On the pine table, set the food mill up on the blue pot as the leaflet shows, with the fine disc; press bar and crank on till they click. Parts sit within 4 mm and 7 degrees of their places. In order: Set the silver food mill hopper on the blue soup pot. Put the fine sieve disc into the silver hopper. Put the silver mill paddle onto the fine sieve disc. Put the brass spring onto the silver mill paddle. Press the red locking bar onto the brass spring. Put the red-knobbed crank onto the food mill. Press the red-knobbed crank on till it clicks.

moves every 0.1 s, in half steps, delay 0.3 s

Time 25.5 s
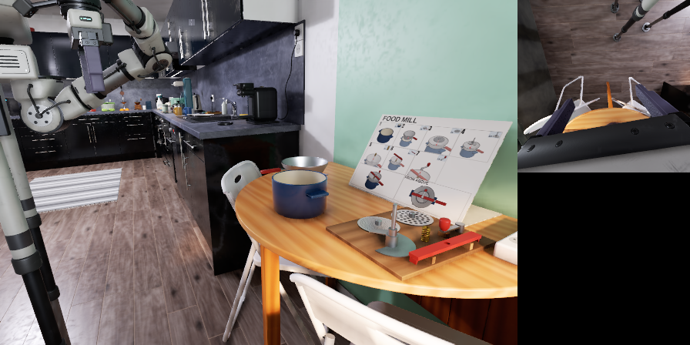C515 R421495394500600499443501582110e422467480

hold
B501499500
B505495500
B510490500
B515485500
B519481500
B523476499
B528472499
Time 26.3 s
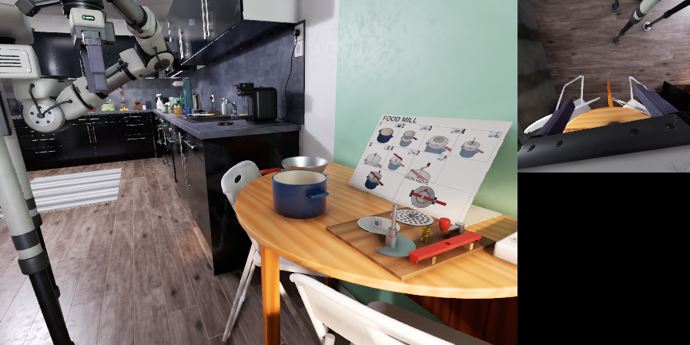C515 R423495393501600499444501583110e425467479

B532468500
B535465500
B537462500
B539460499
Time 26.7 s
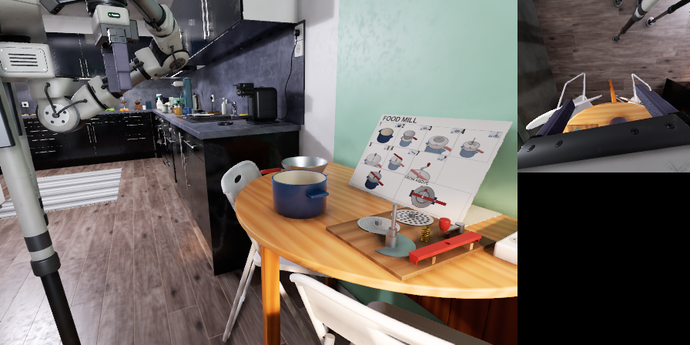C515 R437495390501600500444501583110e438467476

B541458499
B542457499
B543456500
B544456500
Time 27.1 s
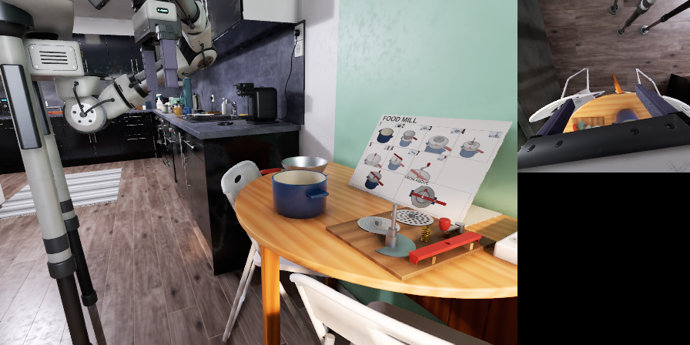C515 R459495386501600500444501583110e461467472

B543457499
B542458499
B540459499
B539461500
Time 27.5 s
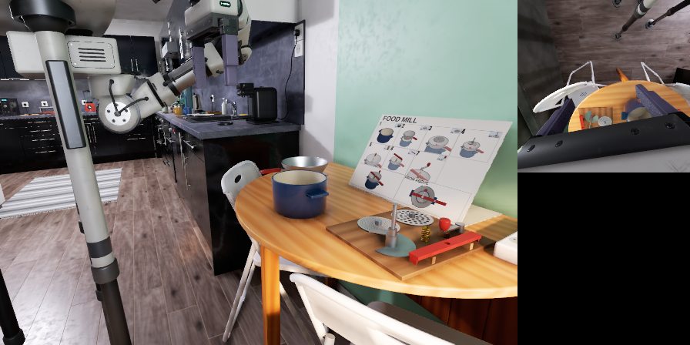C515 R485495381500600500444501583110e486467466

B536464500
B533467500
B529470499
B525474499
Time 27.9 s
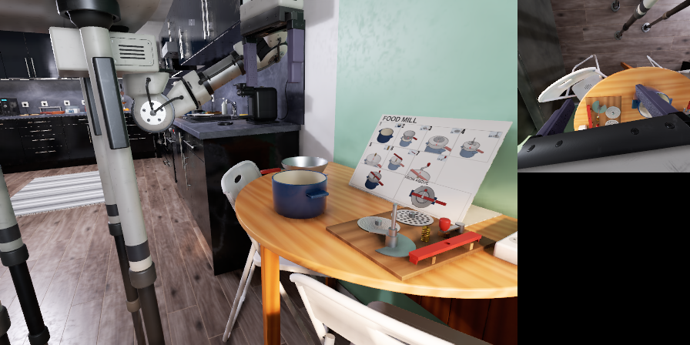C515 R509495375500600500444501583110e511467461

B521478500
B517483500
B513488500
B508493500
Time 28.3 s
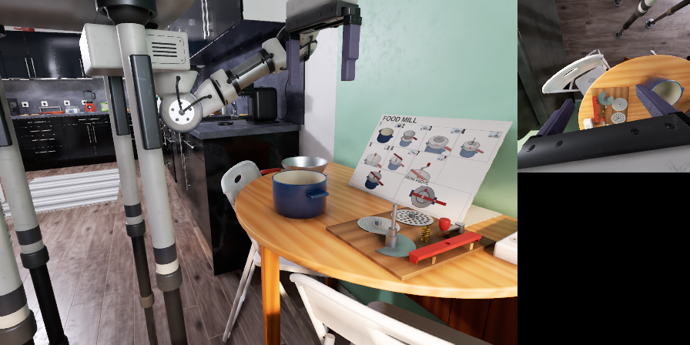C515 R527496372500600500444501583110e529467457

hold
hold
R498500502500500500460
R500504510500500500460
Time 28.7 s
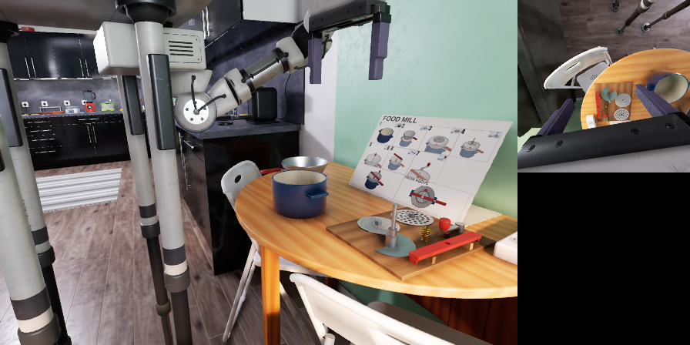C515 R535496370500600500444501583110e537467456

R499510522500500500460
R494518540500502500500
R491524560
R490534580500502500500
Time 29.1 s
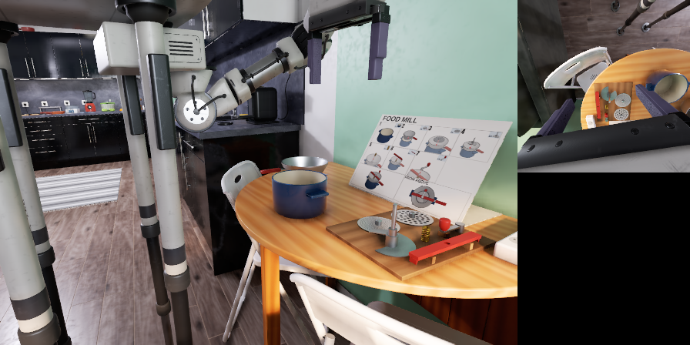C515 R535496371500600500444501583110e537467457

R488540594500504500500
R487542600500504502460
R487542600500504502473e453524604
R486542599e437512605
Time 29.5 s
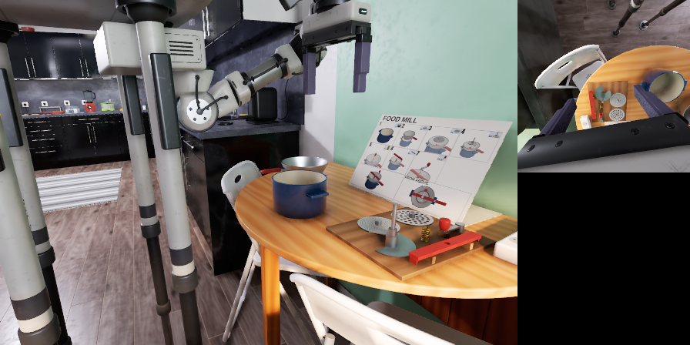C515 R533501383501600499445501584096e536472469

R486542599502504500500e423504603
R487542600e422518597
R487542600502504500500e410516594
R487542600e404524588
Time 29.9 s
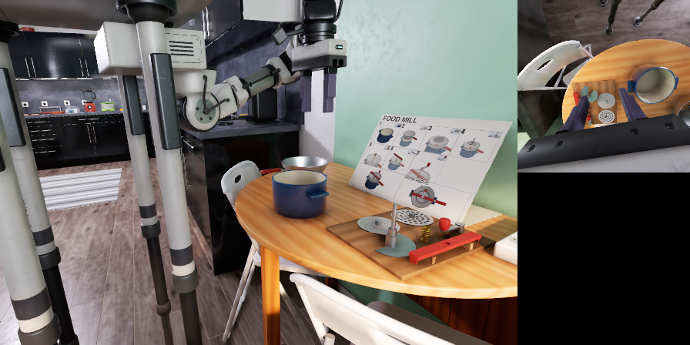C515 R530510404500600499448501585055e527478492

R486542599500502500500e392520577
R487542600500504502500e389528571
R487542600e381522561
R487544600502504500500e382528551
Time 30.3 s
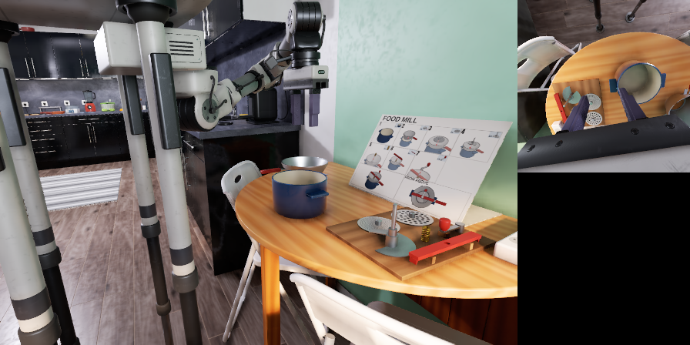C515 R528520426501600500450501587055e508482512

R488542598e374516540
R488542598500504500500e383530529
R487542600e391540519
R487544600500504500500e387524509
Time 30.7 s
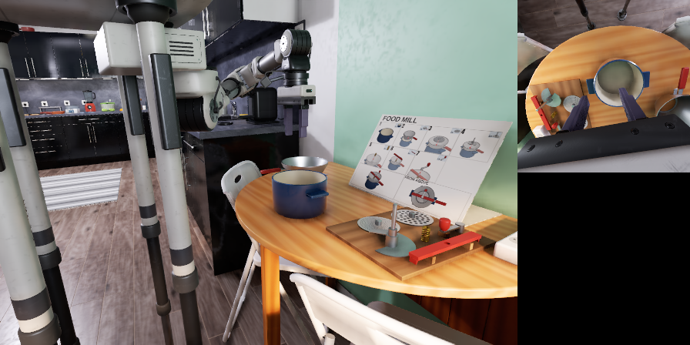C515 R525529447500600500452501588055e482488526

R487544600e392520501
R486542599502504500500
R488542598502504500500
R490542598502504500500
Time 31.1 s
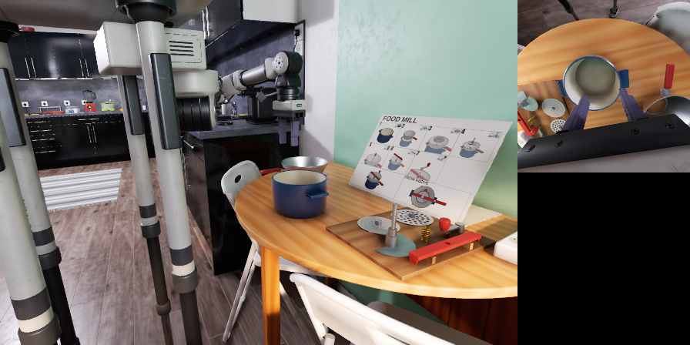C515 R522538469500600499455501589055e457494530

R487542600
R487542600502504500500
R490542596
R492538584
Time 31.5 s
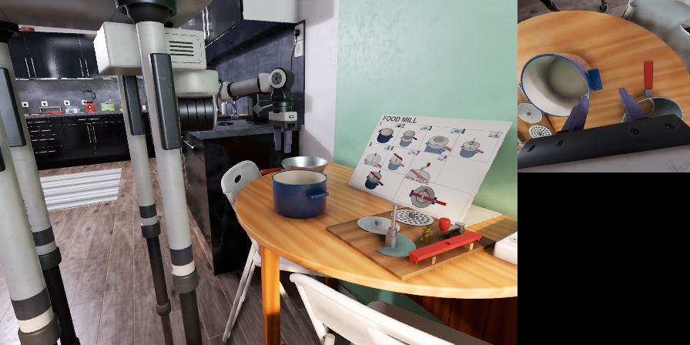C515 R519548490500600499457501590055e439503529

R493530570500502500500
R494520550
R497512530502502498500
R499506512
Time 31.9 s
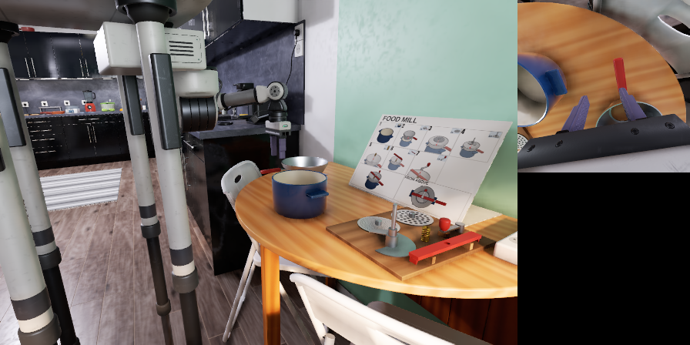C515 R517556510500600500459500591055e429510526

R500502504
hold
hold
hold
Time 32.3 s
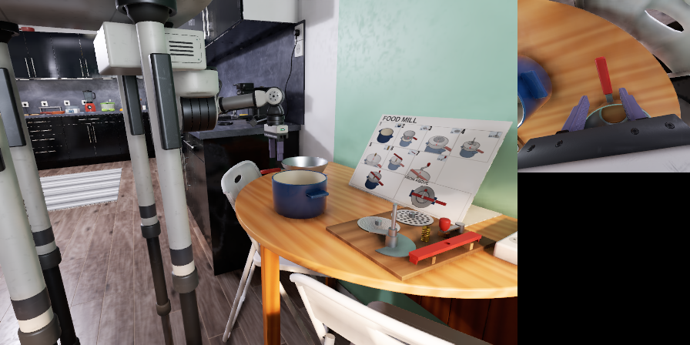C515 R516560518500600500460500592055e426512525

hold
R502498500
R504498500
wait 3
R500510504
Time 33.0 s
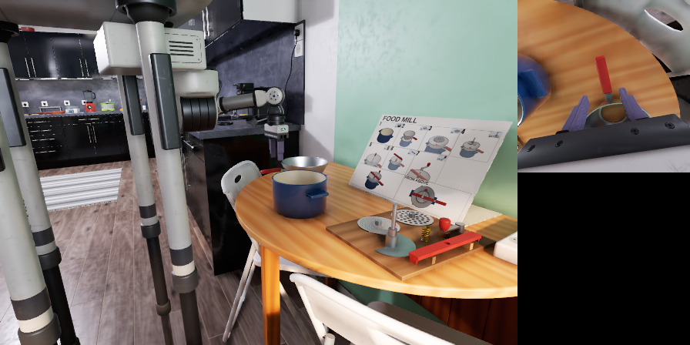C515 R516559518500600500460500592055e426512526

R500522506
R500538508500500502500
R500550506
R500558504
R500558500
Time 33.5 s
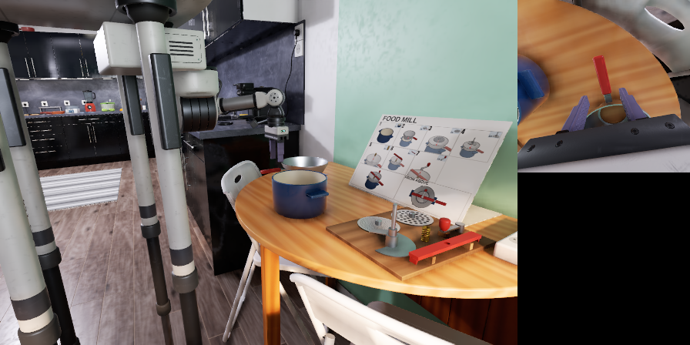C515 R516562519500600500460500592055e426513525

R500544500
R500528500
R500514500
hold
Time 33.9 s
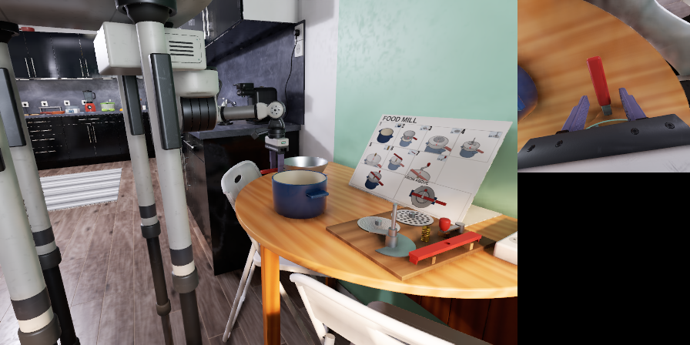C515 R516573519499600500460500592055e426518525

hold
hold
R500500500500500500460
R500500500500500500460
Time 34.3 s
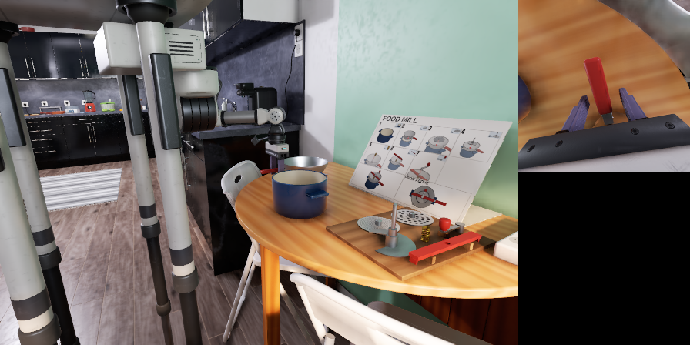C515 R516577519500600500460500592055e426519525

R500500500500500500460
R500500500500500500460
R500500500500500500462
hold
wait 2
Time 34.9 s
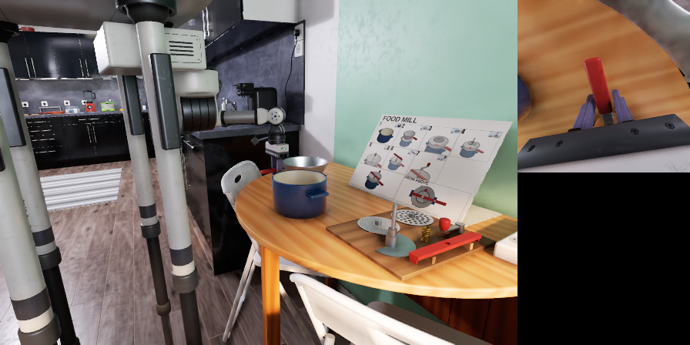C515 R516577519500600500460500592023e426519525

R500494500
R500484500
R502468496500498498500e500494500
R505450488500492498500
R509444472500482498500
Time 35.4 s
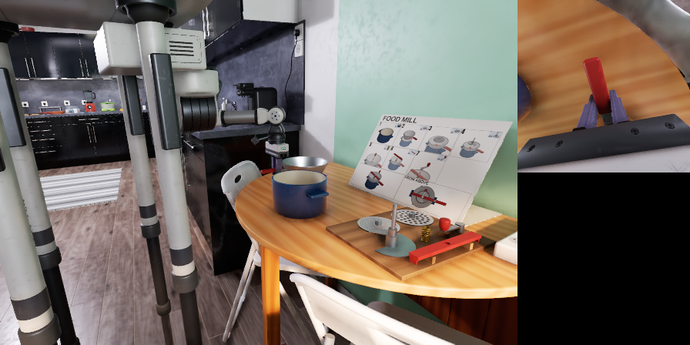C515 R516577519499600500460500592022e426519525

R514454451500470498500
R521464429500464498500
R526466415500460500500
R528464405500458500500
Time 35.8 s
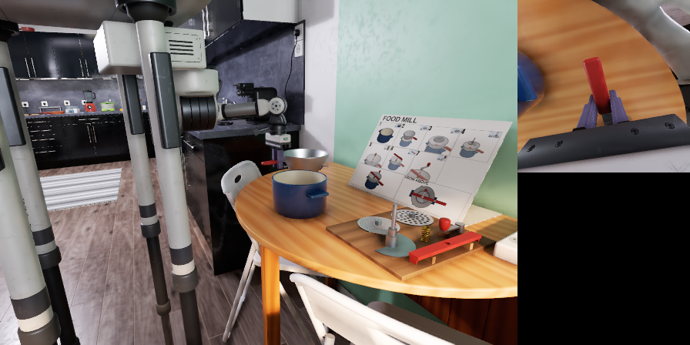C515 R517567515499600500451500587022e428516526

R528462403500458498500
R528462403500458498500
R528462403500458498500
R528462403502458498500
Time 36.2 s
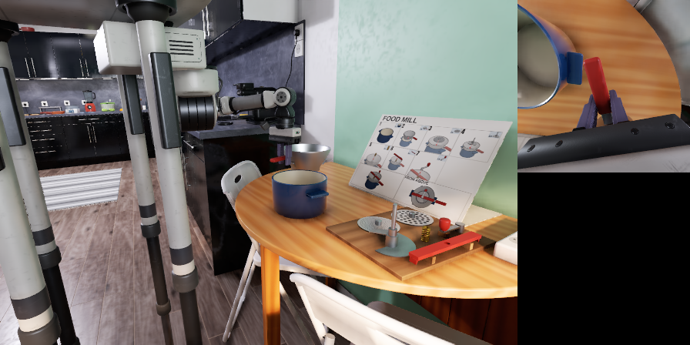C515 R523560496499600499427499568022e438512529

R528462405502458498500
R530462405500458498500
R528462405500458498500
R528462403500458500500
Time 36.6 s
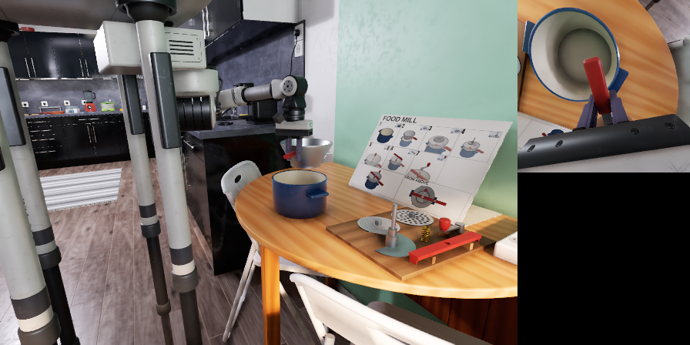C515 R529552476499600500409499542022e456505531

R530462403500460500500
R528466413502458500500
R523470427502456498500
R519478437502458498500
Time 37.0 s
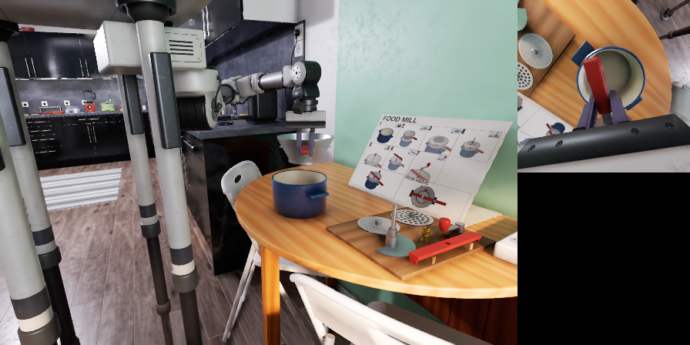C515 R535544455499600499401500512022e478494528

R519490441500460500500
R516510449502464500500
R514534459502470500500
R507544472502480500500
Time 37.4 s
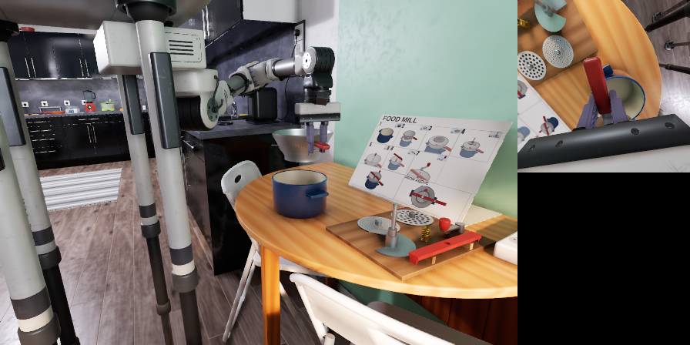C515 R540539439500600499402500480022e495483520

R503536488502488500500
R500520498
hold
hold
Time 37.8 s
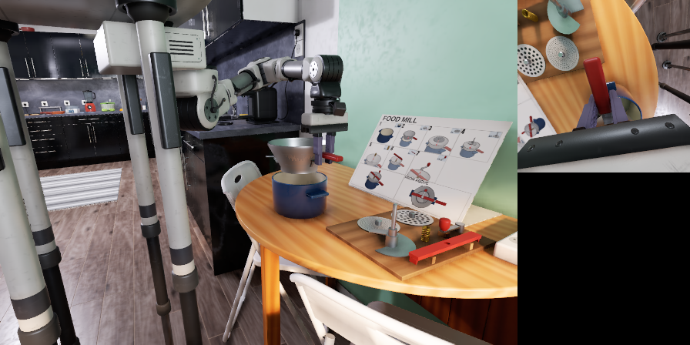C515 R542546431500600499408500461022e504481514

hold
R500506500
R502518498
R502534498
R500542498
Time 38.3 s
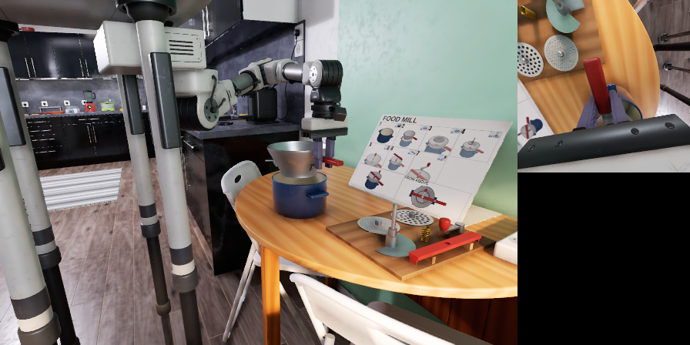C515 R542548431500600499408500460022e505481513

R500540498502498500500
R500532500
R498524500e508518500
R498518500500500500524e504516500
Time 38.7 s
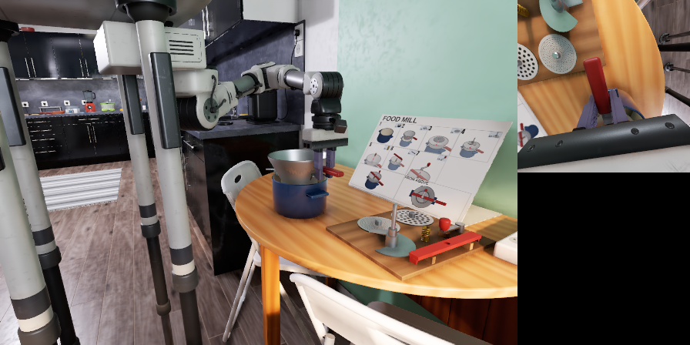C515 R543555430500600499408500460022e507484513

hold
R500502502502500502500
hold
hold
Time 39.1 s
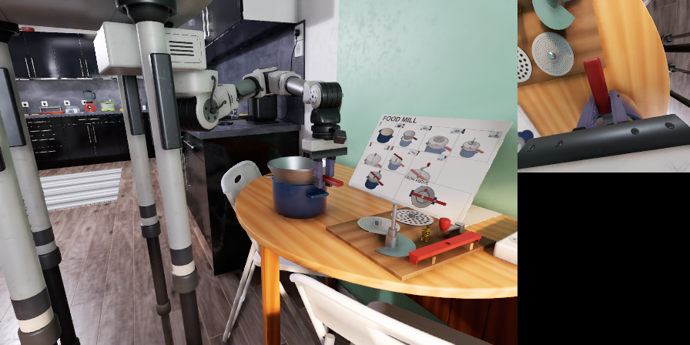C515 R543561430501600499409500459022e508488513

hold
hold
hold
hold
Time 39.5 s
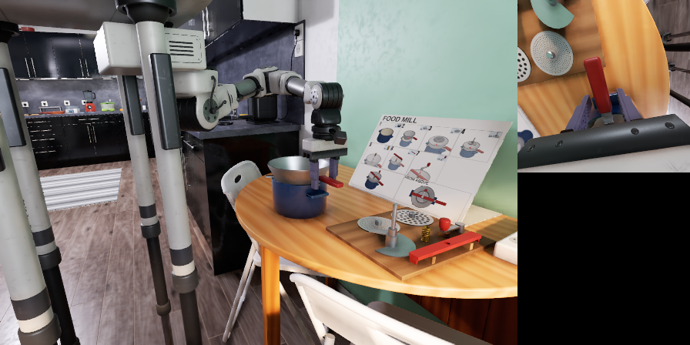C515 R543561430500600500409500459046e509488513

hold
R500492500
R500480500
R500462500
R506450498500500500490
R530452491500502500500
R561466483500504500500
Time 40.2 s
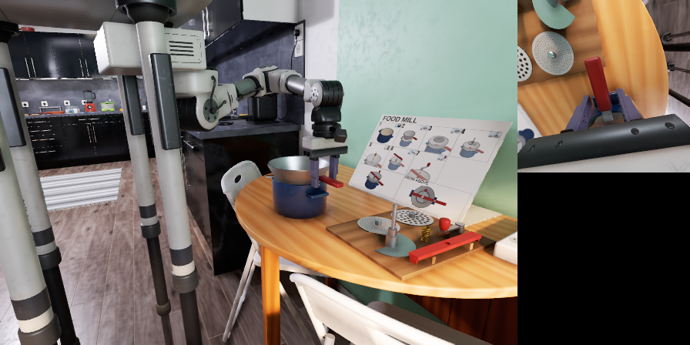C515 R543559430500600500409500459046e508487513

R583486478500504500500
R591504476500504500500
R591520474500506500500
R585538476
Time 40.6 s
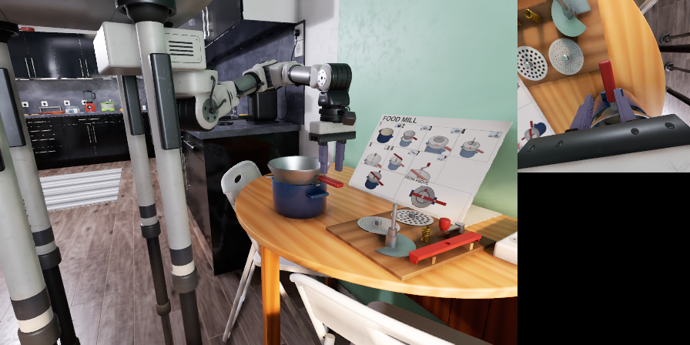C515 R549549429500600500408500461036e510483510

R571560481500504498500
R553574486500504498500
R532574491500504498500
R516564495
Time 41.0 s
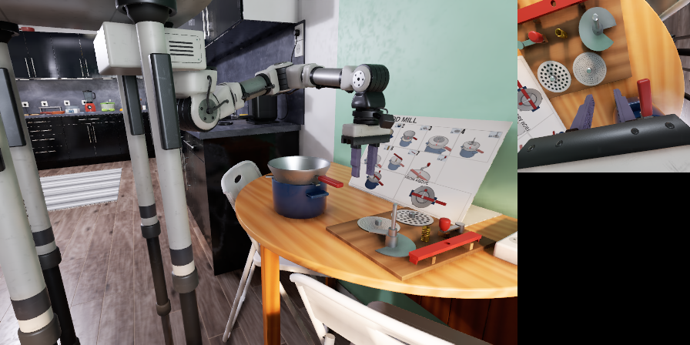C515 R568553423499600500407499464036e522487501

R506544498500502498500
R500526500
R498514500
hold
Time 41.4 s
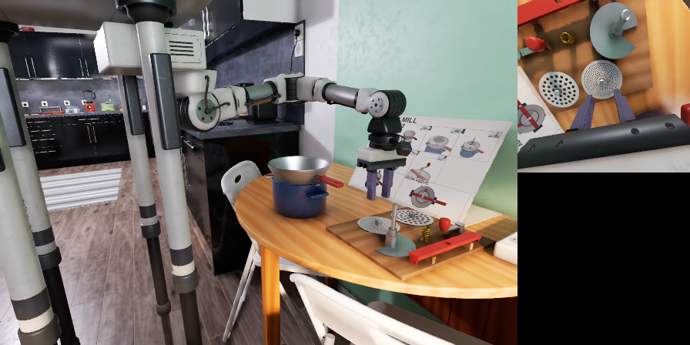C515 R576567421500600500406500466036e528495497

hold
hold
R502510498
R504522496
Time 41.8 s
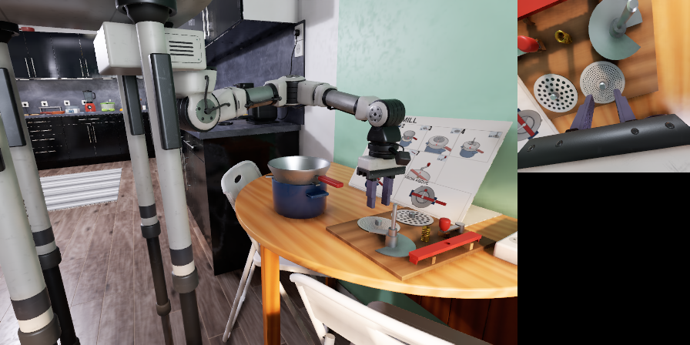C515 R576571421500600500406500467036e529497496

R504540496500500502500
R502552496
R502548498
R500532500
R500516500
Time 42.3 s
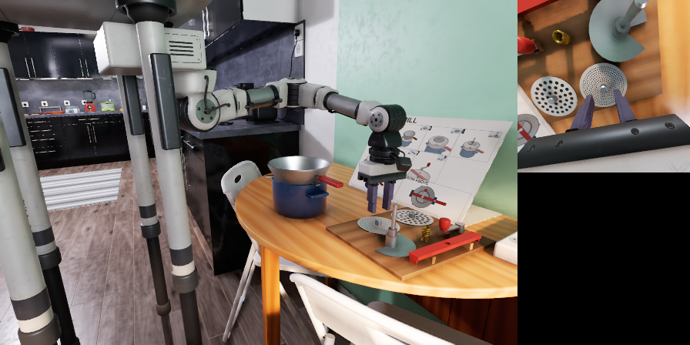C515 R577576421500600500406500467036e530499496

hold
hold
hold
R500500500502500500464
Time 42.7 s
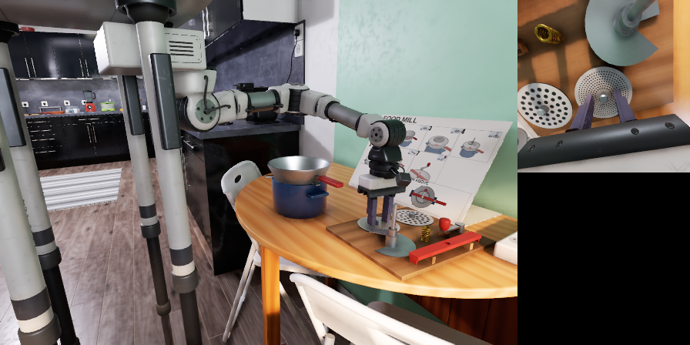C515 R577583420500600500406500467036e531503495

hold
hold
hold
hold
hold
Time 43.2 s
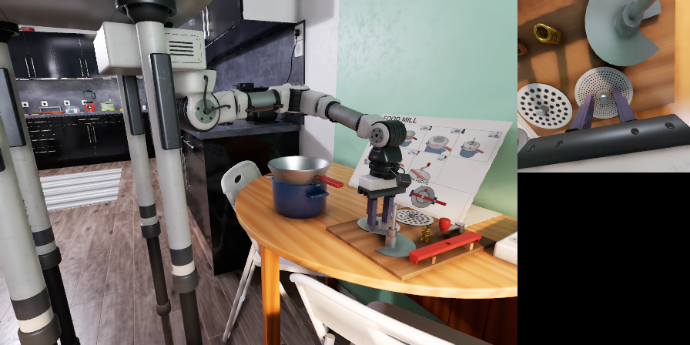C515 R577583420500600501406500467036e531503494

hold
hold
R500494500
R500484500
R500468500
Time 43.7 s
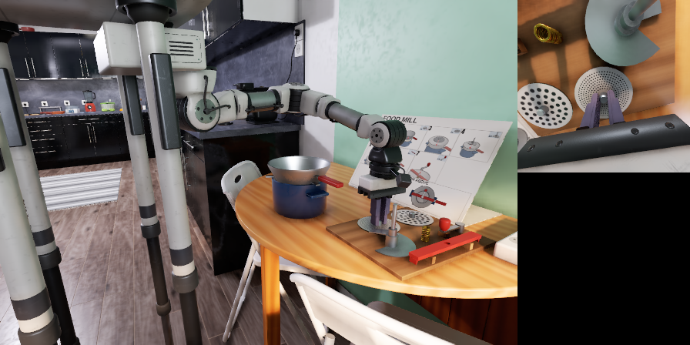C515 R577583420500600501406500467015e531503494

R500450500
R496428504
R490410508
R481404517
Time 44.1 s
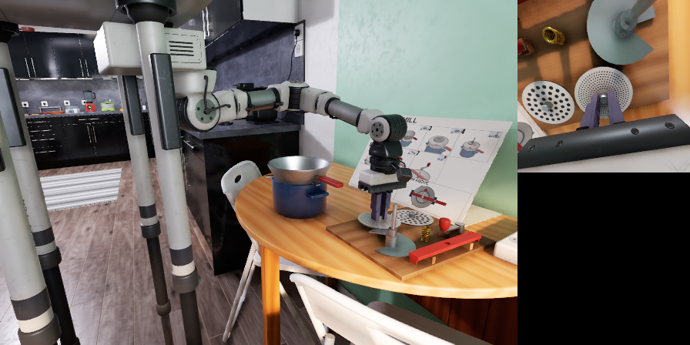C515 R577579420500600501406500467015e531501495

R471406525
R456416536
R444428546500500500500
R433444555e431476555
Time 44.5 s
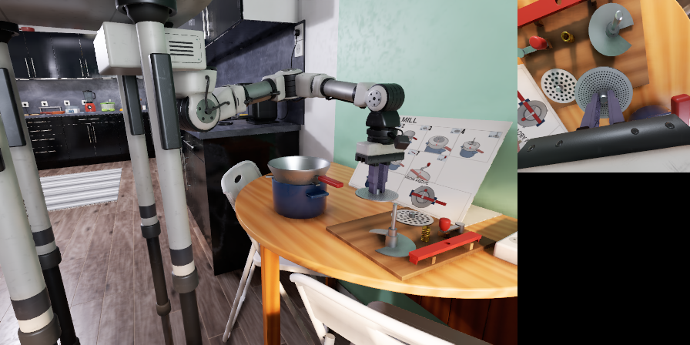C515 R574560423500600501406500467015e527492497

R427460561
R423476565
R419486566
R419494566
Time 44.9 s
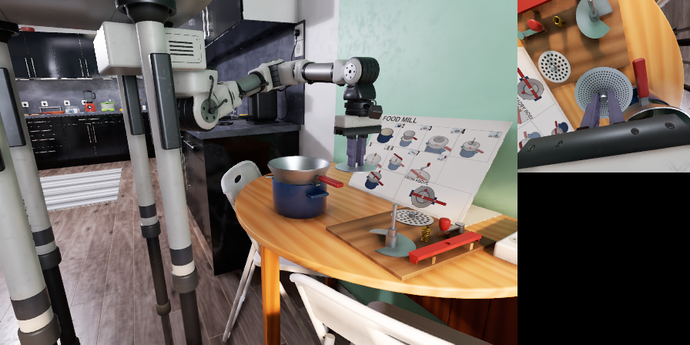C515 R561546433501600500406501467015e514483507

R419500566
R423514563
R431538555
R448556542
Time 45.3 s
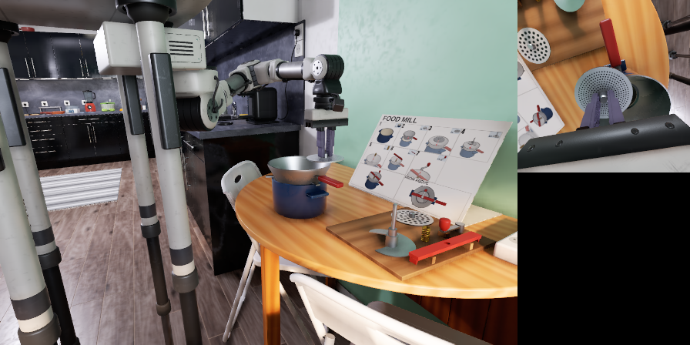C515 R544543447500600501406501467015e495482519

R469564525
R485554511
R496538502
R500520500
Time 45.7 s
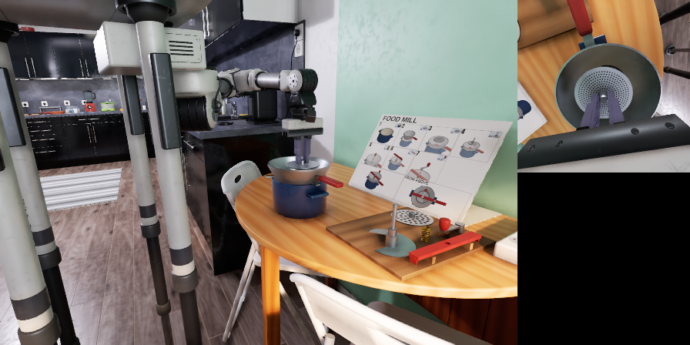C515 R531552458500600501406500467015e475487527

R500508500
hold
hold
hold
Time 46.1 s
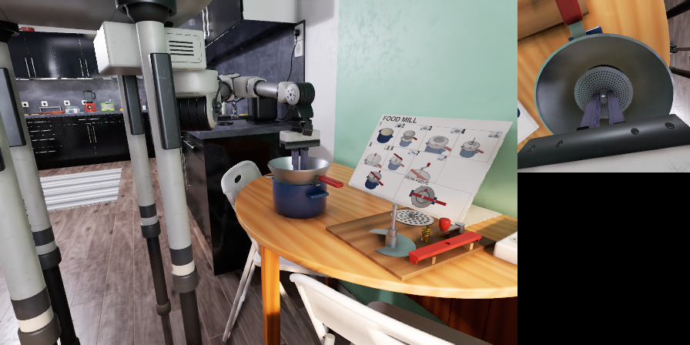C515 R530559459500600501406500467015e474491528

R500506502
R500514504
R498526502
R498532502
R500530502
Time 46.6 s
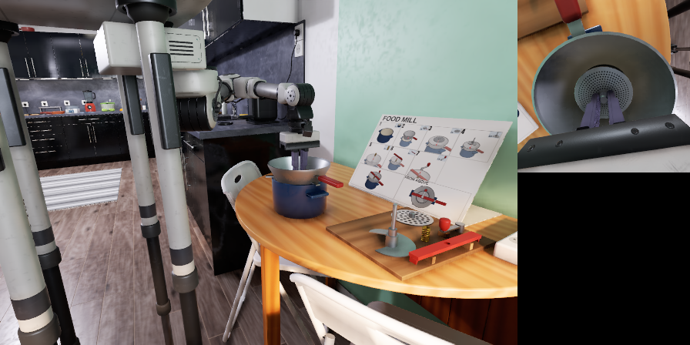C515 R530560459500600501406500467015e474492528

R500524500
R500520498
R500516500500500498520
R500510500
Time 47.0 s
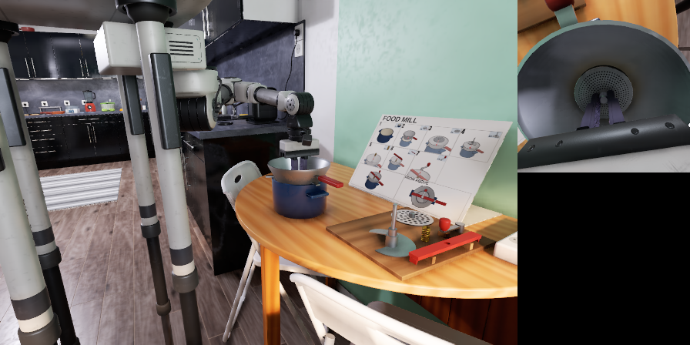C515 R530566459500600501406500467015e474494529

R500502500500500500500
R500500500
hold
hold
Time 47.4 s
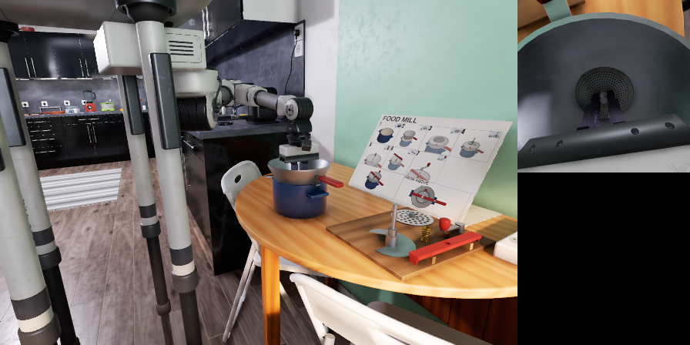C515 R530569459500600501406501467015e475496529

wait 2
R500490500
R500476500
R502456500500504500500e492484500
R504438496500508500500e496480498
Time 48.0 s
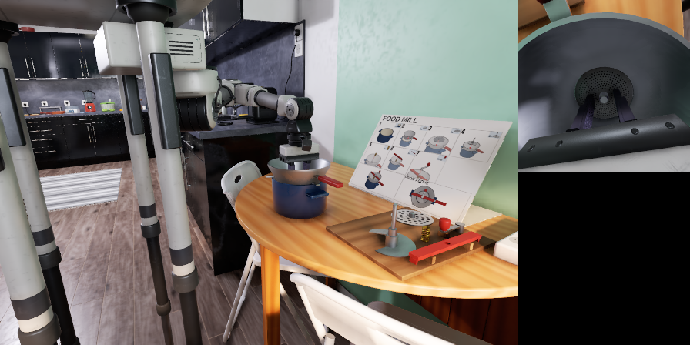C515 R530569459500600501406500467035e475496529

R513424483500514500500e516468491
R522418467500518500500
R536430446500522502500
R549452428500528502500
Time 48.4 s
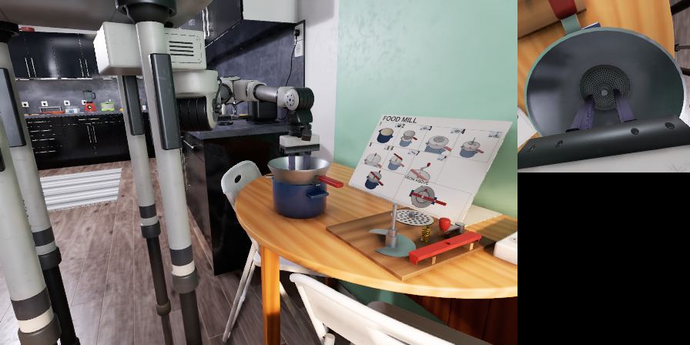C515 R530560459500600501405501469035e474493529

R556480416498534500500
R558500413498538500500
R558510411500534500500
R558512411500528500500
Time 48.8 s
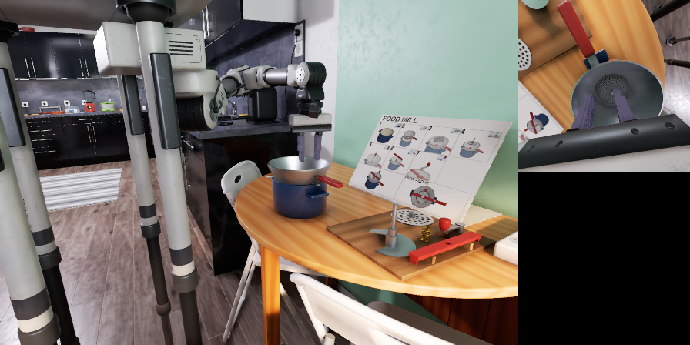C515 R538546448500600501401500485035e488485523

R558512413498524500500
R558512413498522498500
R558512411500522498500
R558512411500522500500
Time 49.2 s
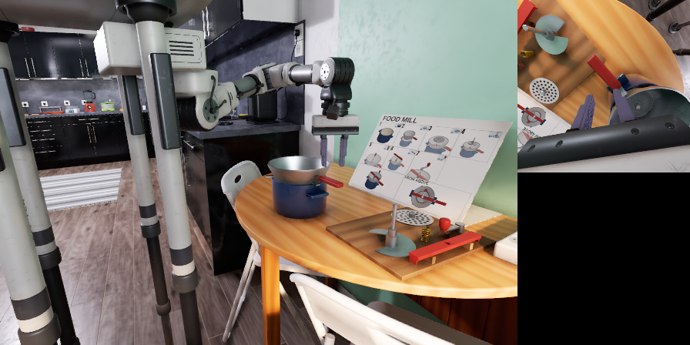C515 R550547429499600501401499510035e511485510

R558512413498522500500
R556514418498522498500
R547516432500522498500
R534518449500518500500
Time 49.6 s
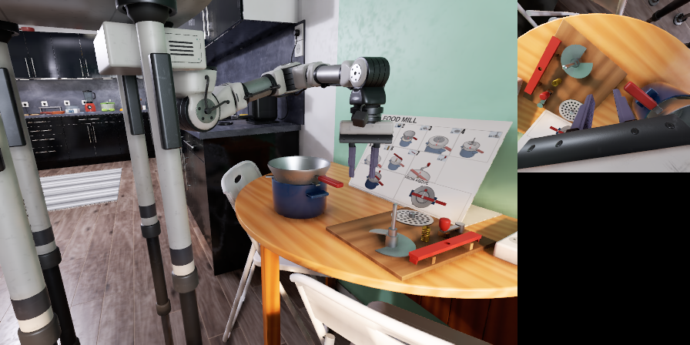C515 R563549410499600500404499527035e529488493

R519520471498510500500
R509520488498506498500
R504512498
R500504500
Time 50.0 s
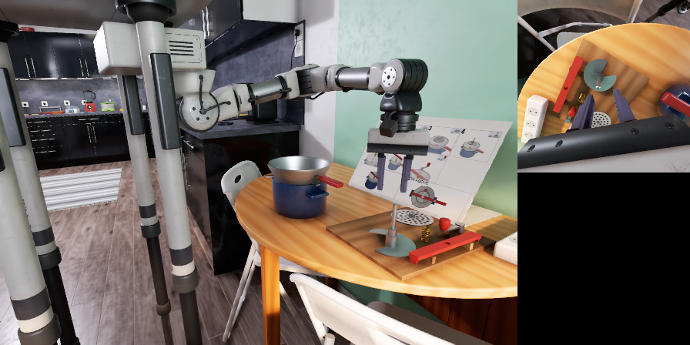C515 R572552395499600500409499541035e539491478

hold
hold
R500508502500500500497
R500518500
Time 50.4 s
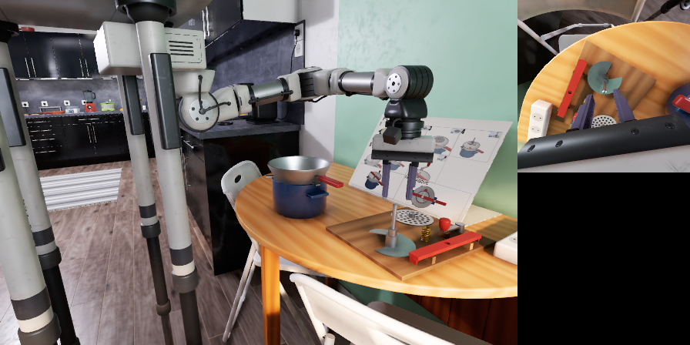C515 R574555393500600499410500544035e539493477

R500534500502500500500
R502548500
R502554500
R500552500
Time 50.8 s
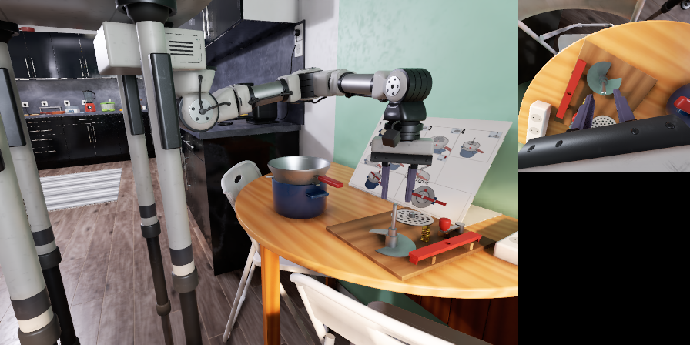C515 R573557394500600499410500544035e540493477

R498538500
R498524500
R500512500
hold
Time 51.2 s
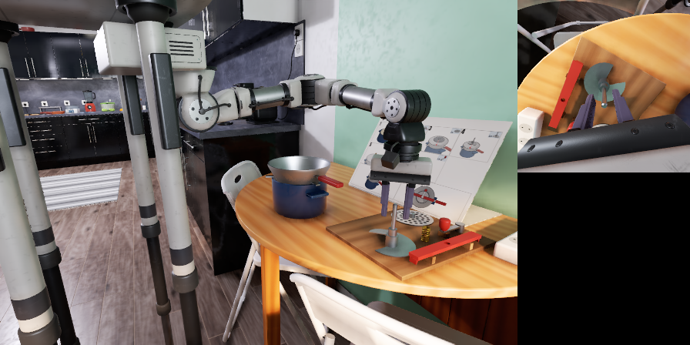C515 R574568394500600500410500544032e541498477

hold
hold
R500498500500500500468
hold
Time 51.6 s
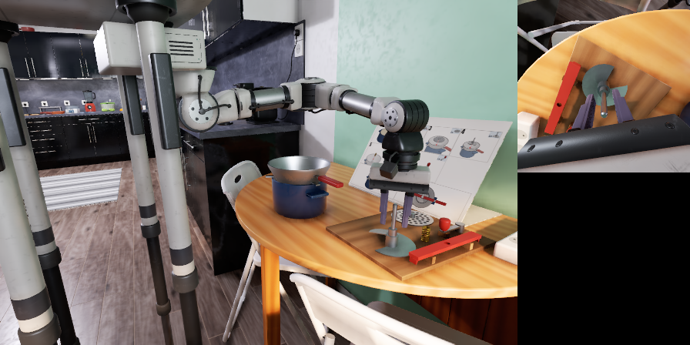C515 R574571394500600500410500544032e541500477

R500500500
hold
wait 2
R500496500
R500486500
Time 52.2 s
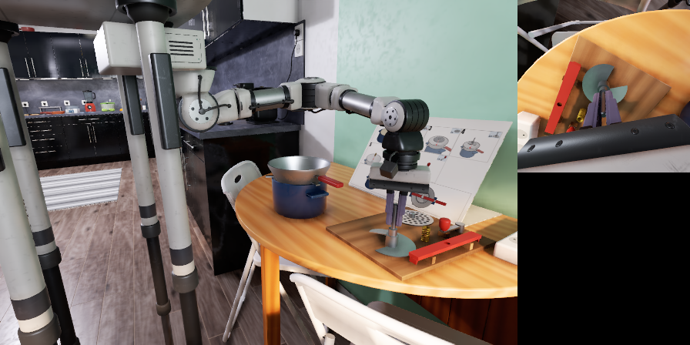C515 R574571394500600500410500544009e541500477

R500466500500498500500
R500444502500494500500
R496424508500488500500
R491410516500478500500
R481408531500472500500
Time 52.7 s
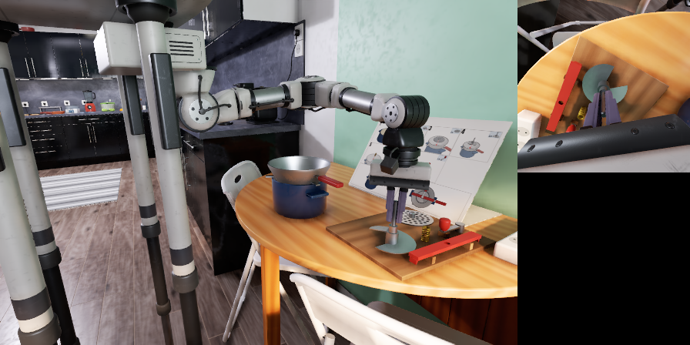C515 R574568394500600500410500543008e541498477

R468414547500470502500
R461432558500462502500
R461452562502452500500
R457468566502448500500
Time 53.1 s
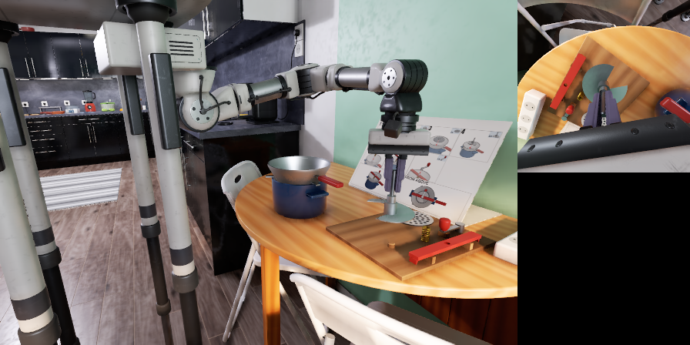C515 R571550397500600500405500530008e537489481

R453476572500448500500e441480563
R446480578500452500500
R444480584500458502500
R442478587500462502500
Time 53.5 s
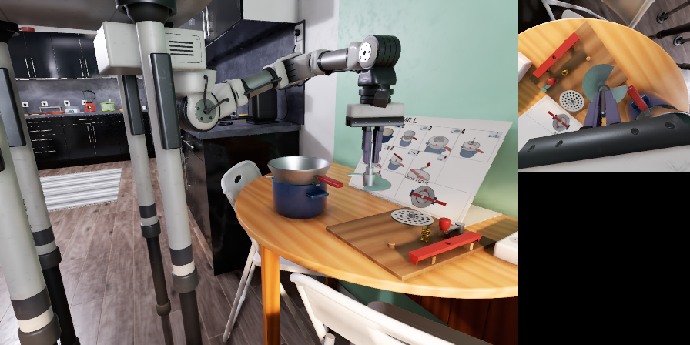C515 R563538410500600500400500497008e527480493

R442478587500462500500
R444480584500458500500e401494560
R446484578500454502500e415522554
R451490572502450502500e420528550
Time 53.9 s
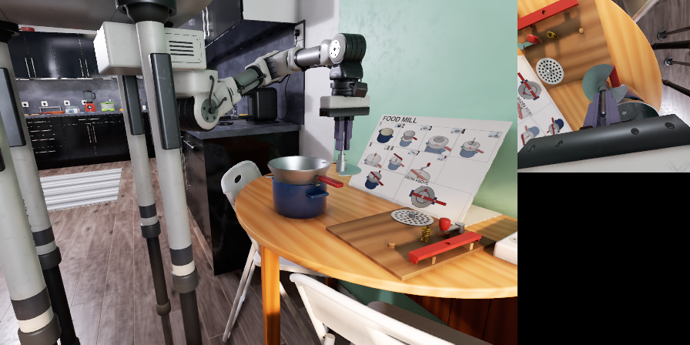C515 R551534428500600500406500465008e509477508

R455500570502446500500
R457520566500450500500
R459548562500458500500
R468566549500466502500
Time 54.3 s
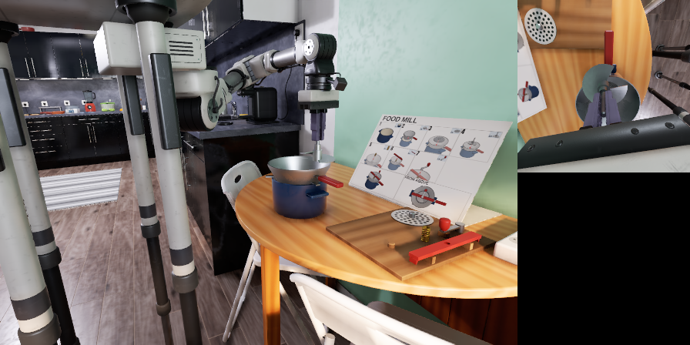C515 R539531445500600500423500436008e490479520

R481570527500474500500
R489558512500482500500
R496540504500490500500
R500522500500494500500
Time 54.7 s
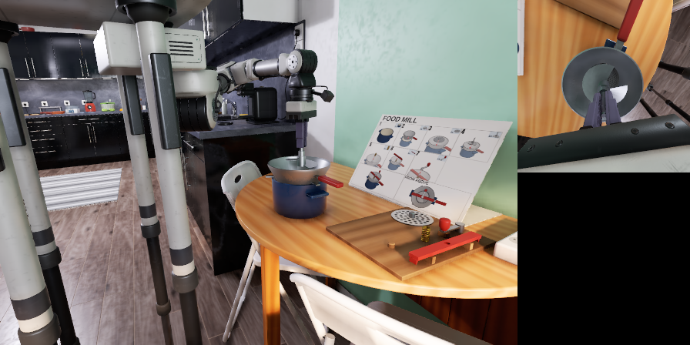C515 R531540458500600500448500415008e472483526

R500508500
R500500500
hold
hold
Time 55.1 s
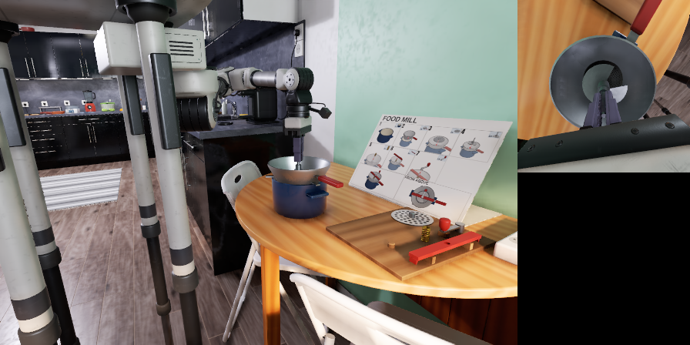C515 R530549459500600500456500410008e471486528

R502508500500502500500
R504516502
R502520502
R500522500
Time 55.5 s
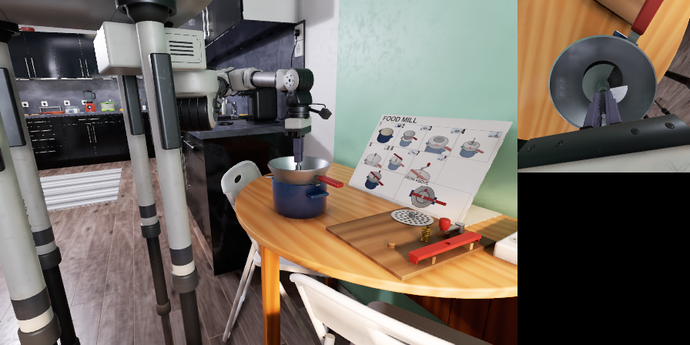C515 R530550459500600500456500410008e470486528

R500520498
R500518500500500500520
R500510500
hold
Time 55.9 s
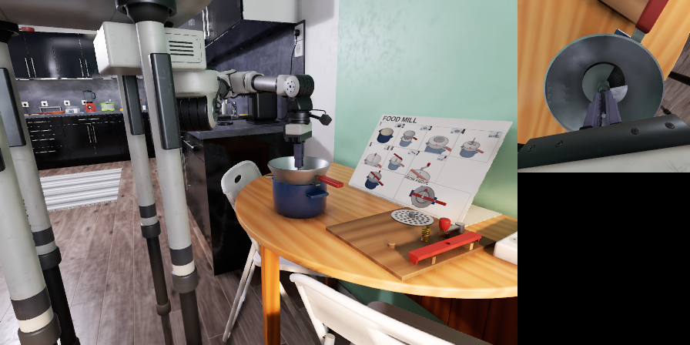C515 R530554459500600500456500410008e471488528

hold
hold
hold
hold
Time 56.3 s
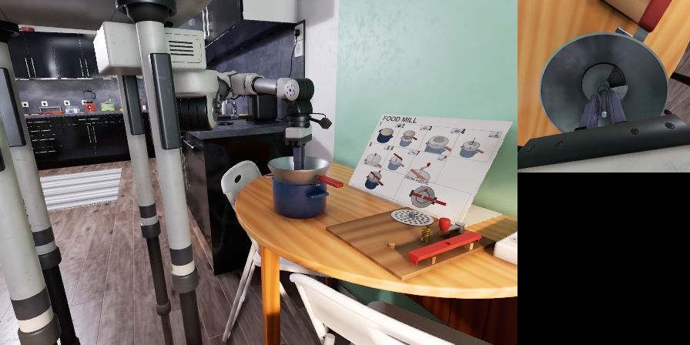C515 R530556459500600500456500410025e472489528

hold
R500490500
R500476500
R502456500
R504438498500500500509
R517430487
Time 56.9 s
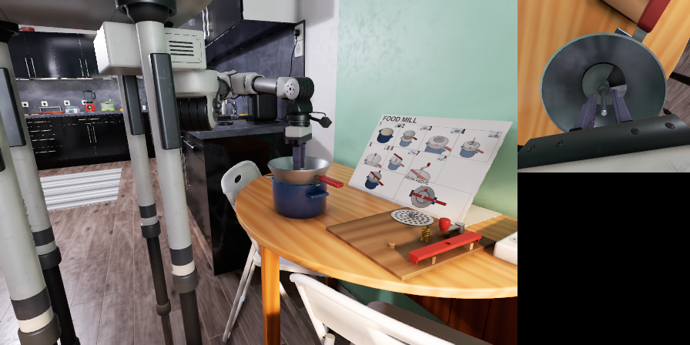C515 R530554459500600500456500410028e472488528

R531436471
R552474452
R567514437
R575536431
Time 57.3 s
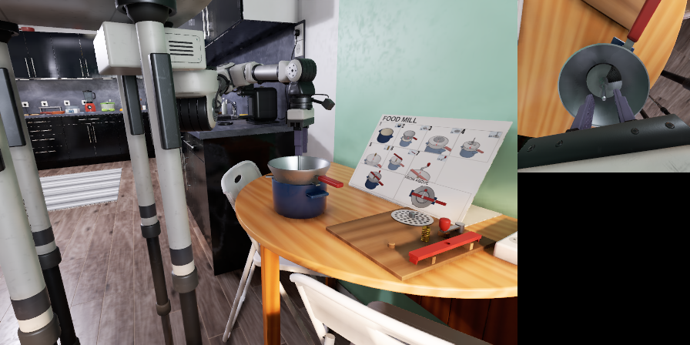C515 R532541457500600500456500410037e472483527

R575538431502500500500
R575538429e606512449
R575538429e601522444
R575538431
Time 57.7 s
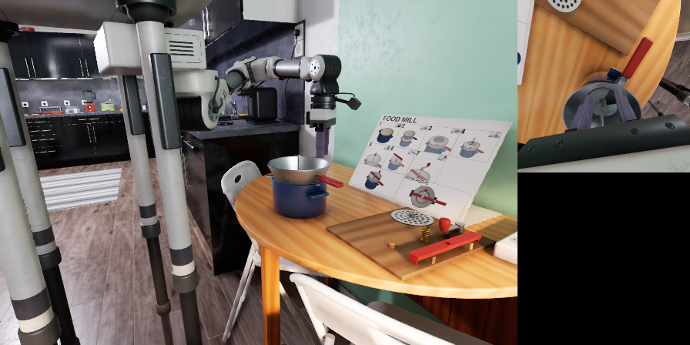C515 R547544444499600500456499410037e492479520

R575538431
R575538431
R575538431
R575538431
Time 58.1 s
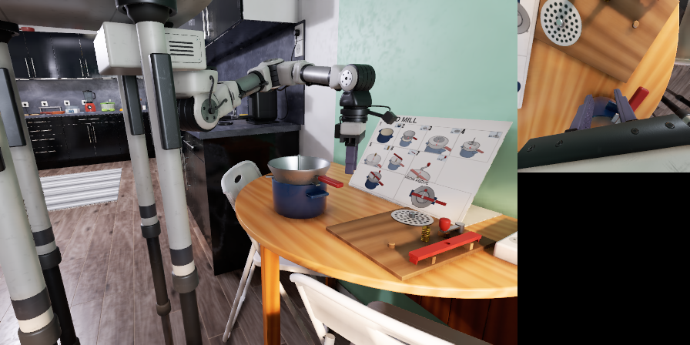C515 R563551429499600500456500410037e514483507

R575538429500498498500
R575540431
R573540433
R563538443
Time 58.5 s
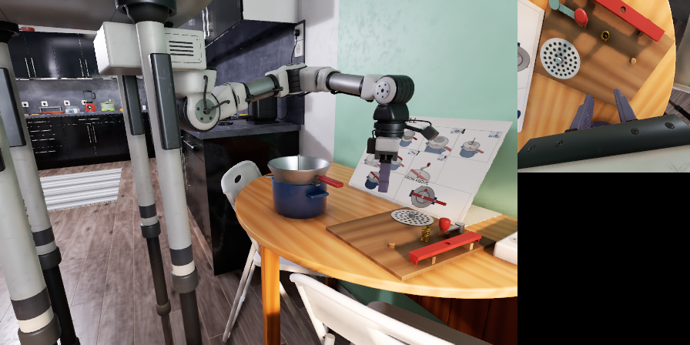C515 R578559414499600500456500410037e530488492

R550536456
R529532477
R512526491
R504514498
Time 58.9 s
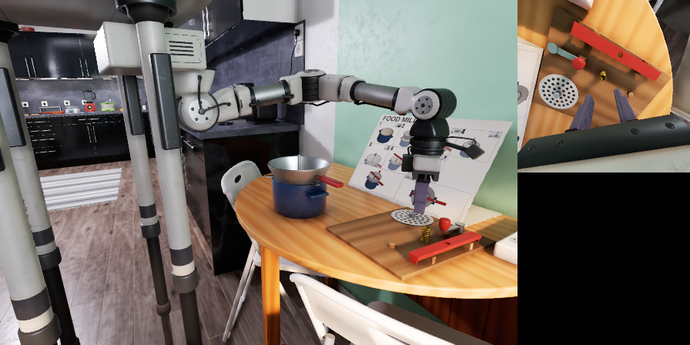C515 R593567401499600500457500410037e541495475

hold
hold
hold
R500510502
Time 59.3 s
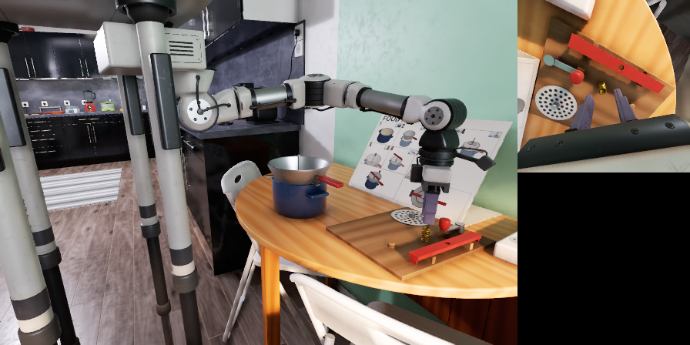C515 R595571399500600500457500410037e543498471

R500522502
R502540502
R502550502
R502544500
R500528500
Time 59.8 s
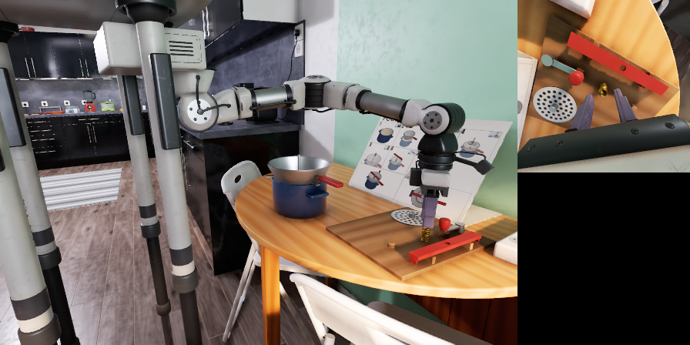C515 R596574399500600500457500410037e543499471

R500514500
R500504500
hold
hold
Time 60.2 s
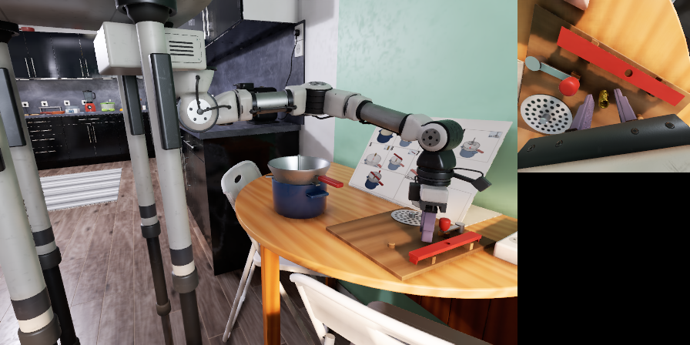C515 R596582399500600500457500410037e544504470

R500498500500500500463
hold
R500500500
hold
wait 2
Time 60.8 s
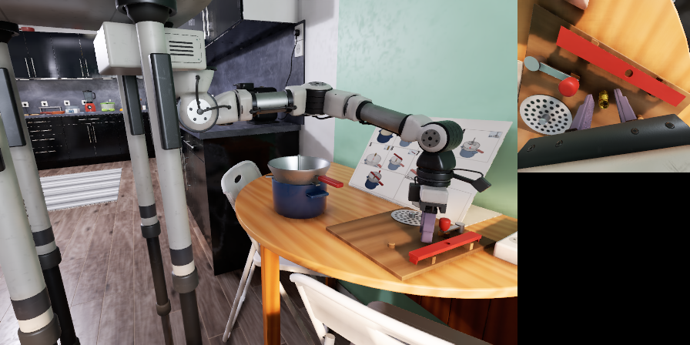C515 R596582399500600500457500410035e544504470

R500496500
R500486500
R500468502
R498448502
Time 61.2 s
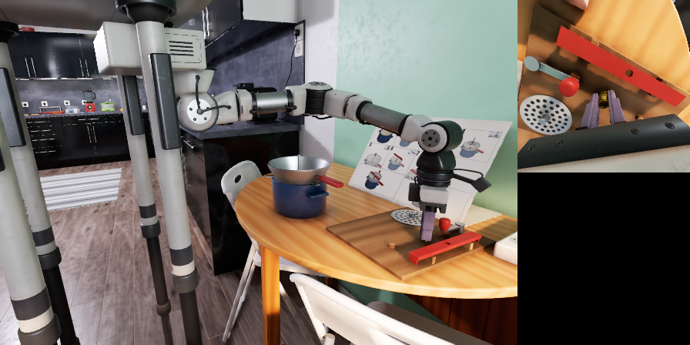C515 R596582399500600500457500410016e544504470

R485436513
R467432531
R448438550
R435448559
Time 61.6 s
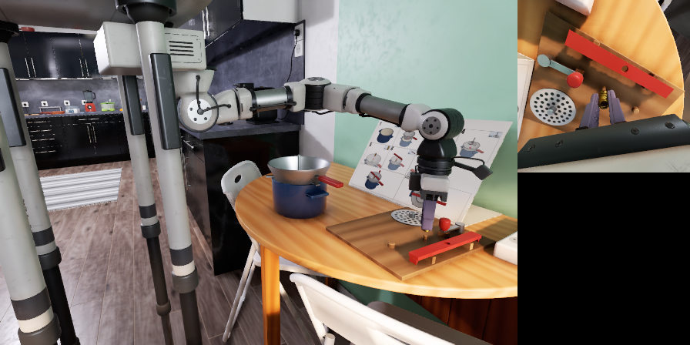C515 R595574400500600500457500410016e543501471

R429458565
R427460567
R427462567
R427460567
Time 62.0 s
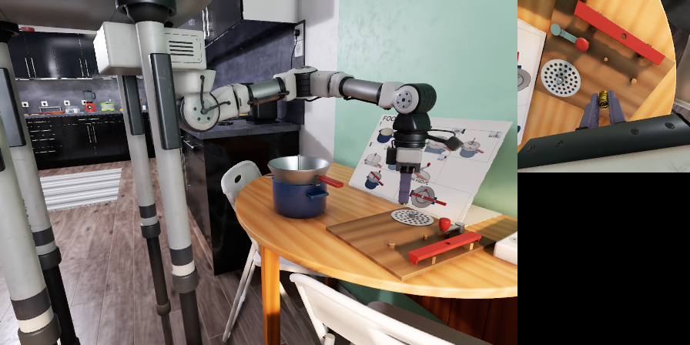C515 R584562410501600500457500410016e536492483

R427460567e429478569
R427460567
R427462567
R427460567
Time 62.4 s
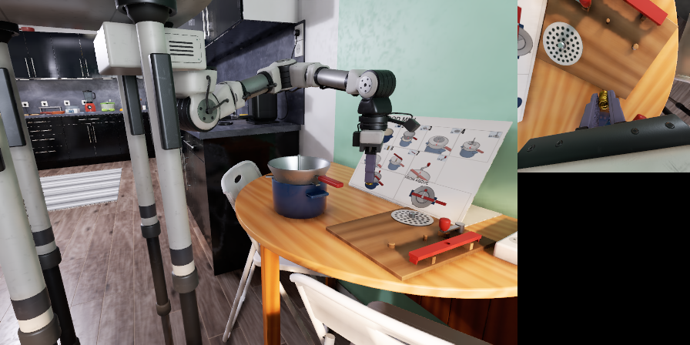C515 R568553425501600500457501410016e523484499

R427460567
R427460565
R427462565
R429462567
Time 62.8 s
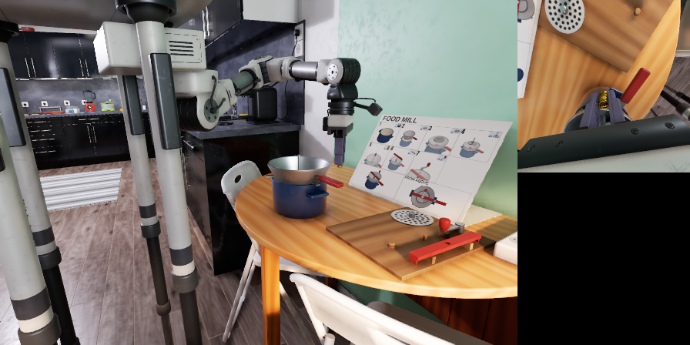C515 R552545439501600501457501410016e505480513

R435466561
R444476552498500502500
R460492536
R479508519
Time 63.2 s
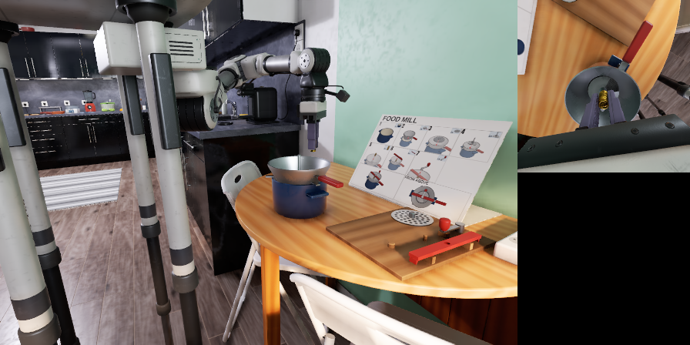C515 R537537453500600501457501410016e483477522

R494514506
hold
R500502500
hold
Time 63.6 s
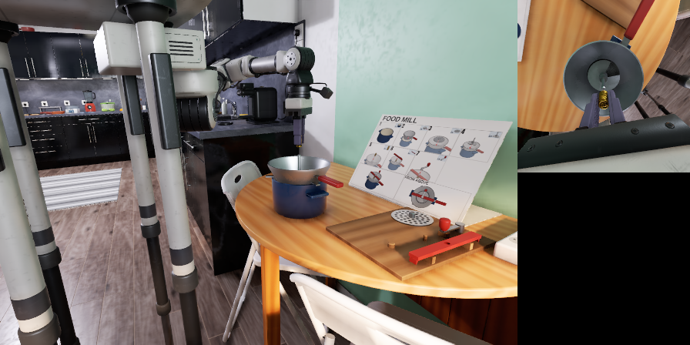C515 R530536459500600500457500410016e469480526

hold
R500508500
R500516500
R500522500e504514504
R500526500e506516504
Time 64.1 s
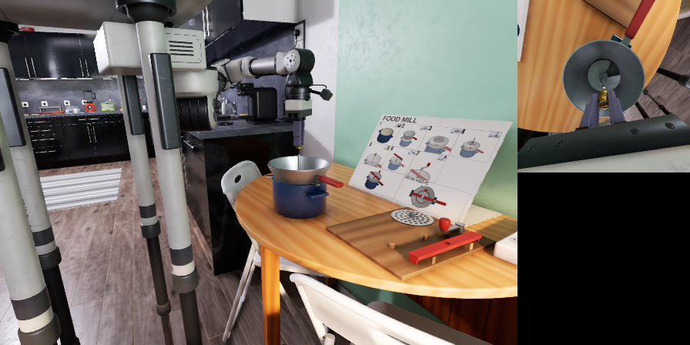C515 R530537459500600500457500410016e469480526

R500526500e504514504
R500528500
R500536500
R502546500
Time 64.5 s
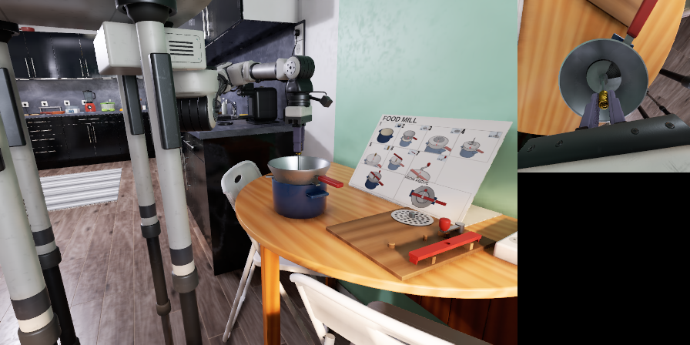C515 R530542459499600500457500410016e470482527

R500548500
R500542500
R500530500
R500520500500500498519
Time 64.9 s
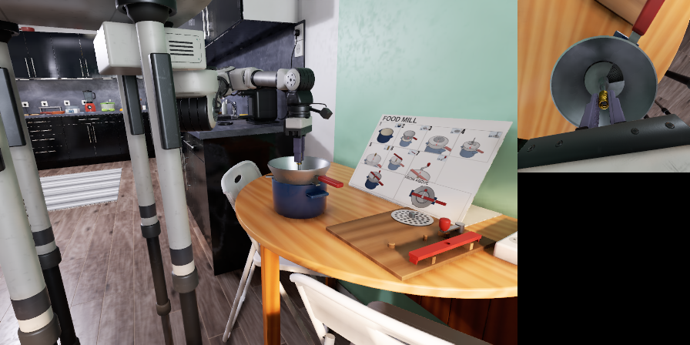C515 R530550459499600500457500410016e471486527

R500510500
R500504500500500500500
hold
R500500500
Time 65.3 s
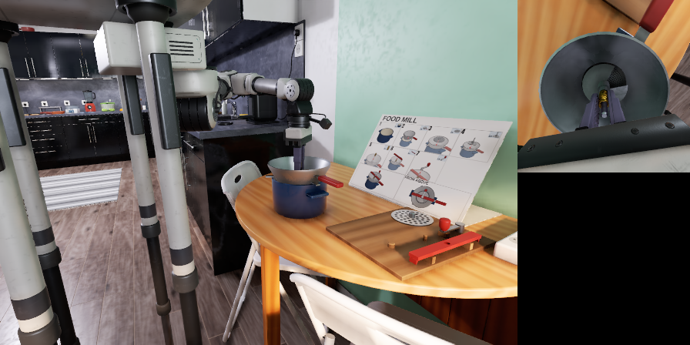C515 R530556460500600500457500410016e472488528

hold
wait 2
R500490500
R500476500
R500454500
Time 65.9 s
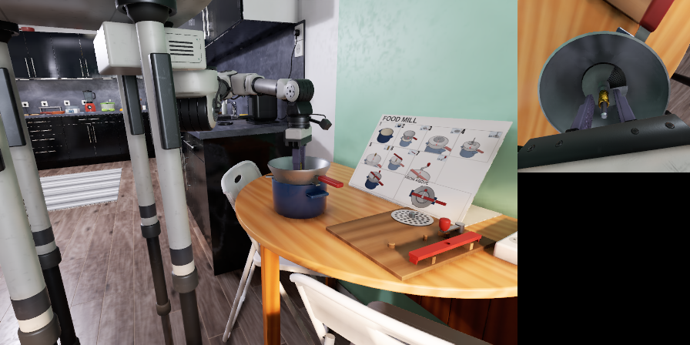C515 R530557460500600500457500410035e472489528

R504436498500498500509
R517430485500494500500
R532438465500488500500
R548472448500478502500
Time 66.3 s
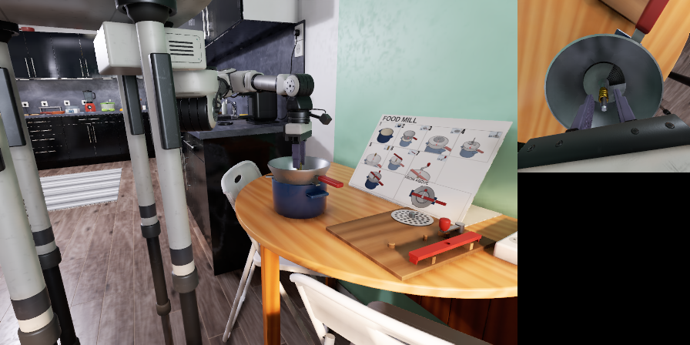C515 R530551459500600500457500410035e471486528

R559508439500472502500e598482466
R565528431500472500500e616520465
R569534425500474498500e618530457
R572534421500476500500
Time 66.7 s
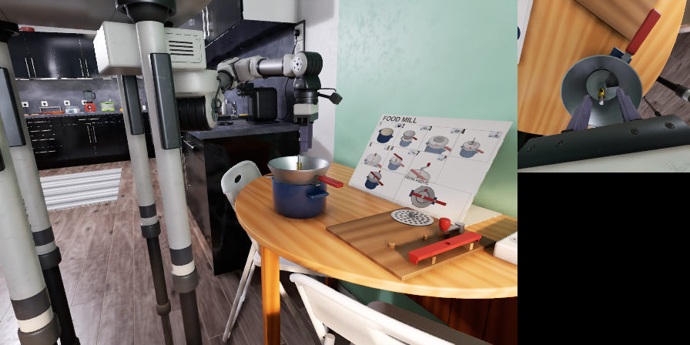C515 R536540453500600500465500406044e480478523

R572534421500476500500
R572532423500476498500
R571532425500478498500
R573534425500478498500
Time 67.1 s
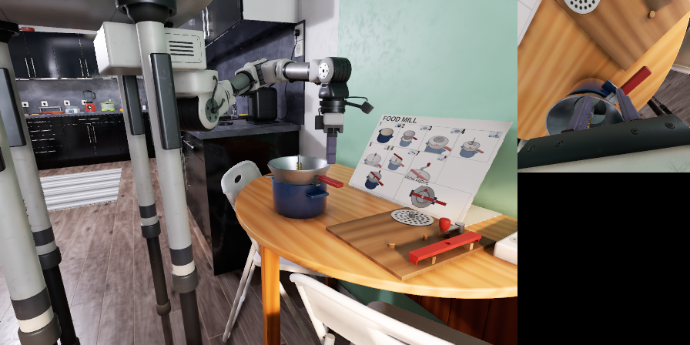C515 R551546437499600500484500401044e504481514

R574534423500476498500
R572534423500476498500
R572534423500478498500
R574534423500478500500
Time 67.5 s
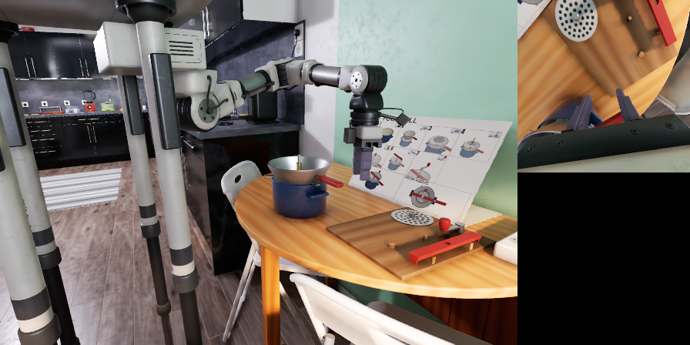C515 R566553421499600500501500400044e523483499

R574532423500476500500
R571534425500476498500
R569534427500478498500
R559532441500480498500
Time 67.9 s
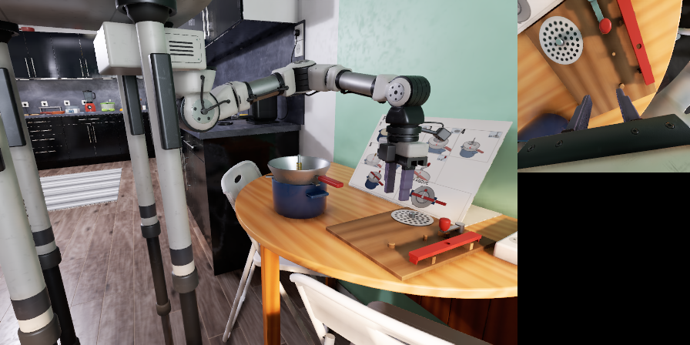C515 R582560404499600500519500402044e537488481

R544530456500482498500
R527528475500488498500
R512524491
R502516498498498498500
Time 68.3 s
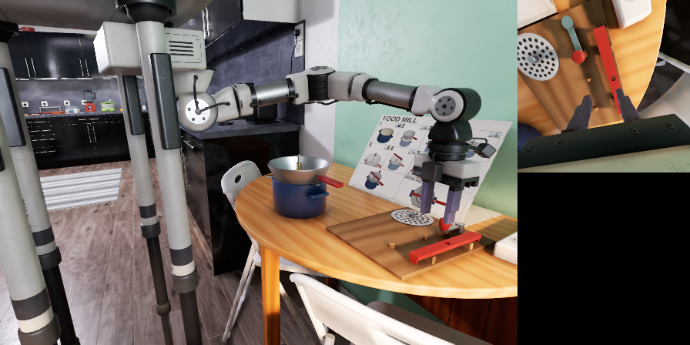C515 R596567389499600500535501406044e545495462

hold
R500500502500500500500
hold
hold
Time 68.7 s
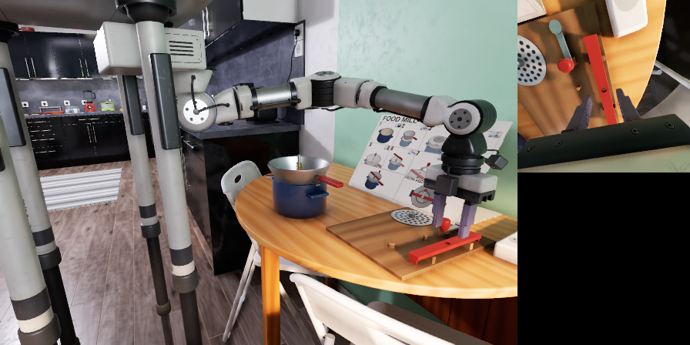C515 R599572385500600500540500408044e547498457

R500508500
R500520500
R500538500
R500548500
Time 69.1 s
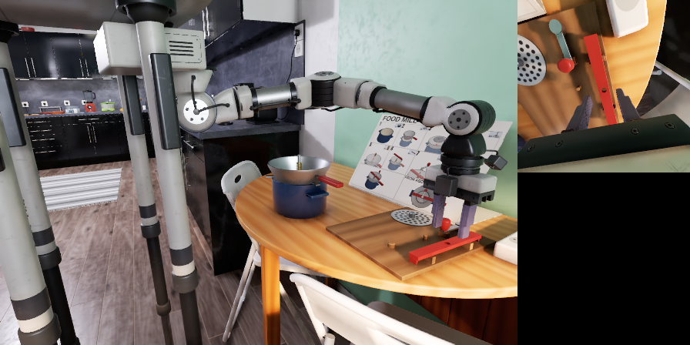C515 R599572385500600500540500408044e547498457

R500544500
R500530500
hold
hold
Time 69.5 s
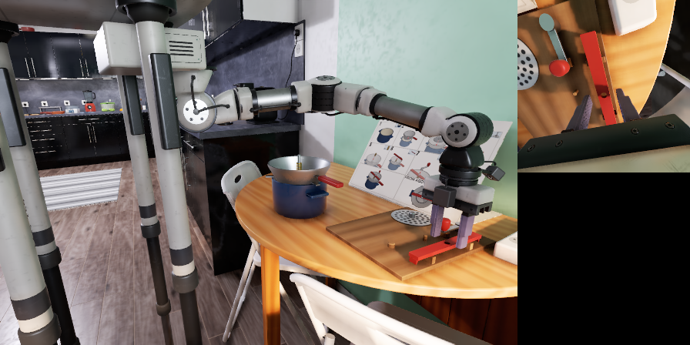C515 R599579385500600500540500408044e547502456

R500500500
hold
hold
hold
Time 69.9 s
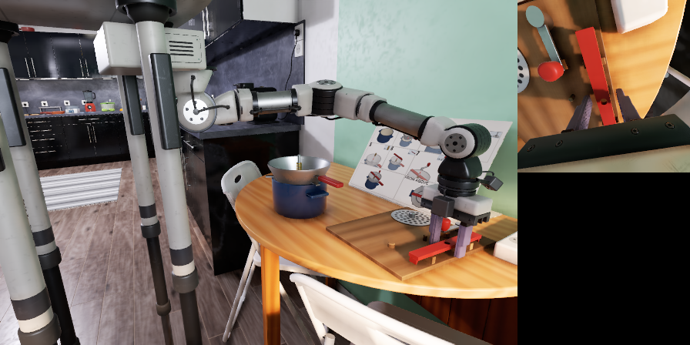C515 R599583385500600500540500408044e547504456

R500500500500500500460
R500500500500500500460
R500500500500500500460
R500500500500500500460
R500500500500500500473
hold
R502494500
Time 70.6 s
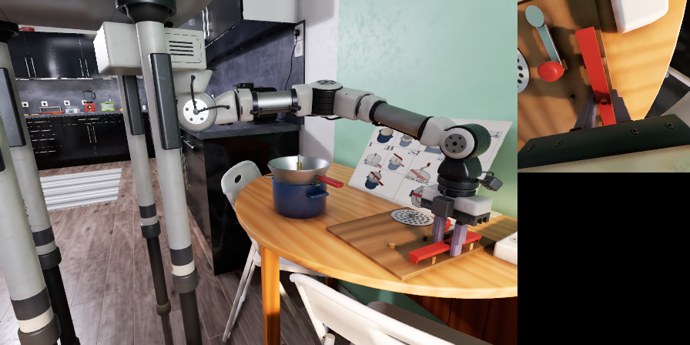C515 R599583385500600500540500408022e547504456

R502484500
R500468500500502500500
R498448500500506500500
R494426506500514500500
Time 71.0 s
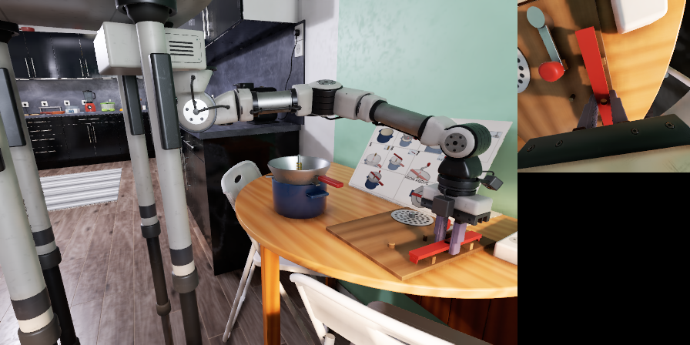C515 R599582385500600500540500408021e547504456

R489410514500520500500
R479406525500526500500
R464410536500530502500
R454424550500532502500
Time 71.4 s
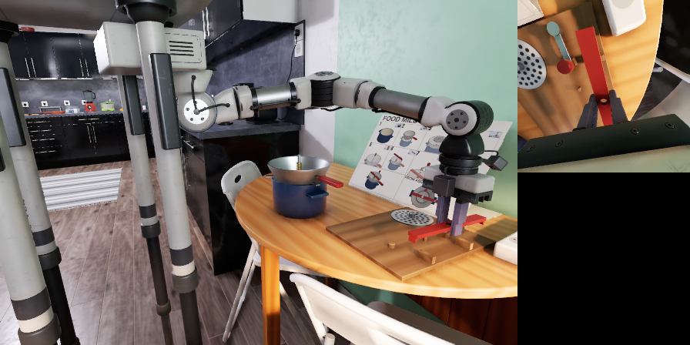C515 R598569386500600500533500406021e546498458

R445444558500536502500e469472573
R443462560500546500500
R447476558500556500500
R443484560500556502500
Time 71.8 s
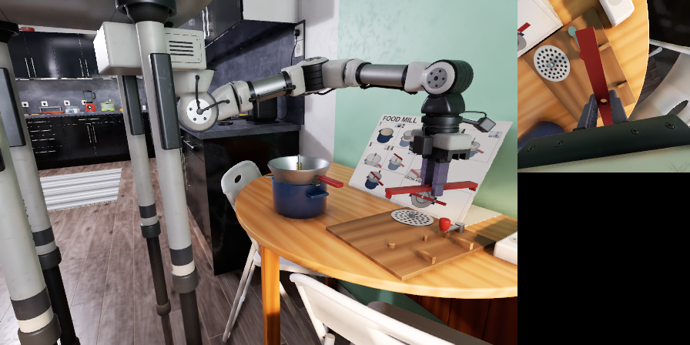C515 R590552395501600500511500401021e542487468

R435488569500548502500
R430488577500540502500
R428488577500536502500
R426488577500536502500
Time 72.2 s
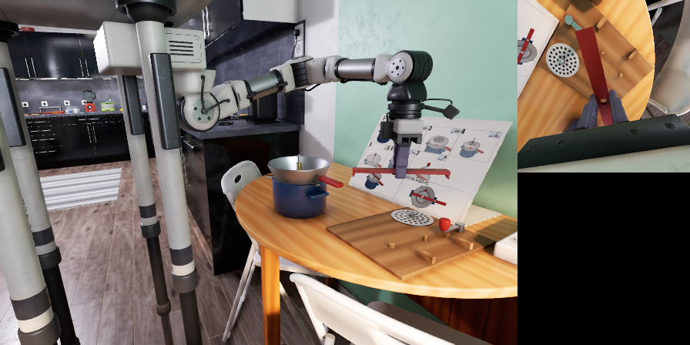C515 R578547408501600500473500404021e534484484

R426488577500536502500
R426488579500534502500
R426488577500534500500e415514570
R426488577500536500500e409522568
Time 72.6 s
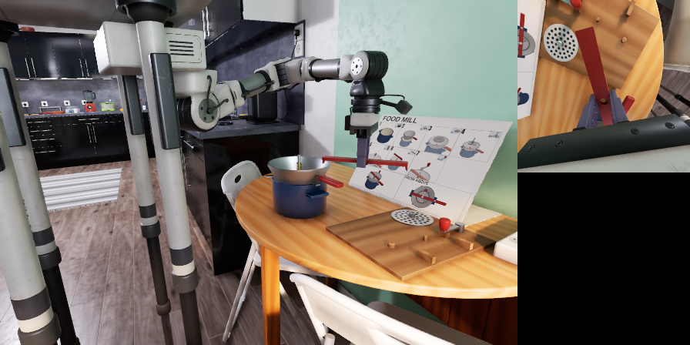C515 R563544424501600500448500415021e521483501

R428488579500536502500
R428488577500536502500
R428488577500536502500
R437492567500534502500
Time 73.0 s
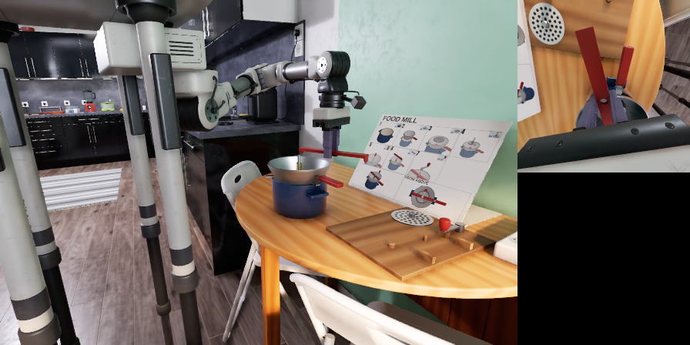C515 R547542441501600500427501432021e502485516

R452500552500528502500
R470510533500522500500
R485516515500512500500
R494516506500506500500
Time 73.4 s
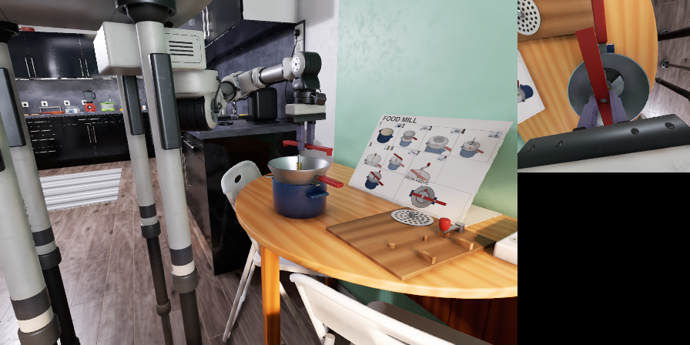C515 R533540456500600500412500453021e480491527

hold
hold
hold
R502508500
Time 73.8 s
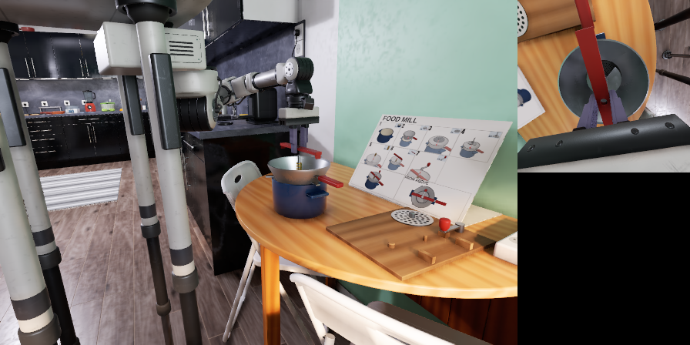C515 R530543459500600500408500460021e473495529

R502516502500498500500
R502522500
R502524500
R500524500
R500524500
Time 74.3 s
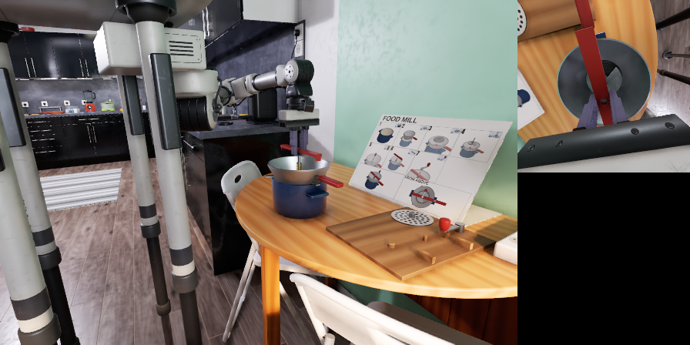C515 R530544459500600500408500460021e473496529

R500520500
R500518500
R500514500
R500512500
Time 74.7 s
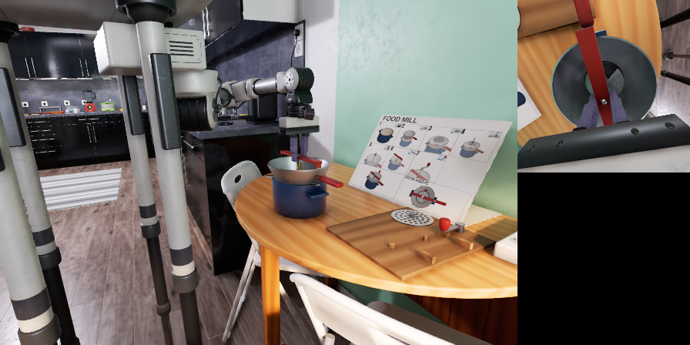C515 R530549459500600500409500460021e473498530

R500516498
R500520498
hold
hold
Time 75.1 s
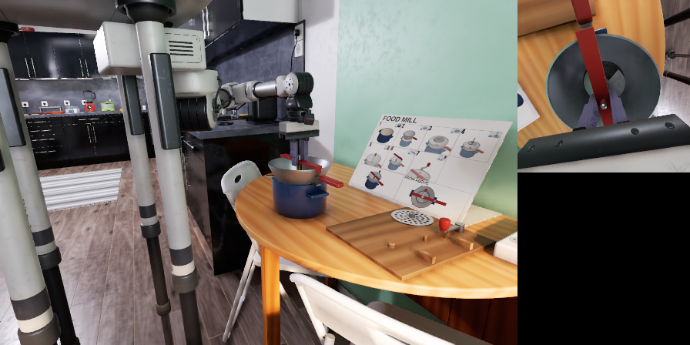C515 R530552459501600500409501460021e473499530

R498510500
R498502500500500502521
R498500498
hold
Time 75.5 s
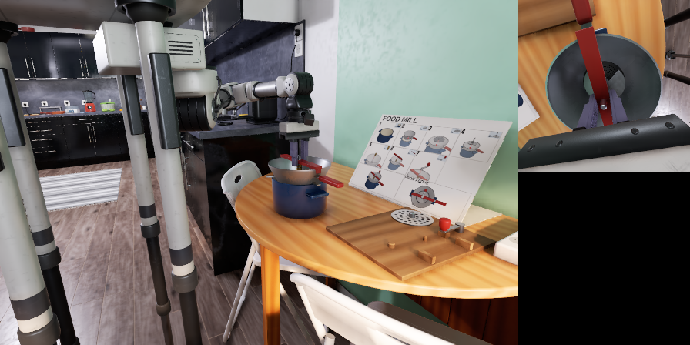C515 R530552459501600500409501459021e473500530

hold
R500500500
hold
hold
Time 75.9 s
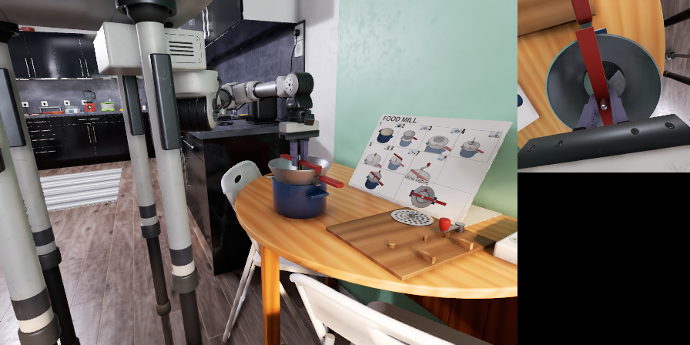C515 R530552459501600500409501459024e473499530

hold
R500490500
R500476500
R504454498500504500500
R512440497500512500500
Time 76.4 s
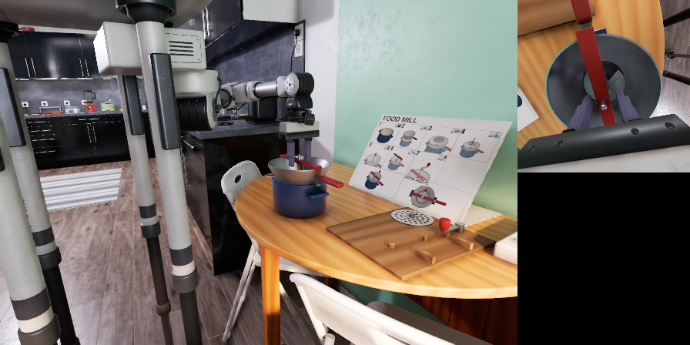C515 R530552459500600500409500460042e474499530

R535446484500524500500
R559464469500534500500
R568492463500544500500
R566514465500550500500e581522476
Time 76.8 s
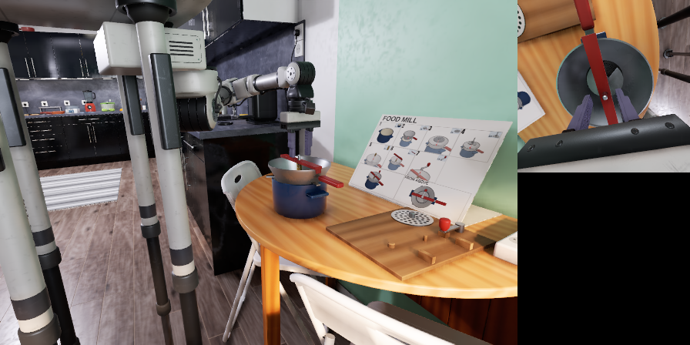C515 R531543459500600500407500463042e475495529

R572528461500548500500
R584534456500542500500
R590536450500540500500
R592538450498540498500
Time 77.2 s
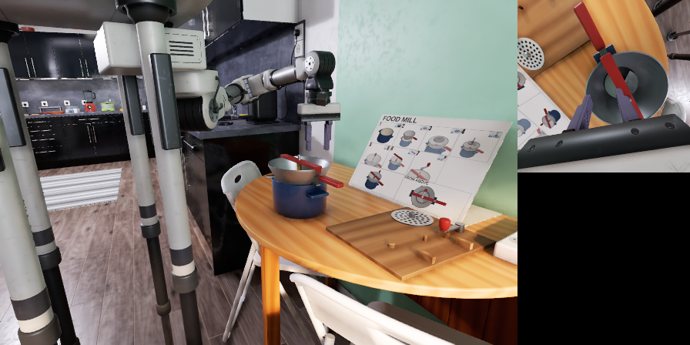C515 R544540452500600500400500493042e491495524

R592538450498540498500
R592538452500540498500
R592536452500540498500
R592536450500540498500
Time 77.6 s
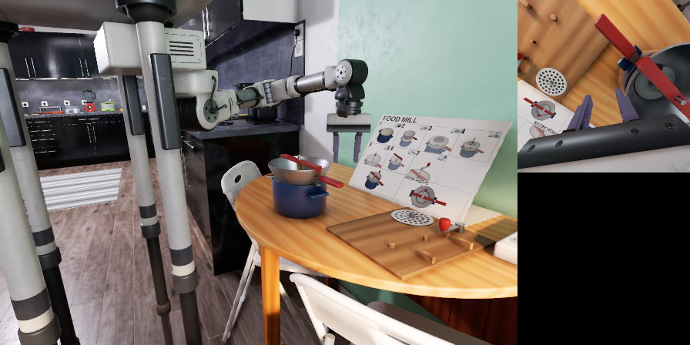C515 R563548442499600500403499524042e510499514

R592536450500540498500
R592538450500540500500
R592538452498540498500
R592538452498540498500
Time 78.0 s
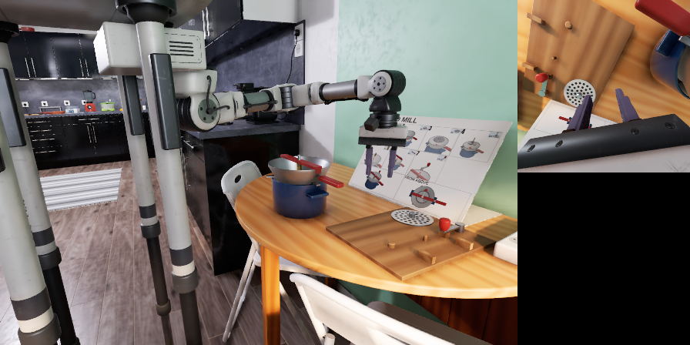C515 R583555431500600500414500551042e526503501

R592536452500540498500
R590534454500538498500
R580530458500534498500
R566526465500528498500
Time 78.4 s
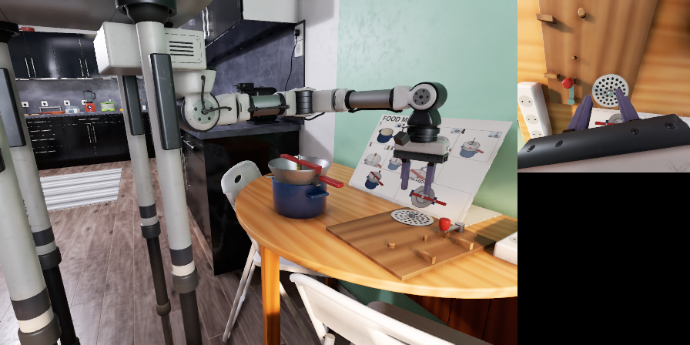C515 R602563421499600499433500575042e538507484

R547518476500520498500
R531512487500512498500
hold
hold
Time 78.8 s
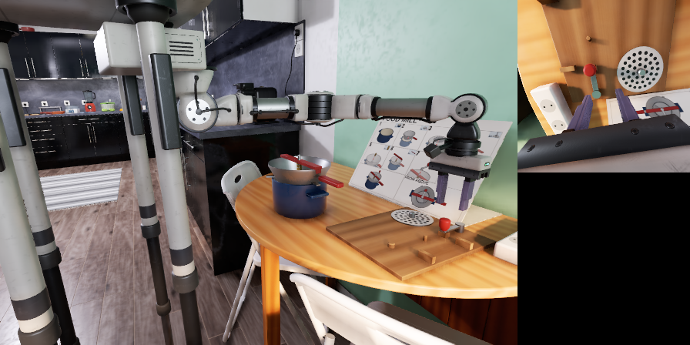C515 R619570412499600500454500589042e546510464

hold
R502506500
R502514498
R502528498498502500500
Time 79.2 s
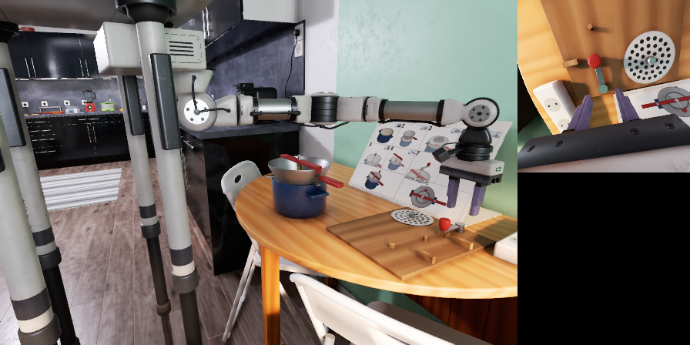C515 R623571410500600500459500591042e547511459

R500540498
R500546500
R500542498500500498500
R500532500
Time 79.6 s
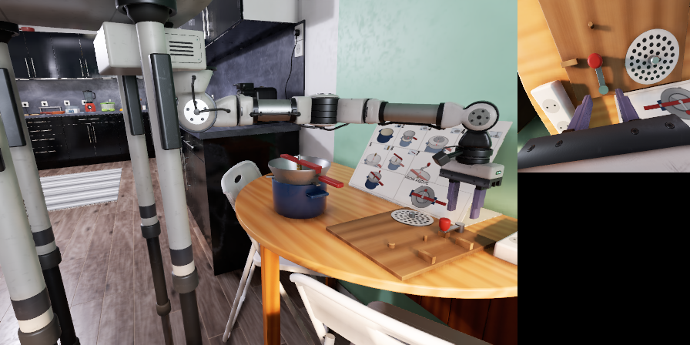C515 R623574410500600500460500592042e547513458

R500520500
R500510500
hold
R500500500
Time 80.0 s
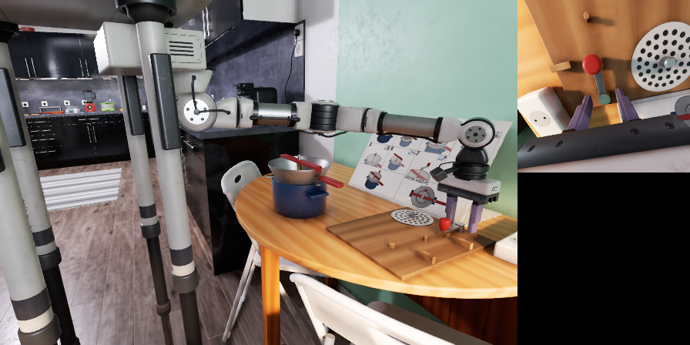C515 R623583410501600499460501592042e547517458

hold
R500498500500500500460
R500500500500500500460
R500500500500500500460
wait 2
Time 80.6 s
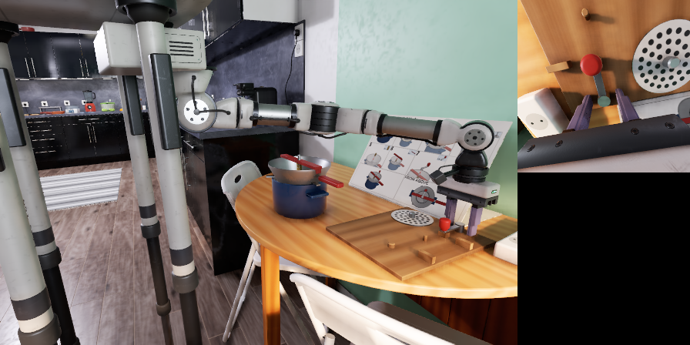C515 R623584410501600499460501592042e547517458

R500500500500500500469
hold
hold
R500498500
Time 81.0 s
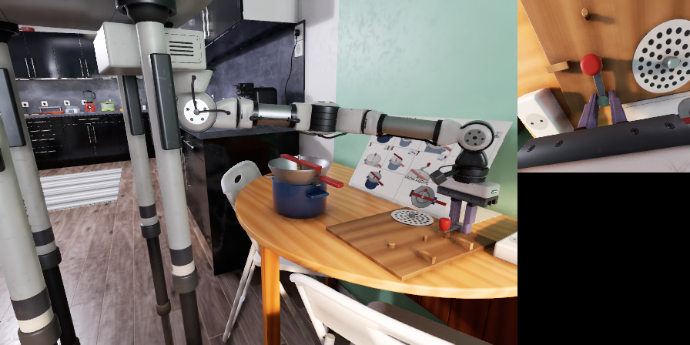C515 R623584410501600499460501592019e547517458

R500490500
R500478500
R496456502500494500500
R490442506500484500500
R475450515500464500500
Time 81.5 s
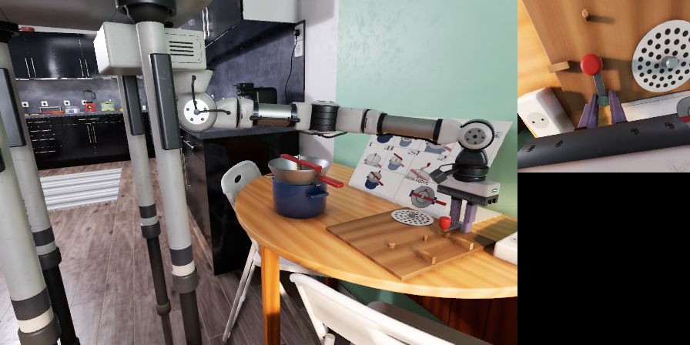C515 R623583410501600499460501592019e547517458

R461466522500448502500
R445472530500440502500e481494567
R434470535500436502500
R430470539500434500500
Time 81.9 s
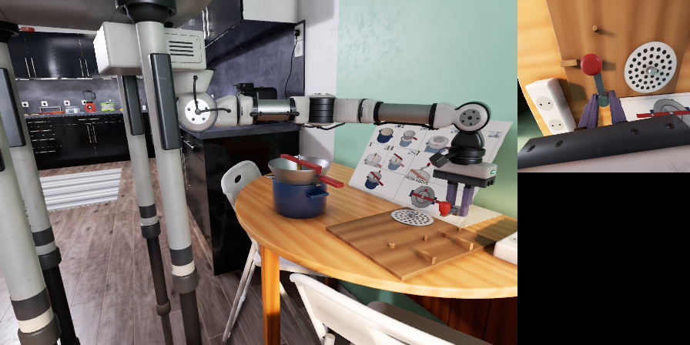C515 R619573412501600500444501583019e546512463

R428470539502434502500
R428470539500434502500
R428470539500434502500
R428470539500436502500
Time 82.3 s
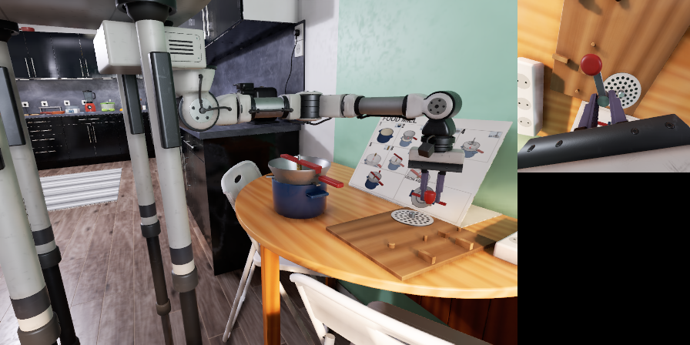C515 R605567419501600500412501548019e540510479

R428470537500436502500
R430470537500434500500
R430470539502434500500
R428470539500434502500
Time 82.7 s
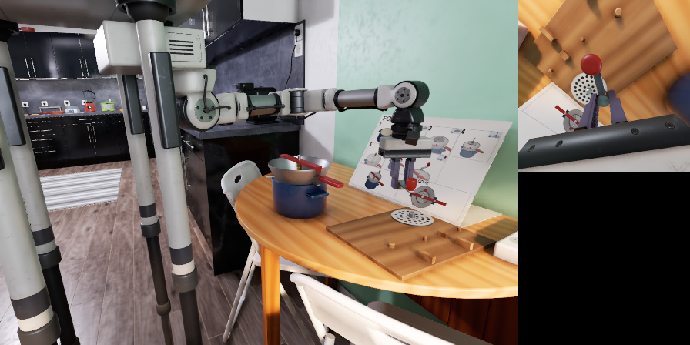C515 R590560427500600500400500502019e532507494

R428468539500434502500
R430468539500436502500
R430470537500436502500e444486544
R428470537500434502500
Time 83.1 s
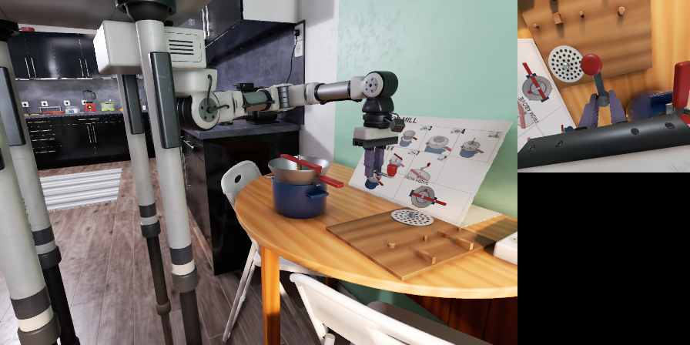C515 R575554435500600500411501455019e521503506

R428470539500434500500
R430470539500434500500
R430470537500436502500
R430470537500436502500
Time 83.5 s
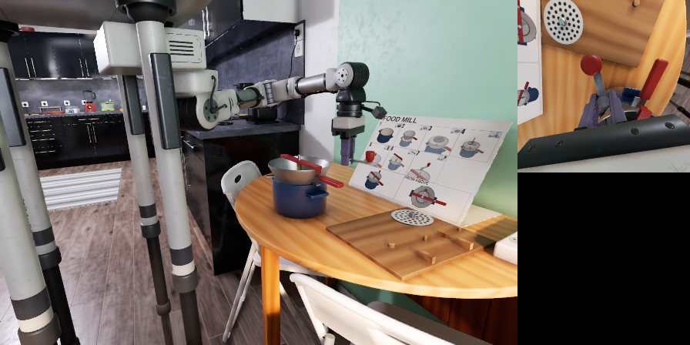C515 R559547444500600500442500419019e509499515

R430470539500434502500
R430468539502434500500
R432472535502438500500e417480520
R449482526500446502500e433484513
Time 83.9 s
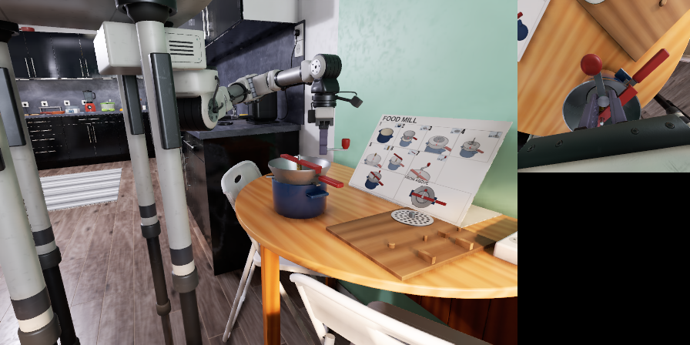C515 R544541452500600500486500401019e493493523

R469496517498456502500e454488506
R484510509500470500500e474494503
R492516504500482500500
R496512502
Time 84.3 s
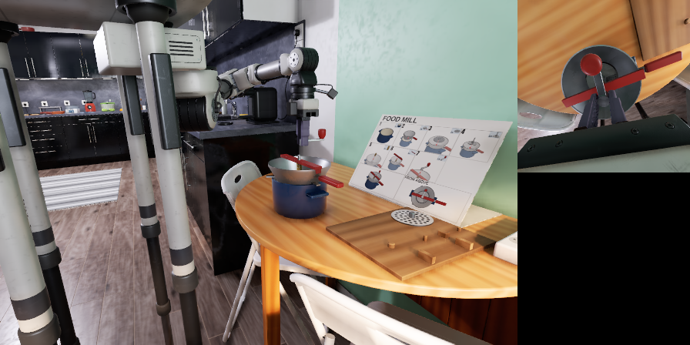C515 R532536458500600500529500404019e476488527

hold
hold
hold
R502508500500498500500
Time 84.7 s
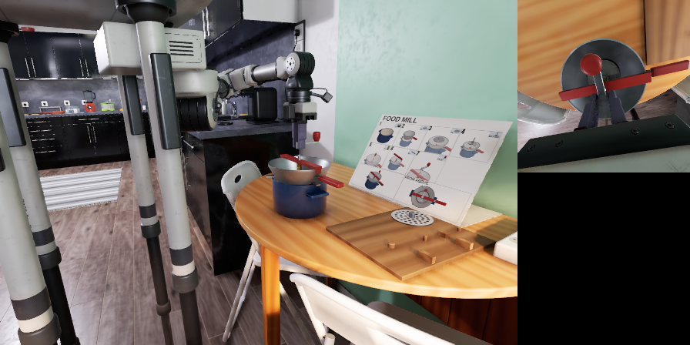C515 R530539459499600500540500408019e472488528

R502518500
R500526500500498500500
R500526498
R500524500
R500520500500500500513
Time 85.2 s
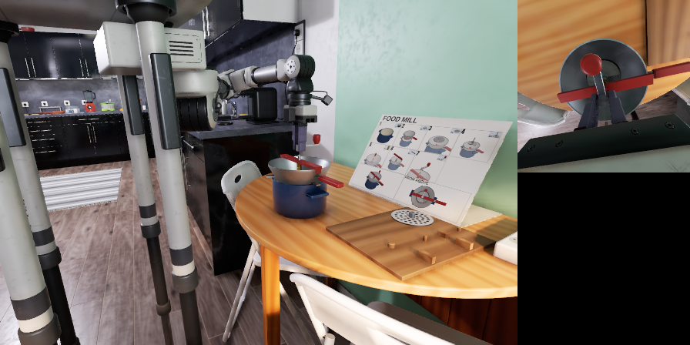C515 R530541459499600500541500409019e472489528

hold
hold
R500500500
hold
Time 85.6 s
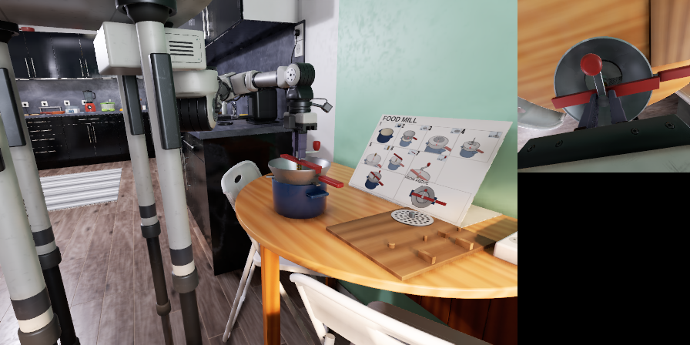C515 R530546459499600500541500409019e472491528

hold
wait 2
R500488500
R500476500
R500470500
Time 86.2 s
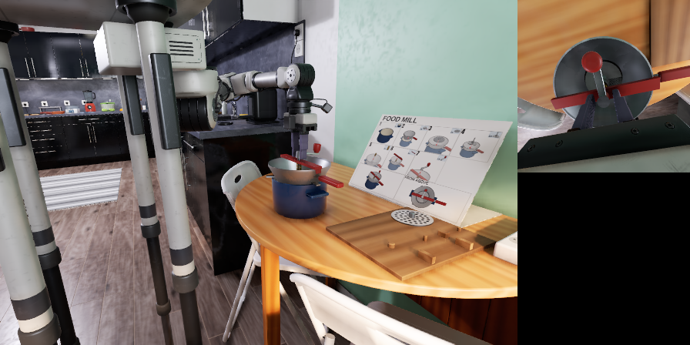C515 R530546459499600500541500409032e472491529

R502470500
R502482500
hold
R500500500
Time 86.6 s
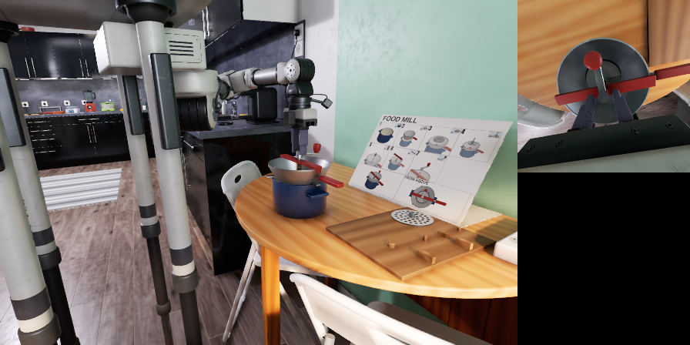C515 R530542459499600500541500409032e472489528

R500500500500498500468
hold
hold
hold
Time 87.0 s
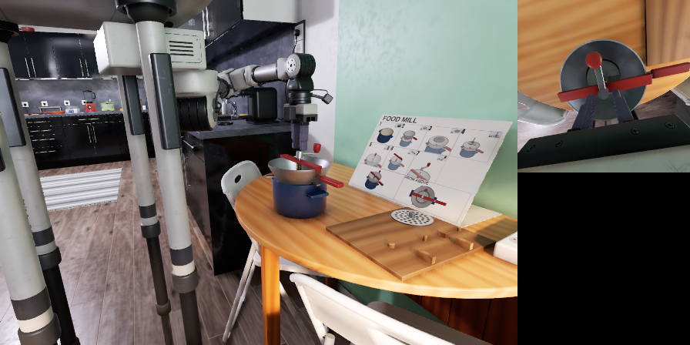C515 R530540459499600500541500409032e472488528

hold
hold
hold
R500506500
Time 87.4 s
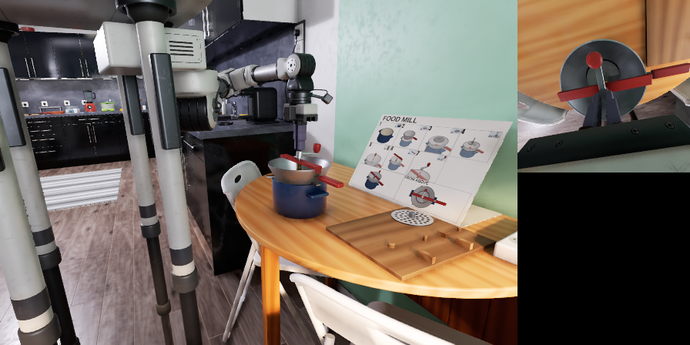C515 R530540459499600500542500409002e472488528

R500512500
R500514500
R498514500
R498514500
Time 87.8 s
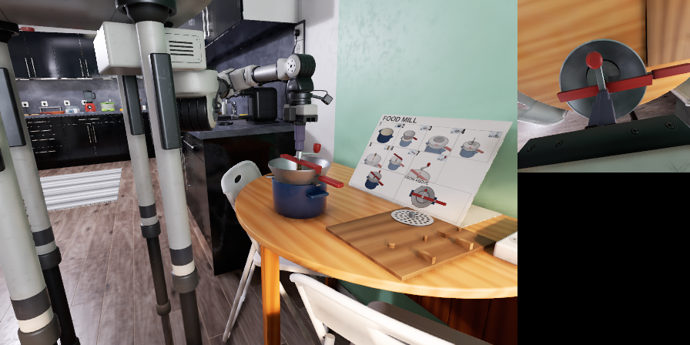C515 R530541459499600500542500409000e472488528

R500518500
R500522500
R500526500
hold
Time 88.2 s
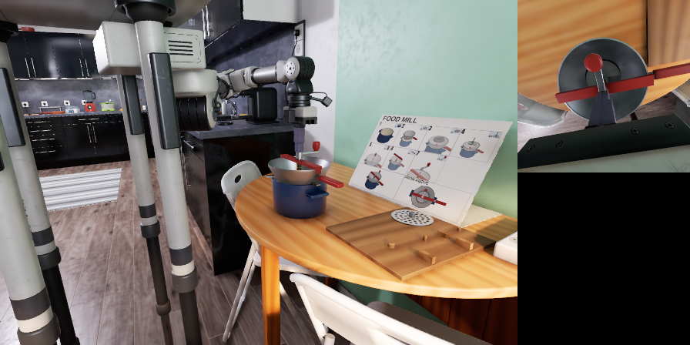C515 R530542459500600500542500409000e472488528

hold
R502512502
R502500502
R500488502
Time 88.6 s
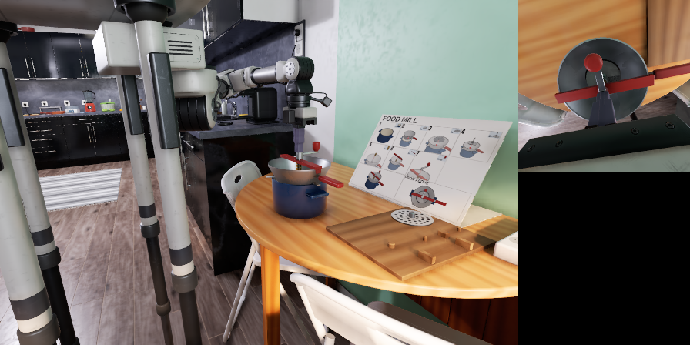C515 R530542459500600500542500409000e472488528

R500474500500500500540
R500450500500500500540e500484496
R502432500500500500540e500476494
R500424500500500500540e500468490
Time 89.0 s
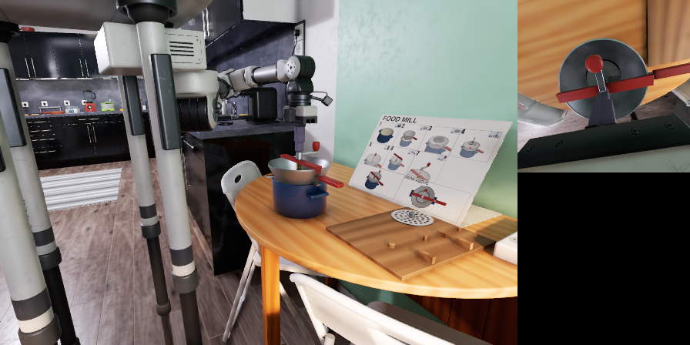C515 R530540459499600500542500409000e472488528

R500426500500500500540e500468490
R500444500500500500540
R500466500500500500527
R500484500
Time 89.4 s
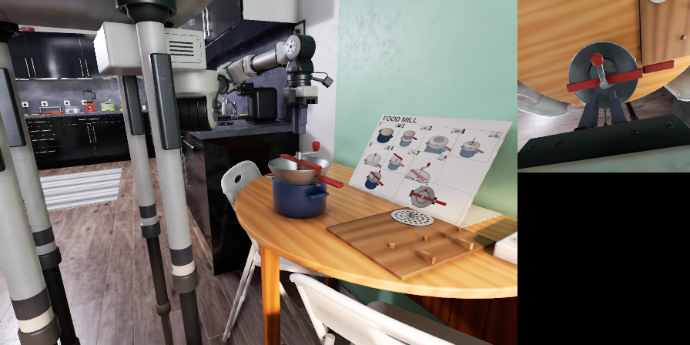C515 R530526459500600500542500409026e471483527

hold
hold
hold
hold
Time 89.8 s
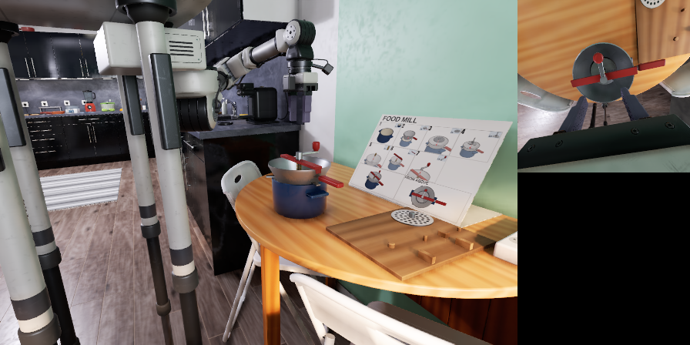C515 R530519459500600500542500409060e471479525

hold
R500502500
hold
hold
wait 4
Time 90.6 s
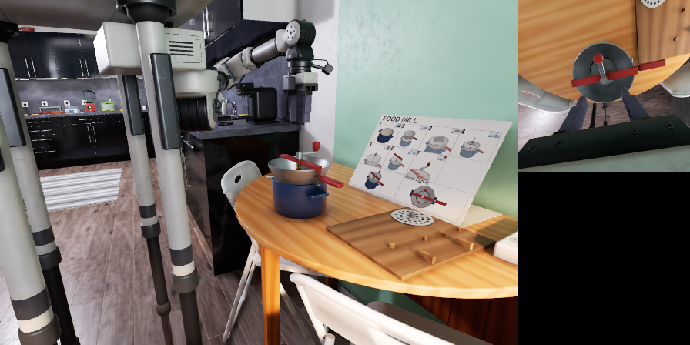C515 R530519459500600500542500409060e471479525

hold
hold
hold
hold
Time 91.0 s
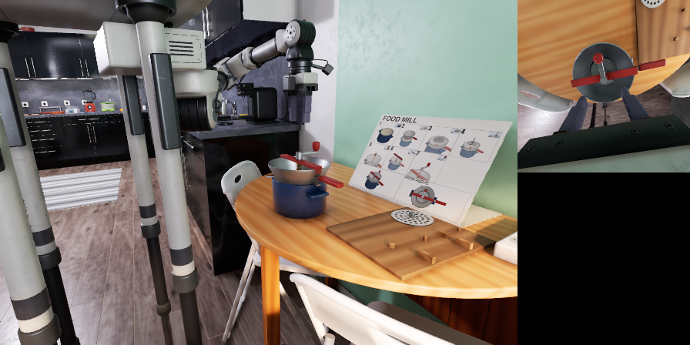C515 R530520459500600500542500409060e471479525

hold
hold
hold
hold
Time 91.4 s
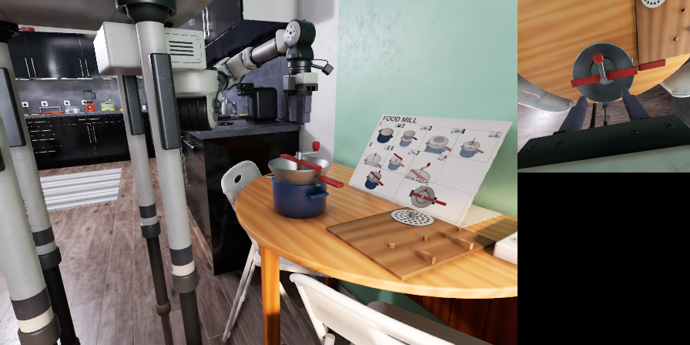C515 R530520459500600500542500409060e471479525

done
